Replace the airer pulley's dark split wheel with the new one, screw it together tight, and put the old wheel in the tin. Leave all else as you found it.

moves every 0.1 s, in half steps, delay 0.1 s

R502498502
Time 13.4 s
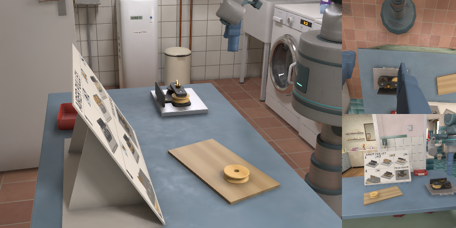C524 R547585567500600500501500400090e605446588

B505502500
B516508500
B530515500
B539519500
B540520500
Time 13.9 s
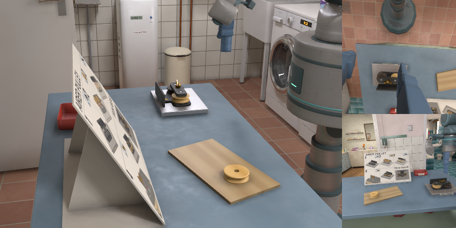C524 R539585564500600500501500400090e598447585

B534517500
B521510500
hold
hold
hold
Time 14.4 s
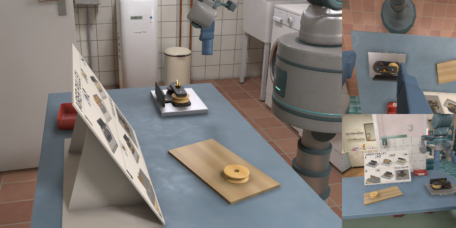C524 R527585557500600500501500400090e585446578

hold
hold
hold
hold
R494498506500514500496
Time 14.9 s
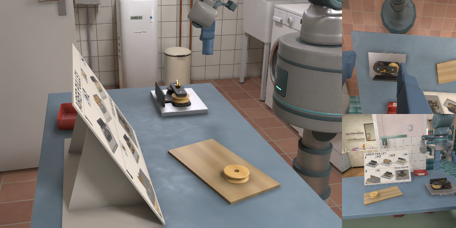C524 R527585557500600500501500400090e585447578

R482502510500530500490
R468504515500546500500
R462504518500558500489
R459504518500564502500
R458506520501566502493
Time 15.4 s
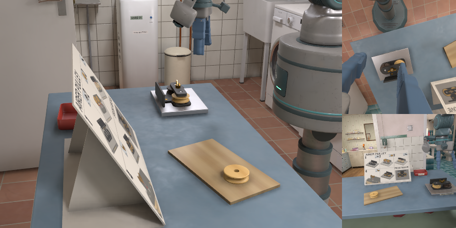C524 R520586560501600500464501407073e580449578

R458504519501566502500
R458504519500566500493
R458506521498566501500
R458514520500564503493
R458530519502564501500
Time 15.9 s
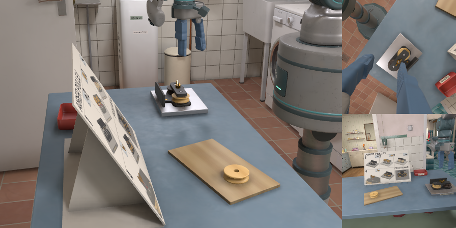C524 R508588566500600500416500445055e572453580

R461546516502560501500
R477552512499536502500
R494544505499512502500
R504524501
hold
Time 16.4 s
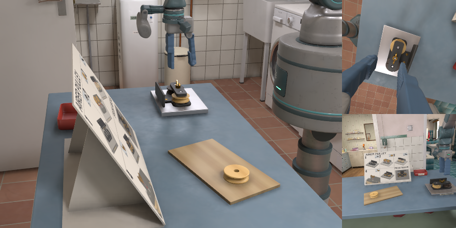C524 R501600568500600500403500477052e561461580

hold
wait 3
R502496500
hold
hold
hold
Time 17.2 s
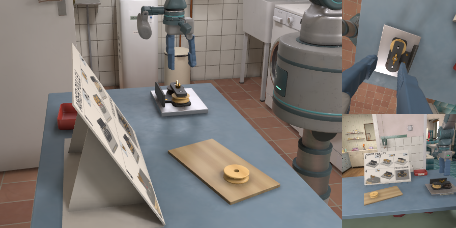C524 R501600568500600500403500476052e561461580

R506516501
R508534500
R511540498500502500500
R509536498
R506532499
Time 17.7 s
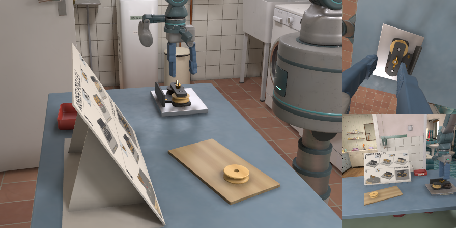C524 R502607568500600500403500477052e558464579

R504528499
R510518484
R519508470
R526502469
R529498480
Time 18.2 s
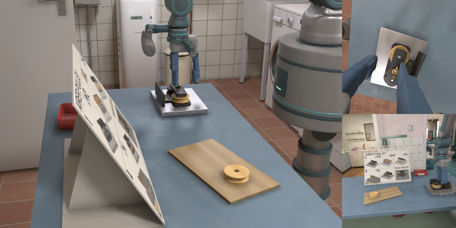C524 R505613563500600500403500477052e555467576

R530498497
R528498511
R519498525
R510496537
R500498545
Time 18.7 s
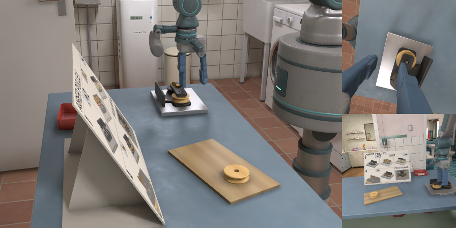C524 R511613565500600500403500477052e557465576

R492498550
R481498545
R475496537
R472496522
R474496506
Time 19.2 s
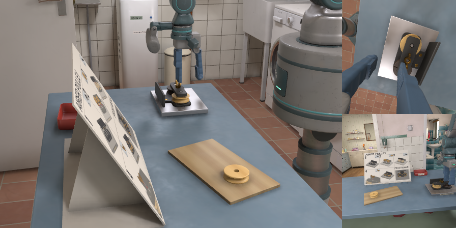C524 R507613575500600500403500477052e556466582

R480498489
R481498477
R492498465
R502498455
R514496452
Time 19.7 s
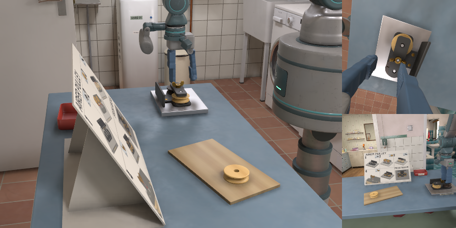C524 R502613571500600500403500477052e554468581

R522496452
R529498466
R531498481
R530498497
R529498509
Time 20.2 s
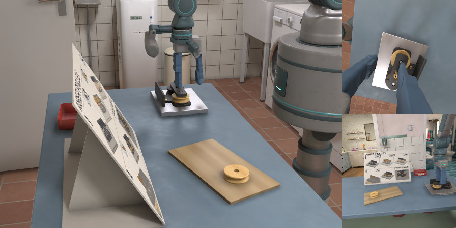C524 R508613562500600500403500477052e556467575

R521498525
R510498537
R500498545
R491496549
R481496545
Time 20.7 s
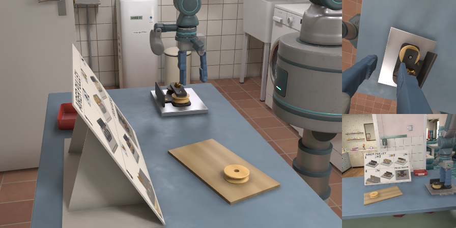C524 R511613569500600500403500477052e557465578

R475498535
R472498522
R474496506
R480496489
R483496477
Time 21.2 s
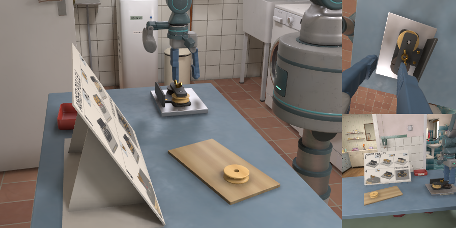C524 R505613576500600500403500477052e555467583

R492498482
hold
hold
hold
hold
R502496482
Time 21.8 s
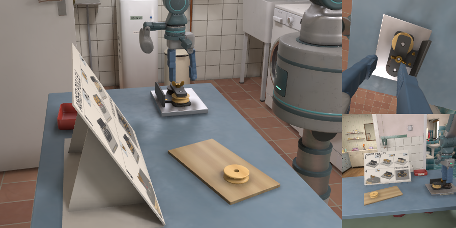C524 R502613573500600500403500477052e554468581

R506496464
R512496456
R519498455
R525498465
R528498478
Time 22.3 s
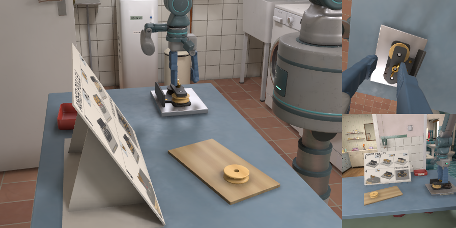C524 R504613565500600500403500477052e555467576

R528498494
R527498506
R522496520
R515496530
R505498540
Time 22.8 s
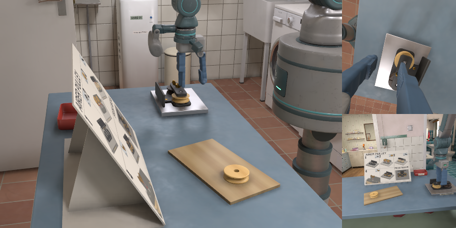C524 R510613563500600500403500477052e558465575

R495498546
R487498546
R480496542
R474498531
R474498516
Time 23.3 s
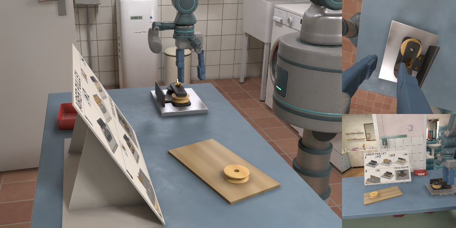C524 R509612574500600500403500477052e556465582

R477498501
R480496489
R483496475
R492496465
R504496458
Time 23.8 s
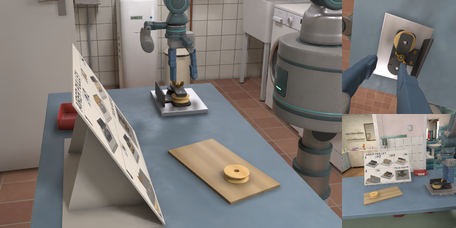C524 R503613574500600500403500477052e554467582

R513498454
R521498456
R527498463
R528496478
R528496494
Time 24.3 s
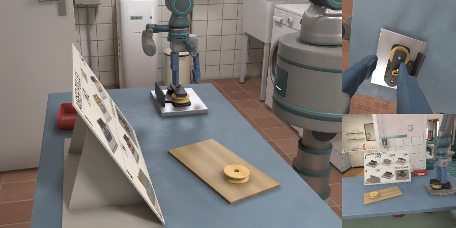C524 R505612564500600501403500477052e556467575

R527498508
R522498520
R513498532
R505498540
R495498546
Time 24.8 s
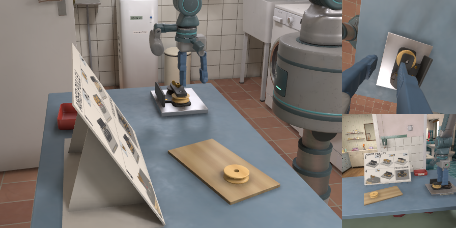C524 R511612565500600500403500477052e558465576

R487496546
R478496540
R475496529
R474498514
R477498501
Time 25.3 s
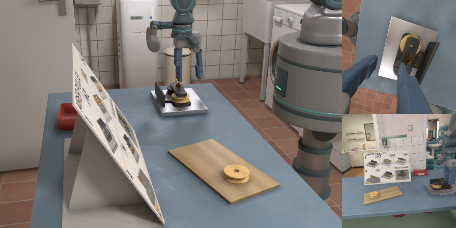C524 R507612575500600500403500477052e556465583

R483498486
R483496477
R480496481
R475498486
R481500483
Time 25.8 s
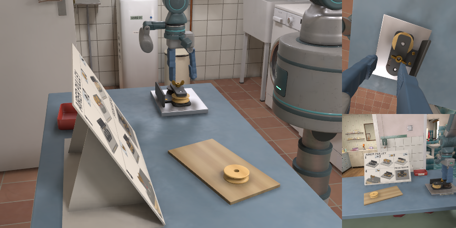C524 R501612573500600500403500477052e554468581

R492500480
R501500478
R507500481
R507500489
R505498497
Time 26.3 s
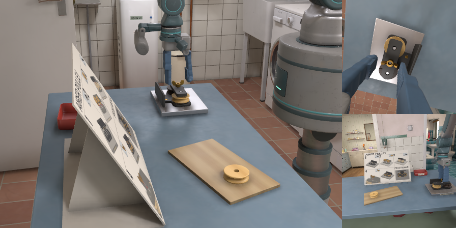C524 R499613568500600500403500477052e553469578

hold
hold
R506498501500494500496
R508498500500490500460
R508496500498492500460
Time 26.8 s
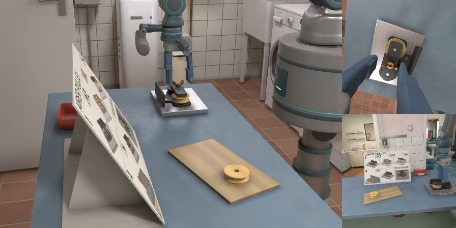C524 R500613567500600500403500474048e553469578

R504496501498496499460
R504496501
R504496499500494500500
R506496495500462500500
R509494490500428500500
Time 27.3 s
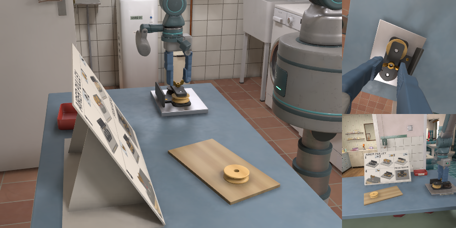C524 R500613567500600500405500470039e553469578

R512494488500412500500
R514494490500408500500
R515494492497408500500
R518494493497408500500
R519494497499408498500
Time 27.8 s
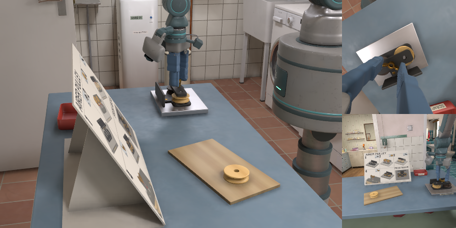C524 R503613564500600500459500409039e554468576

R519494500500408500500
R519494503500410500500
R518494506500410498500
R517494507500408498500
R514496509501414498500
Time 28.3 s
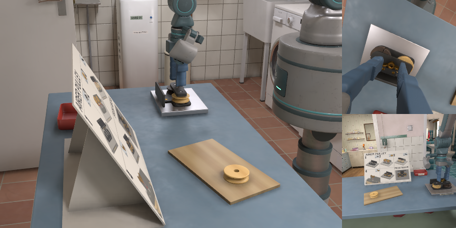C524 R507613564500600500534500406039e556466576

R509494508500446500500
R505494504
R503494500500498500500
hold
R501498501
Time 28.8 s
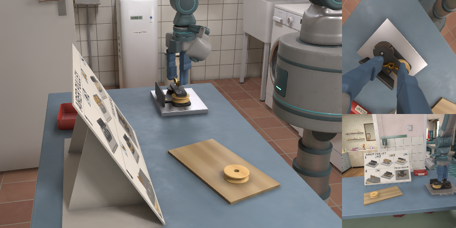C524 R509612565500600500569500428039e557465576

hold
hold
hold
R503486500
R504476498500502500500
R511480488500516500500
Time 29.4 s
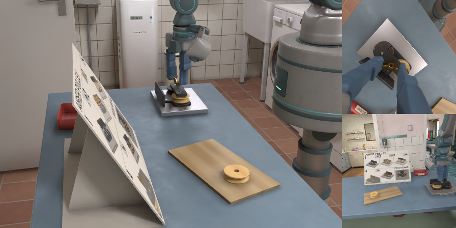C524 R509611565500600500569500428039e558465576

R519490474500534500500
R528496461500548500500
R533498452500558500500
R537498450498562499500
R536498450498562499500
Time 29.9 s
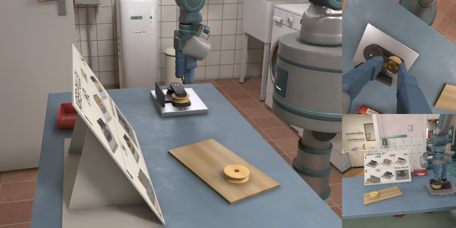C524 R514609557500600501541500409039e562462572

R535498450500564500500
R536498452500564500500
R536500450498564500500
R536506450498562500500
R534524452500562500500
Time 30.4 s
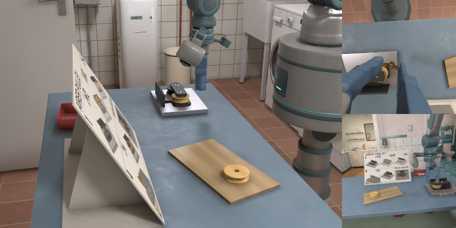C524 R523609543500600500483500401039e566461564

R533540455500558500500
R525544468498544501500
R518536479498528501500
R511520491498514501500
hold
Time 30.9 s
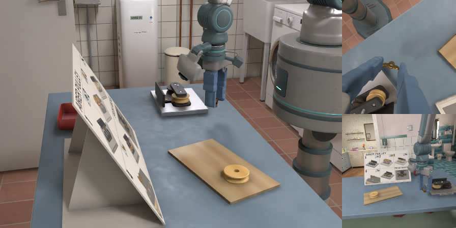C524 R530619533500600500442500418039e564467554

R502498503
R502496503500500500500
hold
R501498502
hold
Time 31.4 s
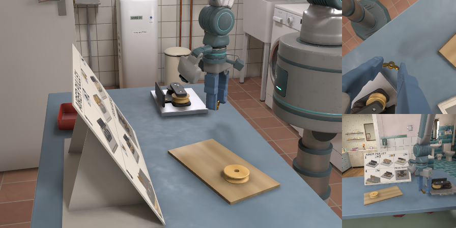C524 R530619532500600500441500420039e564468554

hold
R500514503
R500530503
R500536503
R500530503
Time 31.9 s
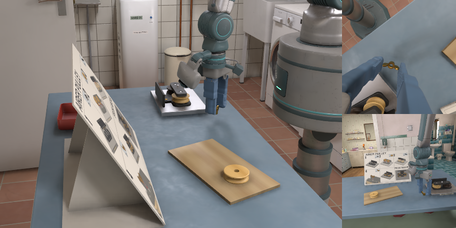C524 R530624532500600500441500420039e562470553

R501522502
R501514502
R501506502
hold
hold
R501502502500500500513
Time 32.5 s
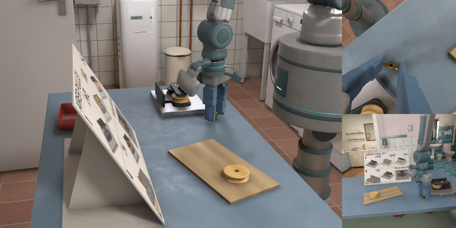C524 R530629532500600500441500420039e559475551

hold
hold
hold
R503494500
R502492499
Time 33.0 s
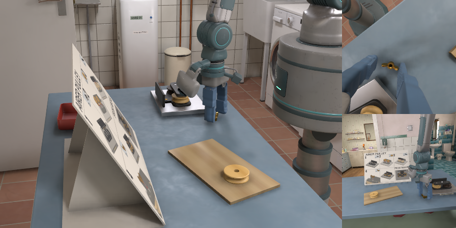C524 R530629532500600500441500420052e559475551

R499486498
R500476500
R496462505498504501500
R491448514498508501500
R481436527500514503500
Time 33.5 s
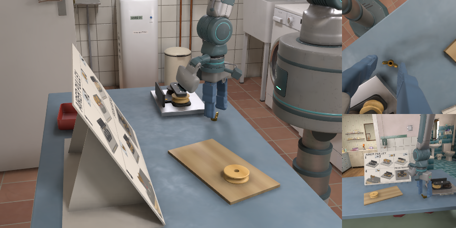C524 R529625532500600500440500420052e561472552

R471426541499522506500
R462432554498530507496
R450450566497536506500
R441472573496540507495
R436488577495544509500
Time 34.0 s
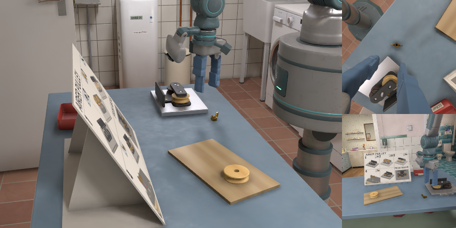C524 R520608544495600498424495436048e566461565

R438496579496544509500
R440498579495544509500
R448498567494538508500
R461498550496528507500
R476498531499518504500
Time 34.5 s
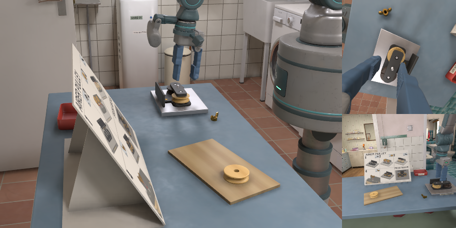C524 R503607563487599496406486470044e561462578

hold
hold
hold
hold
R502512502500500502500
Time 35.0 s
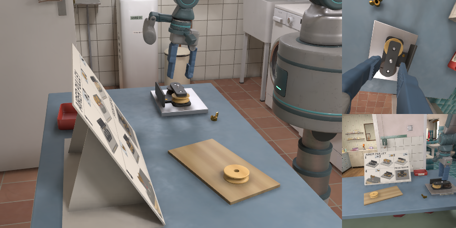C524 R500607567485599497404485478044e560462580

R502526502
R502538500
R502538500500500502500
R502532500
R502520500500500502496
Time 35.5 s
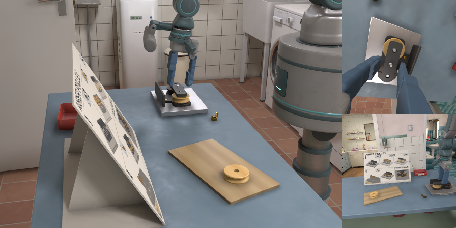C524 R500614567485599496404484478044e555467579

R504510501
R506502501500500500500
hold
R504496503500500500460
hold
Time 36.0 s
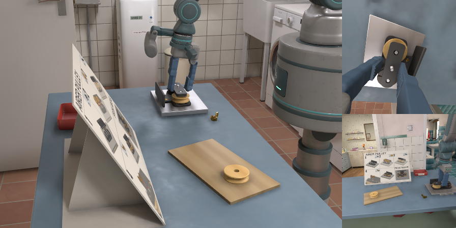C524 R501618567484599496404484478040e554469578

hold
hold
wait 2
R502488500
R502478500
R502466500
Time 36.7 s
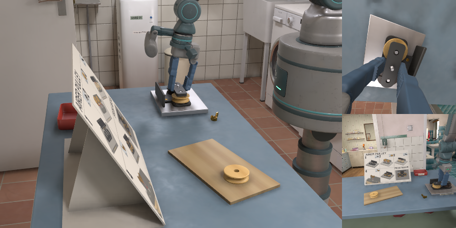C524 R501618567484599496404484478034e554468578

R498462500
R471466490
R439478475
R414490466
R402500462
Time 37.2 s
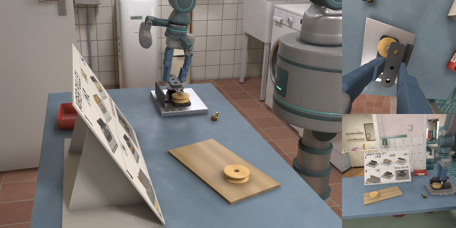C524 R494610565484599496404484478034e556466578

R406520464
R420540468
R445548478
R468542487
R488524496
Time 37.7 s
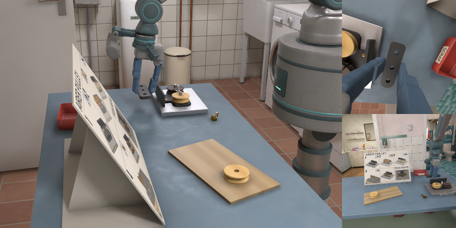C524 R472618556485599497404485478034e544482573

hold
hold
hold
hold
R502496500
R502504500500498500500
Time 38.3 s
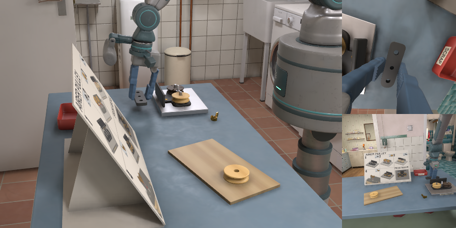C524 R470621555484599497404484478034e542485572

R502516500
R502528502
R502530502500500498500
R502524500
R502516500
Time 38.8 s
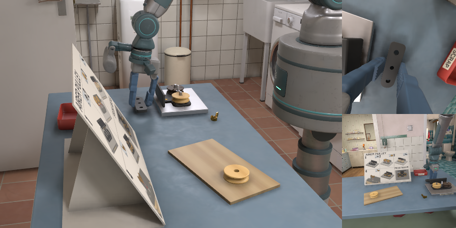C524 R470628555485599497404485477034e540489572

R502508500
hold
R502496502
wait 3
R502498500498498500510
R502498500498498500509
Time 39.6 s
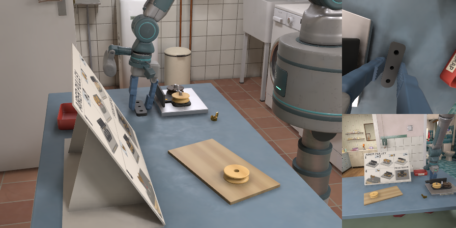C524 R470630555485599497404485477034e539491572

R502498502500500500500
hold
hold
R502496500
R500490500
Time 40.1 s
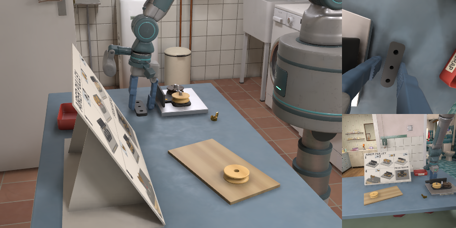C524 R470630555485599496404485477042e539491572

R498482500
R500472502
R509458507
R516444513500500498504
R529430523501500496500
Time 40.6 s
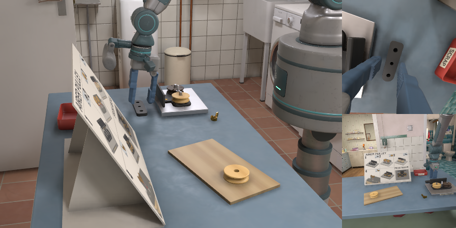C524 R471623556485599496404485477043e541488572

R540424531501500492516
R558440544502500490500
R572466555502500486510
R578486563503500486500
R576494559505500487500
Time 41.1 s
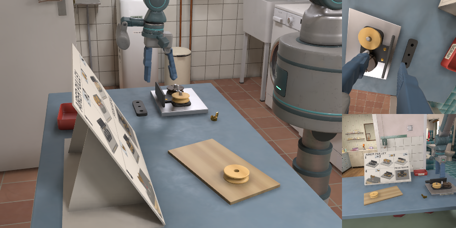C524 R484609566493600498403492477068e550473578

R564498548504500489500
R544498532502500490500
R523500517
hold
R502498500
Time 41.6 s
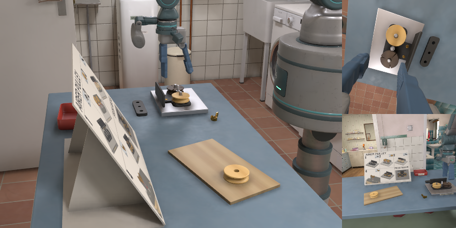C524 R496609575500600499403500477068e553468583

hold
R502500500
R501514502
R501532502
R500546500502502500500
R500552500
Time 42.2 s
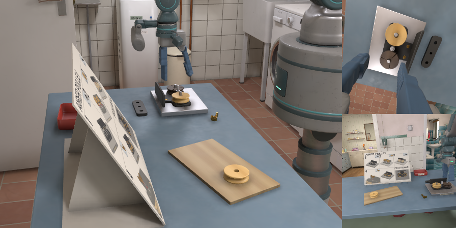C524 R496613576500600500403500477068e551470583

R502542500
R504530501500500502496
R506514501
R508502502
hold
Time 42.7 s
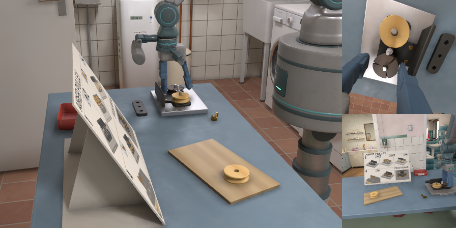C524 R496623576500600500403500477067e546477582

hold
R502498500500500500460
R502498500500500500460
R502498500500500500490
R502498500500500500490
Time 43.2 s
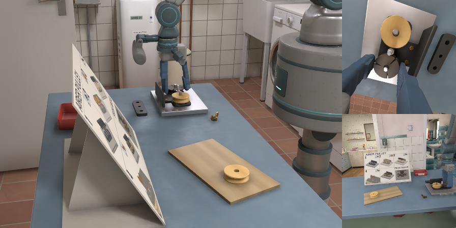C524 R496623576500600500403500477057e546477582

R502498500500500500490
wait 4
R502486500
R502472500
R502456500
R503448497
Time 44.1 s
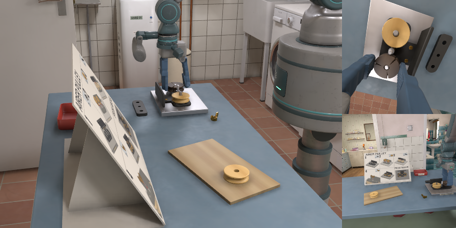C524 R496619576500600500403500477057e548475582

R500450471
R497460442
R497478413
R496494396
R497502392
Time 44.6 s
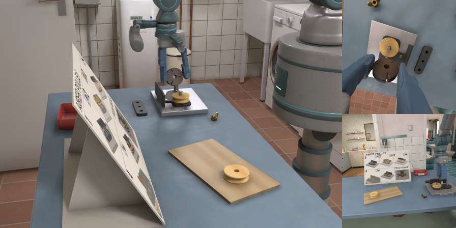C524 R495610562500600501403500477057e553469577

R494500394
R495500396
R496508401
R494530410
R495550425
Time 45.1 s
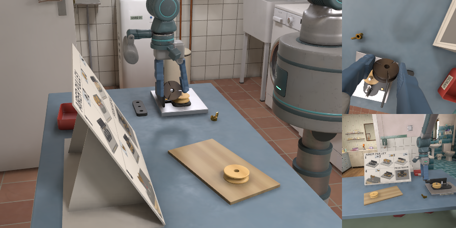C524 R493612534500600501403500477057e553475562

R497554450
R501546471
R500544490
R502544499
R502536500
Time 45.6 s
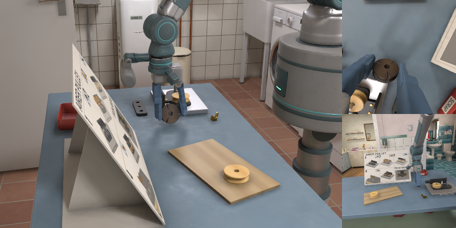C524 R493626524500600501403500477057e548487553

R500530502
R500530502
hold
hold
R496504501
R496492499
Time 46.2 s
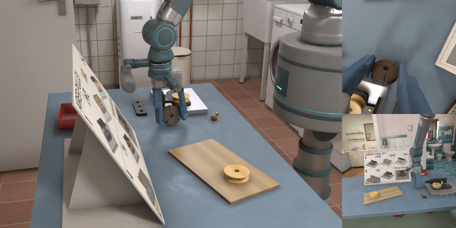C524 R493628524502600502403503478056e546491552

R503488486
R511486472
R514492466
R511500470
R506506481
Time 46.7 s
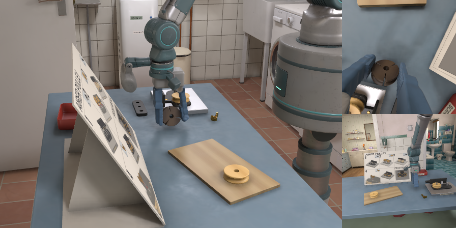C524 R494627519500600501403500477056e549489549

R501506496
R500504510
R497502520
R498502524
R498504524
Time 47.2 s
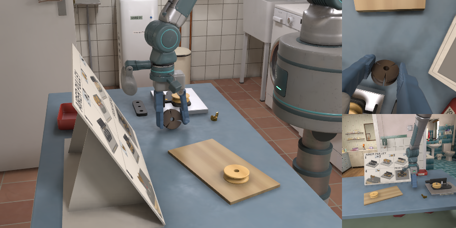C524 R494628518500600500403500477056e548490549

R499506522
R497510520
R497512520
R497514520
R498516518
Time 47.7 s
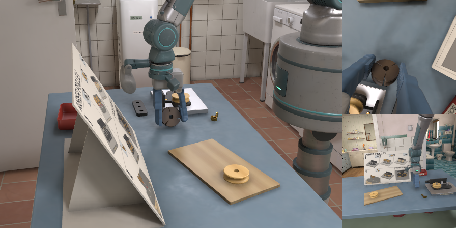C524 R493628522501600500403501478056e547490551

R499516512
hold
hold
hold
R500502502
R500494500
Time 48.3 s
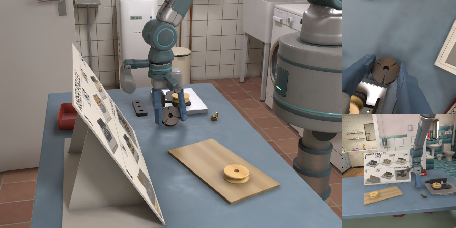C524 R493629524501600500403501477056e546490552

R507492481
R513494464500500502510
R511498470
R504504491
R501502504
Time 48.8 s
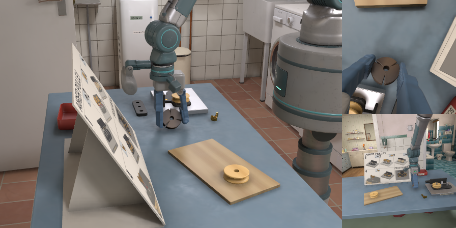C524 R494628518499600501403500477061e548490549

R500500508
R499500512500500500490
R498502518
R497504520
R499504520
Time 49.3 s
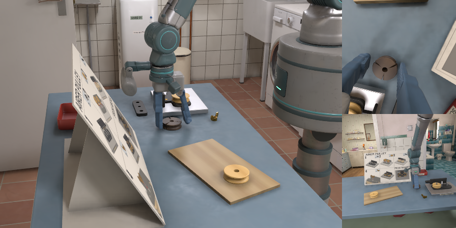C524 R493629521500600501403500477066e547491550

R500502518
R498500516
hold
hold
hold
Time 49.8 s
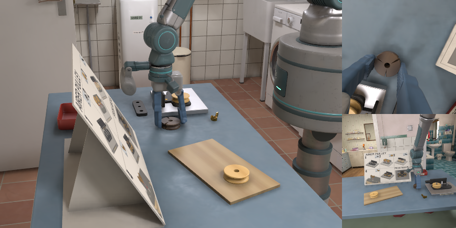C524 R493630524500600500403500477056e546491552

R502498500500500500512
hold
hold
hold
hold
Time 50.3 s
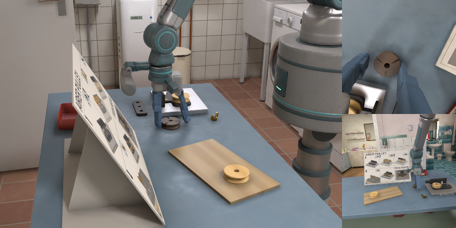C524 R493631524500600501403500477068e546491552

hold
R502494502
R500492502
R498482502
R500468502
R506448493
R516432477
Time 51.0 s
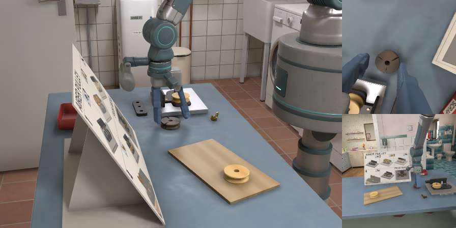C524 R492626524500600501403500477068e547489552

R524428456
R534432440
R542448425
R546470414
R549488409
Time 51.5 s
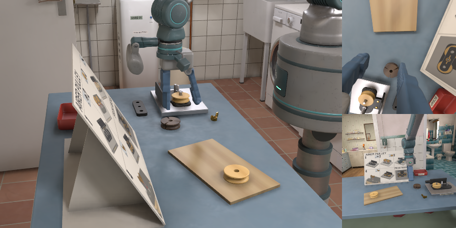C524 R500610509499600501403500478068e557479548

R550494407
R552496407
R552498407
R552498407
R550496409
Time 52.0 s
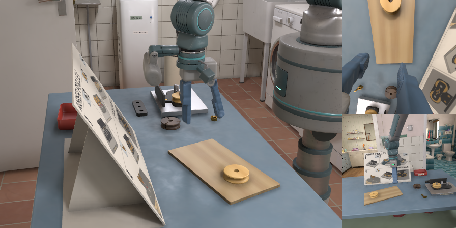C524 R513610483499600501403500478068e565482535

R550496407
R552498407
R552504409
R547512412
R539524429
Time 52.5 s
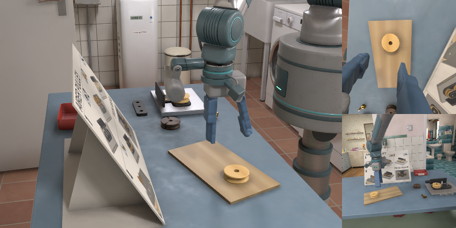C524 R526611458499600501403500478068e573489522

R527532455
R513528480
R505512495
hold
hold
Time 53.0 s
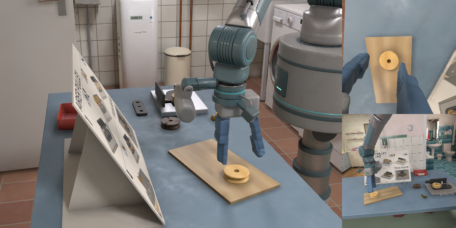C524 R531617449500600501403500478068e575498515

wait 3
R502496502
hold
hold
R501510504
R499526504498498500500
R499538504
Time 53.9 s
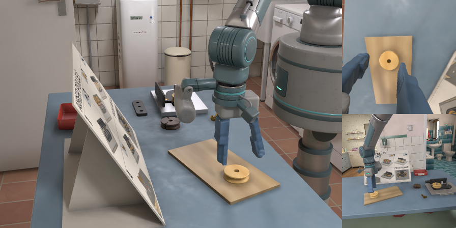C524 R531619450500600500403500477068e575498515

R501540502
R503536503
R504524501500500500496
R505510503
R505500503
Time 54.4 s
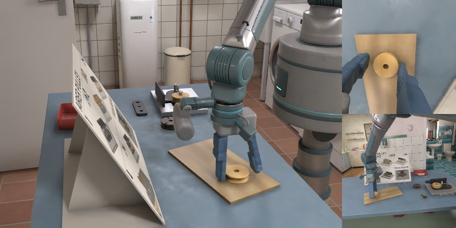C524 R531628450500600500403500477068e573504513

R505496503
hold
hold
R501496502500500500460
R501496502500500500460
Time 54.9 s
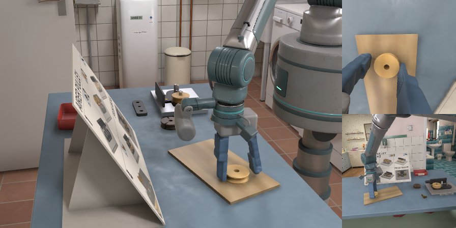C524 R531628450500600500403500477060e573504513

R501498502500500500460
R502498500500500500490
R502496500500500502490
R501496502500500502490
hold
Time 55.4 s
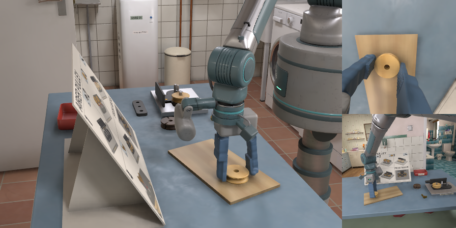C524 R531628450500600500403500477055e573504513

hold
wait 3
R504490501
R504484501
R501474502
R501466506
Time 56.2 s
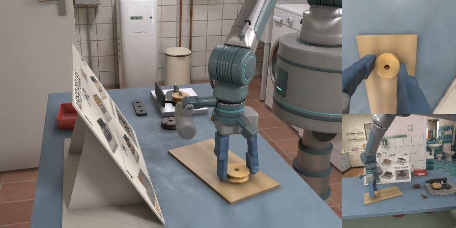C524 R531627450500600500403500477055e574503513

R498452518
R495438532
R487432554
R482434576500500498500
R476454591
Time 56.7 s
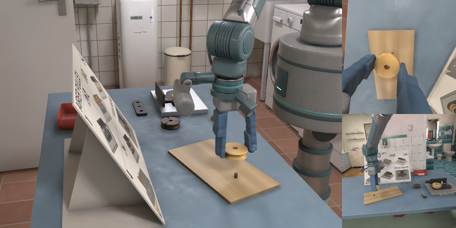C524 R530614456499600500403499477055e574491519

R474476599
R473492605
R472496606
R474496607
R475496605
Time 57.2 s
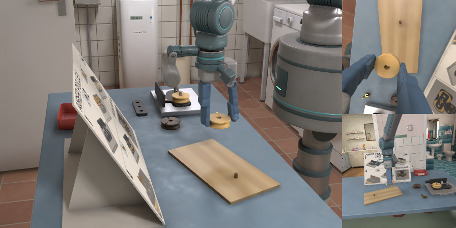C524 R522608482500600499403500477055e570478533

R473496605
R473498605
R475498605
R475498605
R473496604
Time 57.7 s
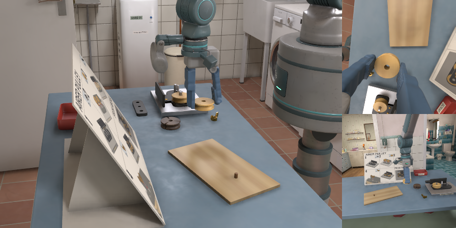C524 R515608510501600499403500477055e565471548

R473496605
R475496605
R472496604
R475498605
R473498604
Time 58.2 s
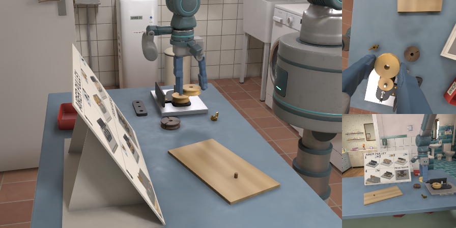C524 R507608537501600499403500476055e560467562

R473498604
R473496604
R474498605
R474502599
R480514573
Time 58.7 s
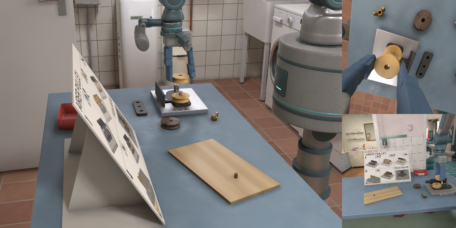C524 R499608565501600499403501476055e555467578

R489522545
R498518518
R501504504
hold
hold
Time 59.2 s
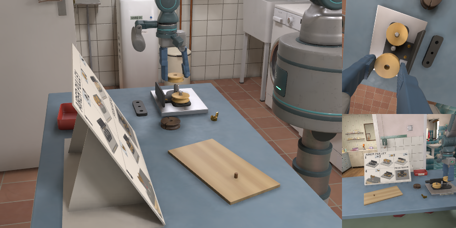C524 R496612576501600500403501477055e552470583

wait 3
R502498499
hold
hold
R502498500
hold
R501504502500502502500
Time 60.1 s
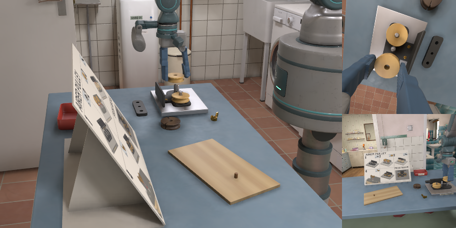C524 R496612576500600500403500477055e552470583

R501514502
R501520502
R502518500
R502516500
R502520500
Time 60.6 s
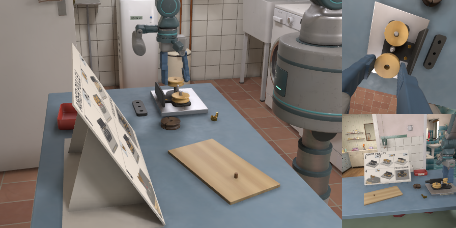C524 R496616576500600500403500477055e550472583

R502522500
R502520500
R502516500
R502512500
R502506502
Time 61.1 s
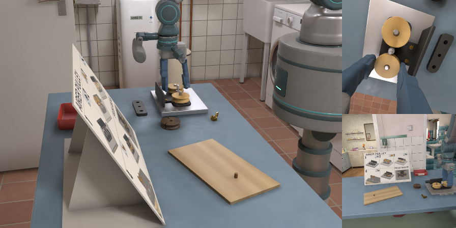C524 R496622576500600500403500477055e547476583

hold
hold
hold
R502500500500500500513
hold
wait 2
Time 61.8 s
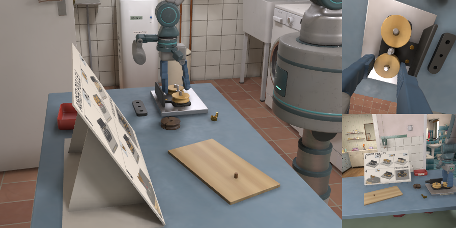C524 R496623576500600500403500477065e546477583

R500494500
R498492500
R498484500
R500472500
R502458500
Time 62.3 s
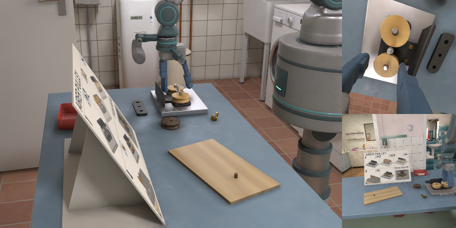C524 R496622576500600500403500477069e547476583

R502450500
R488452489500500502494
R462460469499500506500
R436474449497500512482
R423488438497500514500
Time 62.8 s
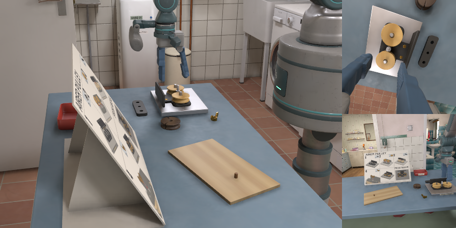C524 R492611573498600499403498478063e551470582

R421506435495500513493
R424528439495500513500
R440542451498500514500
R462544469498500510500
R482530485
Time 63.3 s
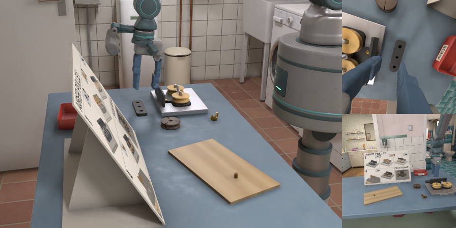C524 R472615557487599497403487478042e545481574

R494514497497500504500
hold
hold
hold
hold
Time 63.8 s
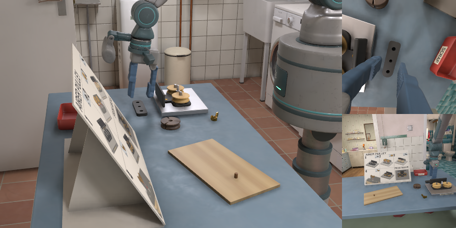C524 R470620555484599496404484478042e543484573

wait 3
R502510502
R502524502
R502538502500498498500
R502540500
R502532500
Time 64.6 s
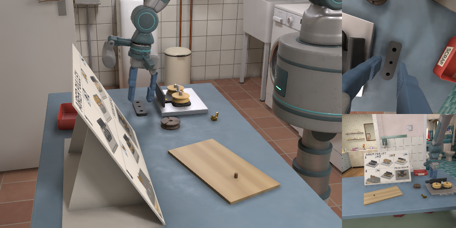C524 R469624555485599496404484477042e540488572

R502518500502500502497
R506508503
R508502503500500500500
hold
hold
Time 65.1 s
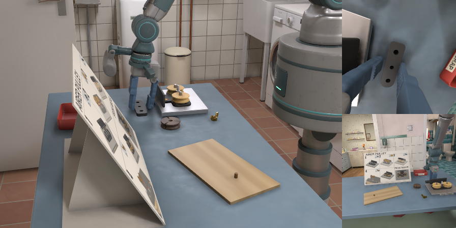C524 R470630555485599497404484477039e539491572

hold
R502498500500500500461
hold
hold
hold
hold
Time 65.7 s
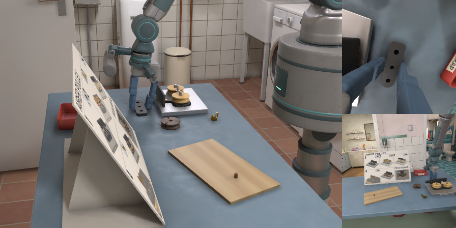C524 R470630555485599497404485477034e539491572

hold
hold
R502496502
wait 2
R502482500
R504468501
R512448504
R521434509
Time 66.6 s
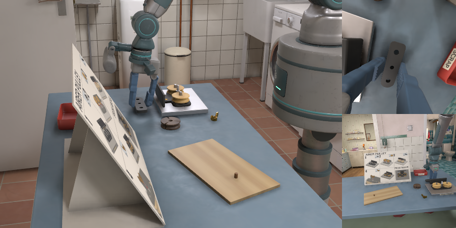C524 R471626555485599497404485477034e540489572

R536422516
R551422522
R570442529
R584468535
R592488536
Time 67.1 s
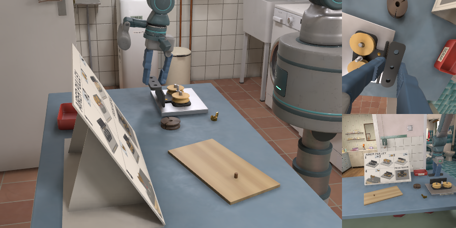C524 R483610560484599496404484477034e551472576

R588496536500502498500
R568504529
R544510519
R521508509
R510502503
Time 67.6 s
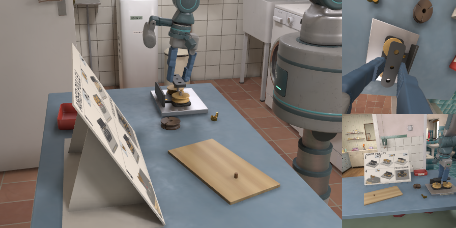C524 R500611567485599497404484478034e558464579

hold
hold
R500500500
R500506500500498500500
R502508500
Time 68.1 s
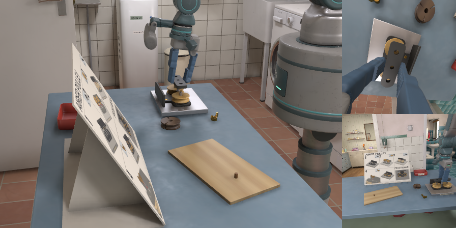C524 R501612567485599497404485478034e558464579

R502504500
R502504500
R502504500
hold
hold
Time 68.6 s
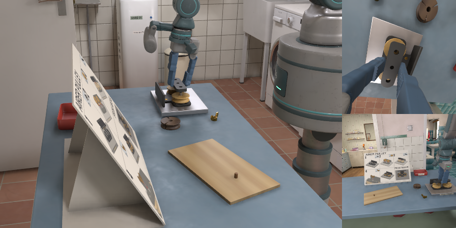C524 R501614567485599497404485477034e556466579

hold
R502502502
R502510502
R502512500
R502510500
R504506501
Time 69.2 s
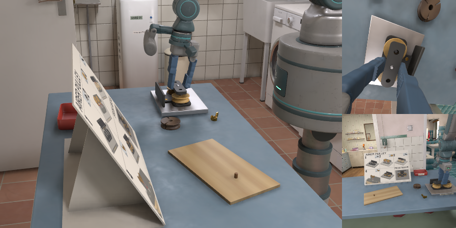C524 R501617567485599497404485477034e554468579

R502504502
hold
hold
hold
R504498501500500502510
R504498501500500500509
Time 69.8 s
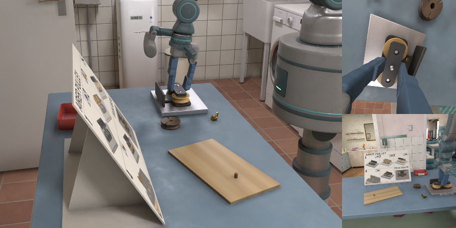C524 R501618567485599497404485477034e553469578

R502498500
hold
hold
R500494500
R498488500
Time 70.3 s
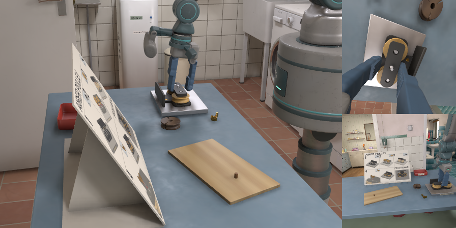C524 R501618567485599497404485477043e553469578

R498476500
R505466497500498500500
R524464477502486498500
R542470454505472497504
R557482430507462493500
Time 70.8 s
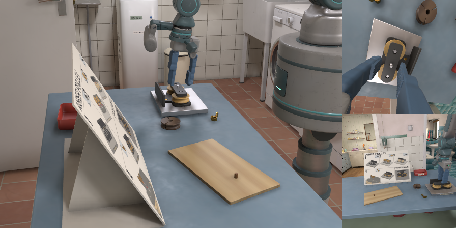C524 R502612565486599497405485473043e558465578

R568492419506456491508
R574498414506452489500
R574500414505452489500
R572510417504452490500
R565522424502456491500
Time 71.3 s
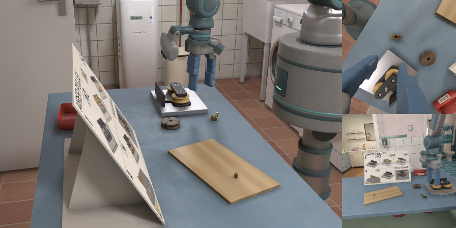C524 R519610544494600499422495437051e565462564

R547534446500468492500
R528538469499482493500
R513526487
hold
hold
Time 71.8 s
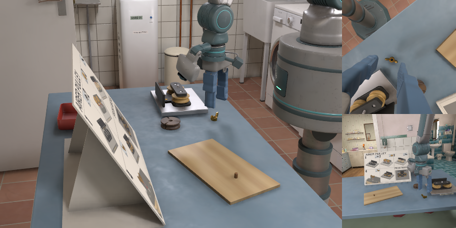C524 R529618531500600500440500420051e565467554

hold
R502512503500498500500
R501526504500496500500
R500536503
R501538502
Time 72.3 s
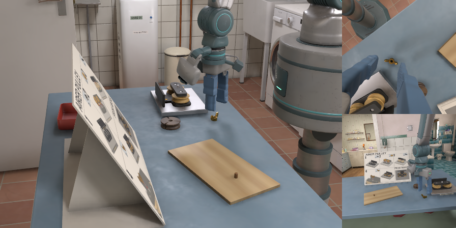C524 R530621532500600500441500419051e563469553

R504532502
R502520503500498503497
R504508505
R506502508500500500500
hold
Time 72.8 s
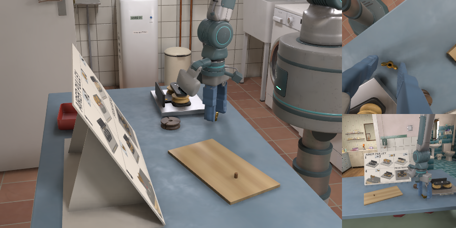C524 R530628532499600500442499418048e559474551

hold
hold
R503496500500500500460
R503496500500500500460
R501498502500500500490
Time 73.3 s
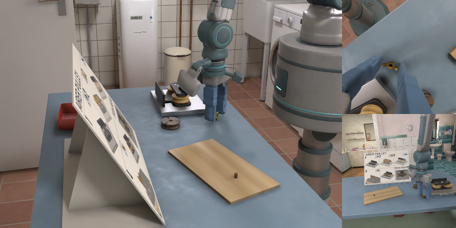C524 R530629532500600500442500419040e559474551

R501498502500500500490
R501498502500500500490
hold
hold
hold
R502496503
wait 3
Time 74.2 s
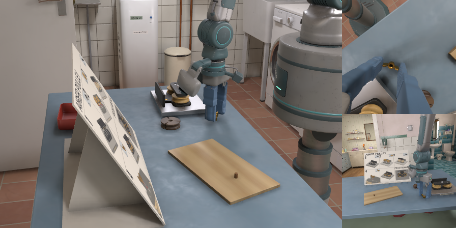C524 R530629533500600500442500419039e559474551

R501488502
R501476502
R496460508
R489446515
R478432528
R469424539
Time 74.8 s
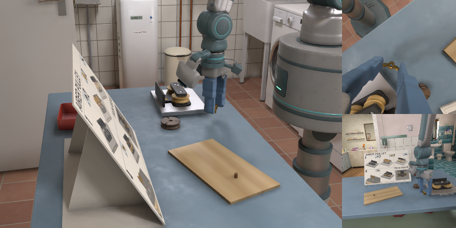C524 R529623533500600500442500419039e562469554

R457434553
R448452565
R441476572500502500500
R438490574
R435496574
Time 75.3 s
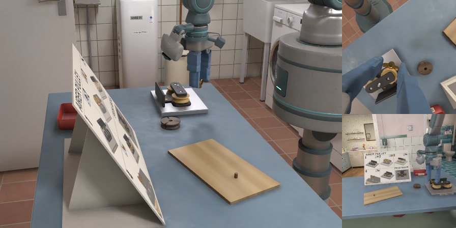C524 R516607548500600499441500419039e564462568

R441498571
R456508555
R473516535
R489512516
hold
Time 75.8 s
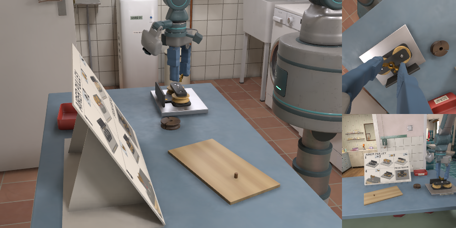C524 R503609564500600499441500419039e556466577

hold
hold
R501504502
R501508502
R501508502
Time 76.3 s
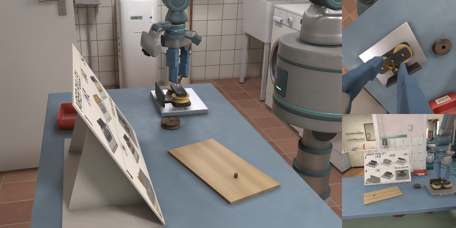C524 R502610564500600500441500419039e556467577

R501506502
R503506500
R503506500
R501504502
R501500502
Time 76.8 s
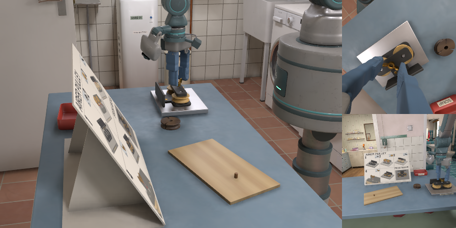C524 R502613564500600500441500419039e554468576

hold
hold
R498498507500538500500
R493500510500578500500
R492500515501594501500
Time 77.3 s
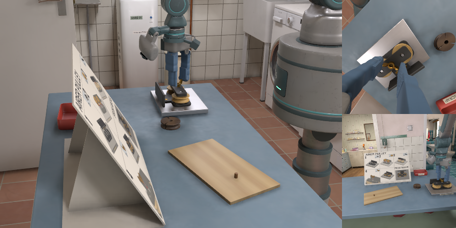C524 R501613565500600500427500432039e554469577

R495500516502594501500
R500500518502594501500
R501500517502588501500
R502496512502556500500
R504492506
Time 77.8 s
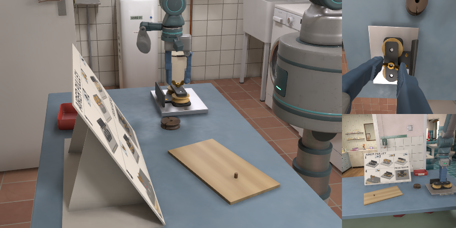C524 R500613569500600500400500507039e553469579

hold
R502492502500500500500
hold
hold
R502492502500500500513
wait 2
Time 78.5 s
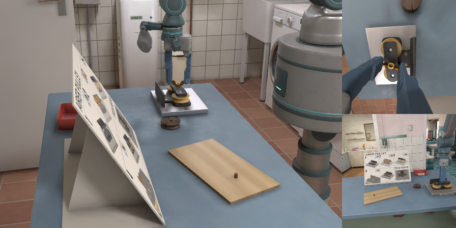C524 R500613569500600500401500511039e553469579

R504494502
hold
hold
R502498496
R497498488
R493498477
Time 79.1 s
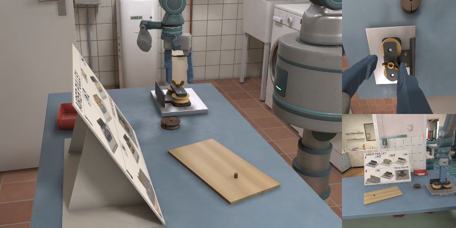C524 R500612568500600500401500511052e554468579

R496498464
R506498465
R522498477
R526496501498492502500
R517496526498482502500
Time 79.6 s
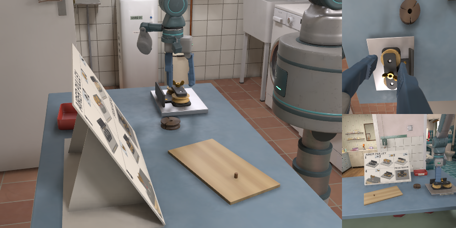C524 R501612561500600501401500510052e554469575

R508498543500474500500
R503498550500470498500
R504498550500470500500
R507498547500470500500
R512498534500470500500
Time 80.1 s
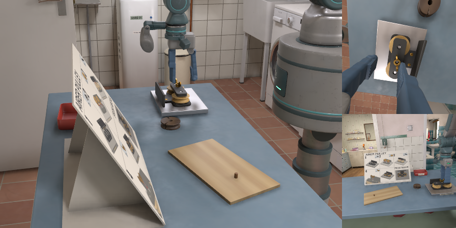C524 R503612572499600500401499486052e555467580

R517498521500470500500
R522498509502472500500
R524498496502472501500
R525498481500470500500
R525498471500470500500
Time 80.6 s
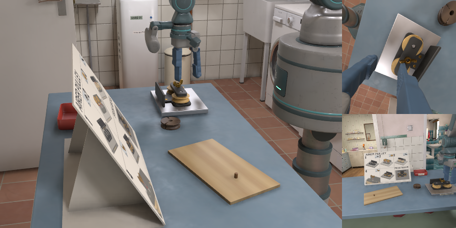C524 R507612575499600500409499459052e556465583

R523498465500470500500
R520498459501470498500
R513498461500470500500
R503498468500470500500
R493496479498472499500
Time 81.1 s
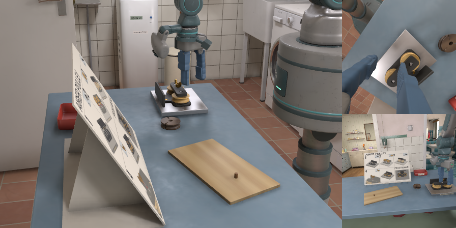C524 R512612565499600500424500435052e558464577

R484498491499472499500
R476498502499470501500
R470498511499470501500
R464498519498472501500
R460498526500472500500
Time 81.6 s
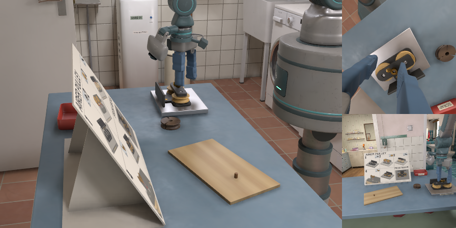C524 R506612565500600500444500417052e556466576

R465498530500470500500
R474498531500470500500
R487496529501470502500
R500496524501470502500
R511496519501472502500
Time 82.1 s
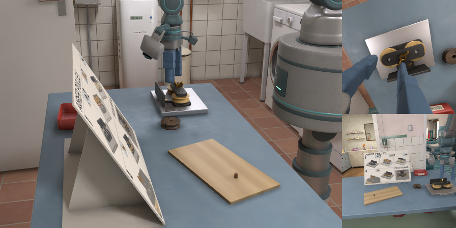C524 R499613572500600500469500405052e553469580

R524498511500472500500
R536498505500470500500
R545498500500470500500
R548498496500470500500
R545498491500472500500
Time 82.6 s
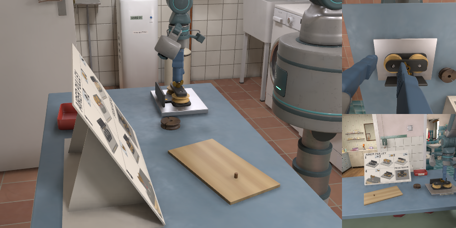C524 R506612574499600500496500400052e555466582

R538500487500472498500
R523498483500470498500
R508498483500470500500
R497498479500470500500
R482498478498470500500
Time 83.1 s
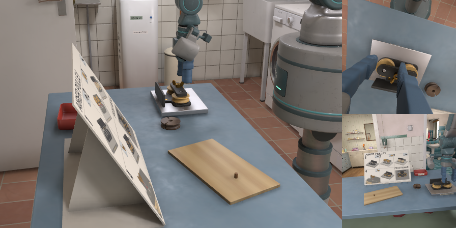C524 R512613570499600500520500402052e558464579

R468498479498472499500
R468498488500478500500
R481498493
hold
R502496501
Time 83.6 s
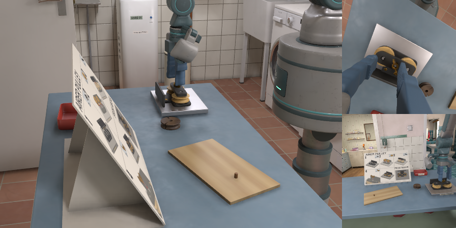C524 R506613566500600500540500409052e556467577

hold
hold
R484498497
R466498494
R461498499
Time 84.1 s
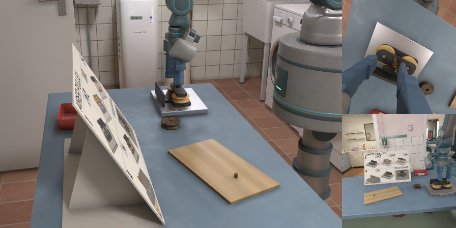C524 R504612565500600500540500408052e555467577

R470498509
R481496518
R490496522
R506498527
R520498530500498500500
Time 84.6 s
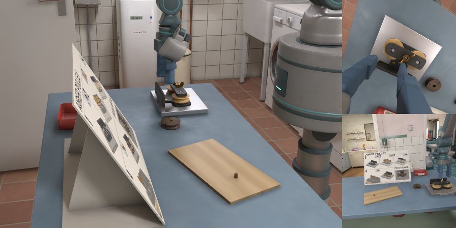C524 R498613568500600500540500408052e552470579

R534498528
R541498522500500500500
R547498516
R547498507
R543500497
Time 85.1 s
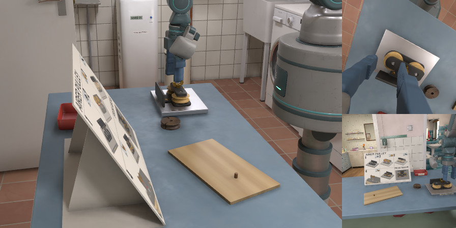C524 R506613574500600499540500408052e555466582

R530498487
R517498481
R506498476
R492498473
R478498471
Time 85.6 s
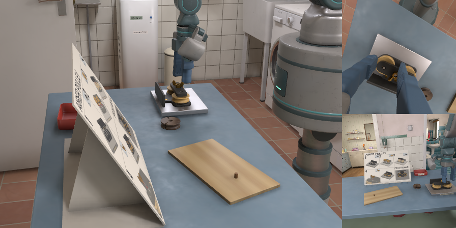C524 R511613570500600500540500409052e558464580

R465498476
R458498482
R456496490
R461498498
R469498511
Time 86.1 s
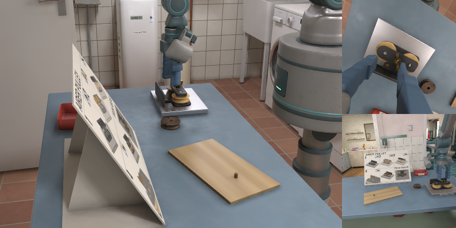C524 R501613565500600500540500409052e554468577

R480498520
R491496525
R505498528
R520498528
R534498528
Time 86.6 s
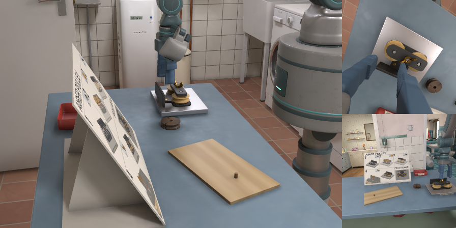C524 R498613570500600499540499409052e552470580

R542498523
R547498516
R545498506
R543498497
R530498487
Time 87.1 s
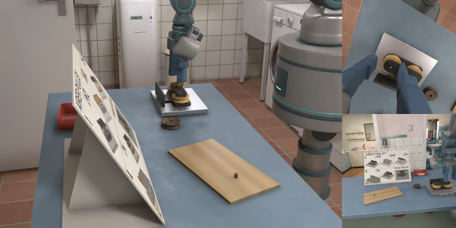C524 R508613574500600499540500408052e556466582

R518498479
R501498477
R494498473
R498498471
R506498472
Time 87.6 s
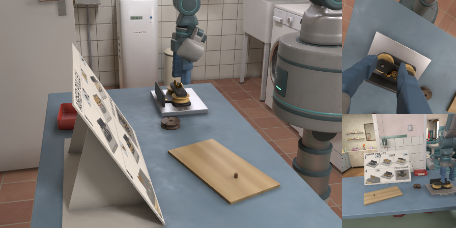C524 R510613568500600500540500409052e557465579

R503500477
R493500482
R484500486
R482500492
R488500497
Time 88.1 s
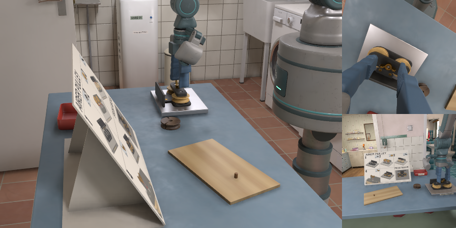C524 R508614563500600500540500409052e556466575

hold
hold
hold
R501498507500504500496
R500498511500506500460
R499498508499504502460
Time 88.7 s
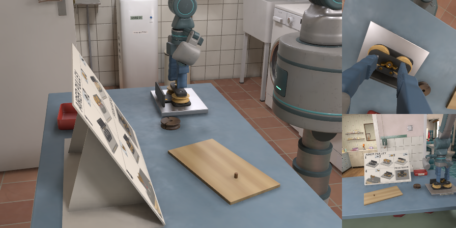C524 R507614563500600500540500408052e556467575

R501498503499502502460
hold
R501498503500506500500
R496498500500536500500
R489498500500568500500
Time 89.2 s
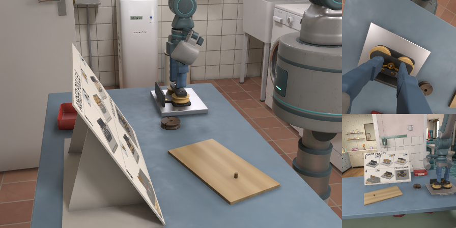C524 R507614564500600499536500407039e556467576

R487498501500586500500
R488498502500588500500
R488498506500588500500
R488498509500588502500
R489498511503588501500
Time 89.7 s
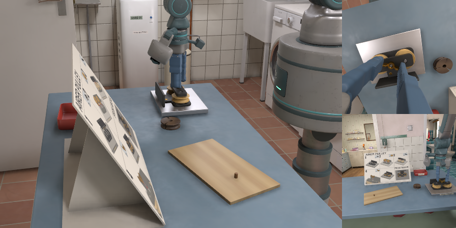C524 R503614564500600500465500407039e554469576

R491498512501586502500
R495498512501572502500
R498498511502554501500
R499498509500540500500
R501498507500532500500
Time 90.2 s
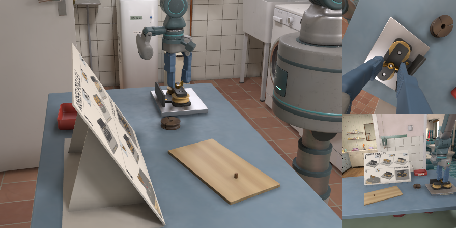C524 R501614566500600500413500450039e553469577

R502498505500520500500
hold
R504500501
hold
R504500501499502502517
hold
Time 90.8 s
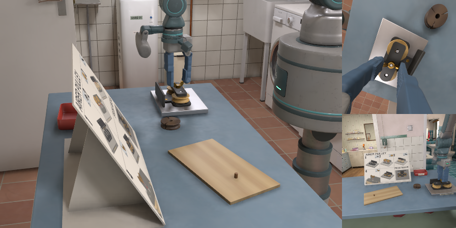C524 R500614567500600500407500463038e553470578

hold
R504500501502500501500
hold
R502496501
R500490500
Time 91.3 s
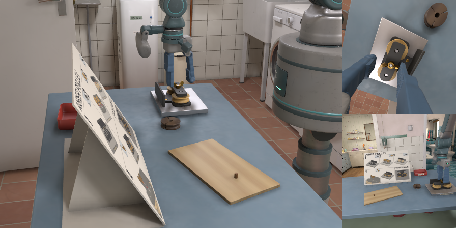C524 R500614567499600501407500464055e553469577

R500480500
R501472498498496499500
R503474486498480499500
R506482474500462500500
R507492464500446500500
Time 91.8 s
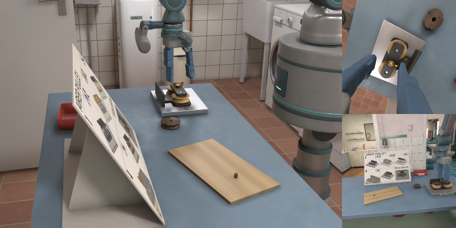C524 R500609565500600500409500459055e555467577

R508496456500438500503
R508498454500434500500
R509496454500432500506
R509496455498432501500
R508498454498434501508
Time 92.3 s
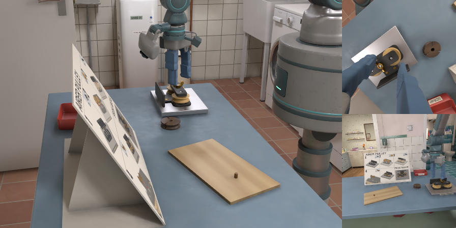C524 R502609554500600501445501416055e557467571

R509498454498434501500
R508498455499432498500
R509498457500432498500
R509498455498434500505
R508496456498434500500
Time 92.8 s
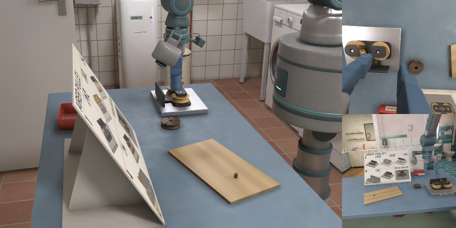C524 R504609541500600501505501400063e558468564

R508498455498434500500
R509502457498434499500
R509510456500432500500
R508522456499432502500
R508534458499436502500
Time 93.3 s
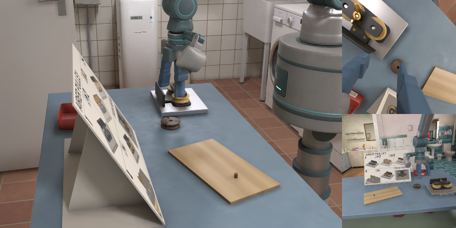C524 R505610529500600500563500422068e559471557

R508538468499450499500
R506536478499464498500
R502520489498482501500
hold
hold
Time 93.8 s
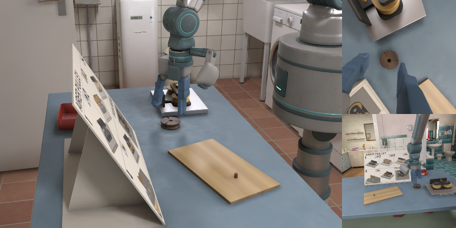C524 R506619521500600500589500454068e556478551

hold
R504512503500500500500
R504526503
R502538504
R501540502
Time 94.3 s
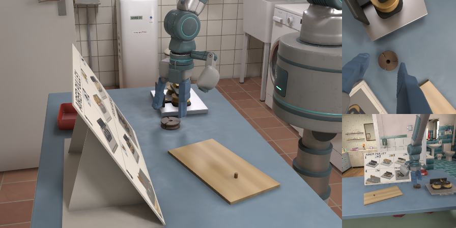C524 R507622521500600500589500454068e555479550

R501534502
R501522502500500500497
R499508503
R497500504
hold
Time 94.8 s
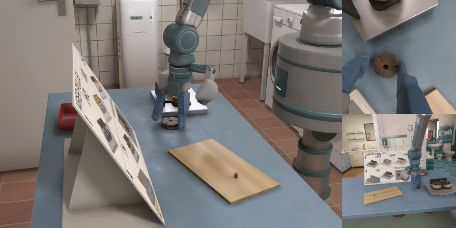C524 R506630521500600500589500454065e552485548

R502498504
R502498504500500500460
R501498502500500500460
R501498502500500500490
R503498501500500500490
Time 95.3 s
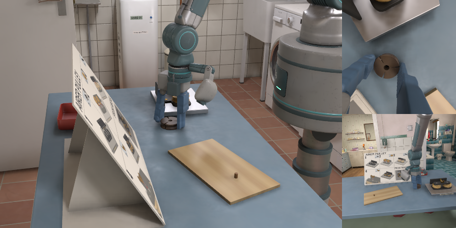C524 R506630522500600500589500454057e552485549

R503498501500500500490
hold
hold
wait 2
R502482504
R499466503498498501500
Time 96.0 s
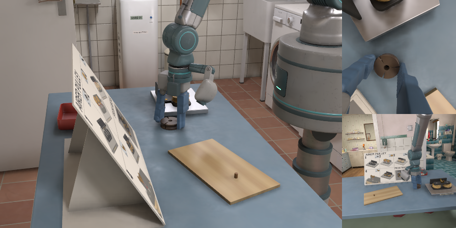C524 R506630521500600500589500454057e552485549

R485446506499488503500
R465436511500474504500
R437440517499456507500
R416454523499442507500
R403474526501434510500
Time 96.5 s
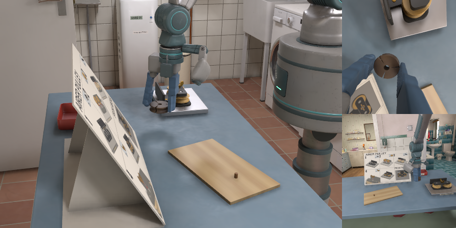C524 R496616524497600499597503477057e554479553

R401490528502432512500
R403498526502432514500
R400496527504432515500
R400496526504432516500
R401496526507432516500
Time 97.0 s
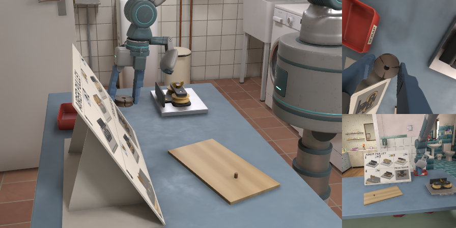C524 R469615531489599496591512539057e545486560

R402496526507432516500
R402496528509432515500
R402498526510432516500
R405498524511434517500
R424496521509448516500
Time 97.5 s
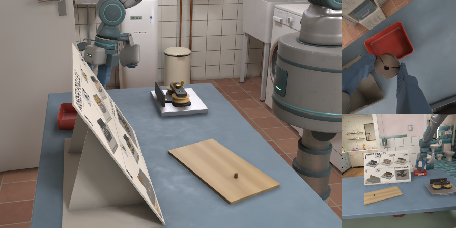C524 R443615537480598494549515586057e536501565

R448496516507464510500
R473496509503480508500
hold
hold
hold
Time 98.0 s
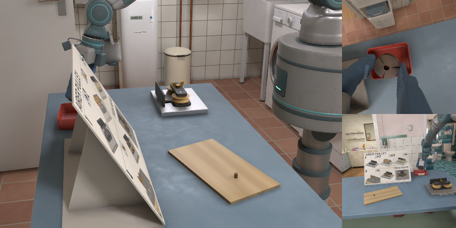C524 R433615540475597492526514595057e532510567

R498514499
R493532496
R495550497
R498550500
R503540503
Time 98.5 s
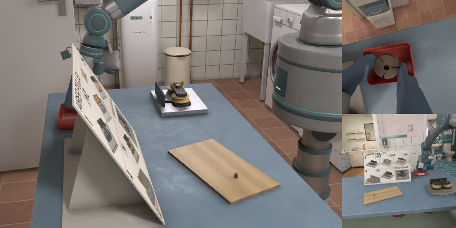C524 R431623539476597493527514595057e531516567

R503526503
R502510501
R502502501
hold
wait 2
R504496501500502500512
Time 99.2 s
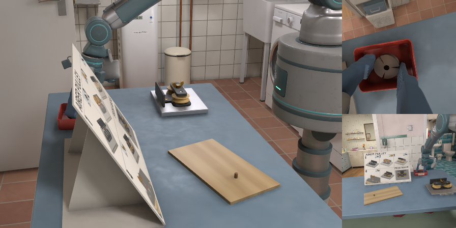C524 R431628539475597493527514595057e530521567

hold
R502496501500500500500
hold
hold
R505494505
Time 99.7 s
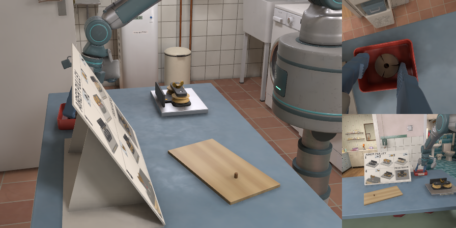C524 R431628539475597493527514595069e530522566

R505490505
R503480505
R503472503
R502462501
R504452501
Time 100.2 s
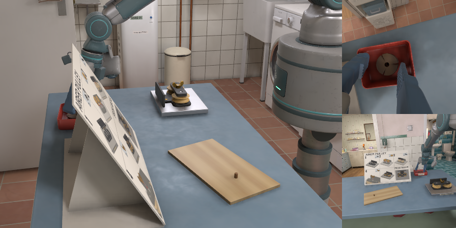C524 R431624539475597493527514595069e530519567

R509436502
R512418505
R518402506
R527398508
R548416513
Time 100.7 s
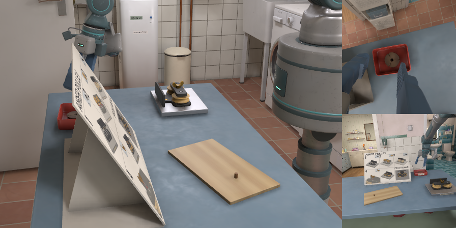C524 R434604540475597493527514595069e534504568

R566442517
R566470517
R555488515
R531500509
R512498505
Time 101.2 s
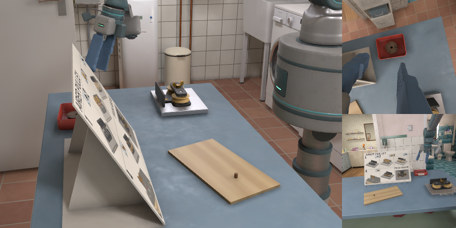C524 R448594543475597493527514595069e544483570

R502498501
hold
hold
hold
hold
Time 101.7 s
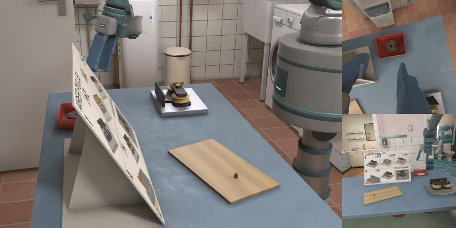C524 R448594543475597493527514595069e544483570

hold
hold
hold
hold
hold
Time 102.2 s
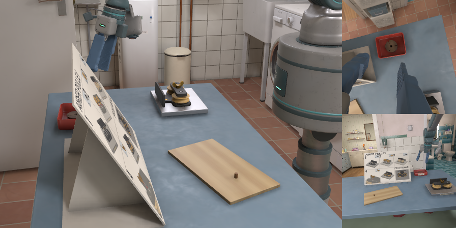C524 R448594543475597493527514595069e544483570

done
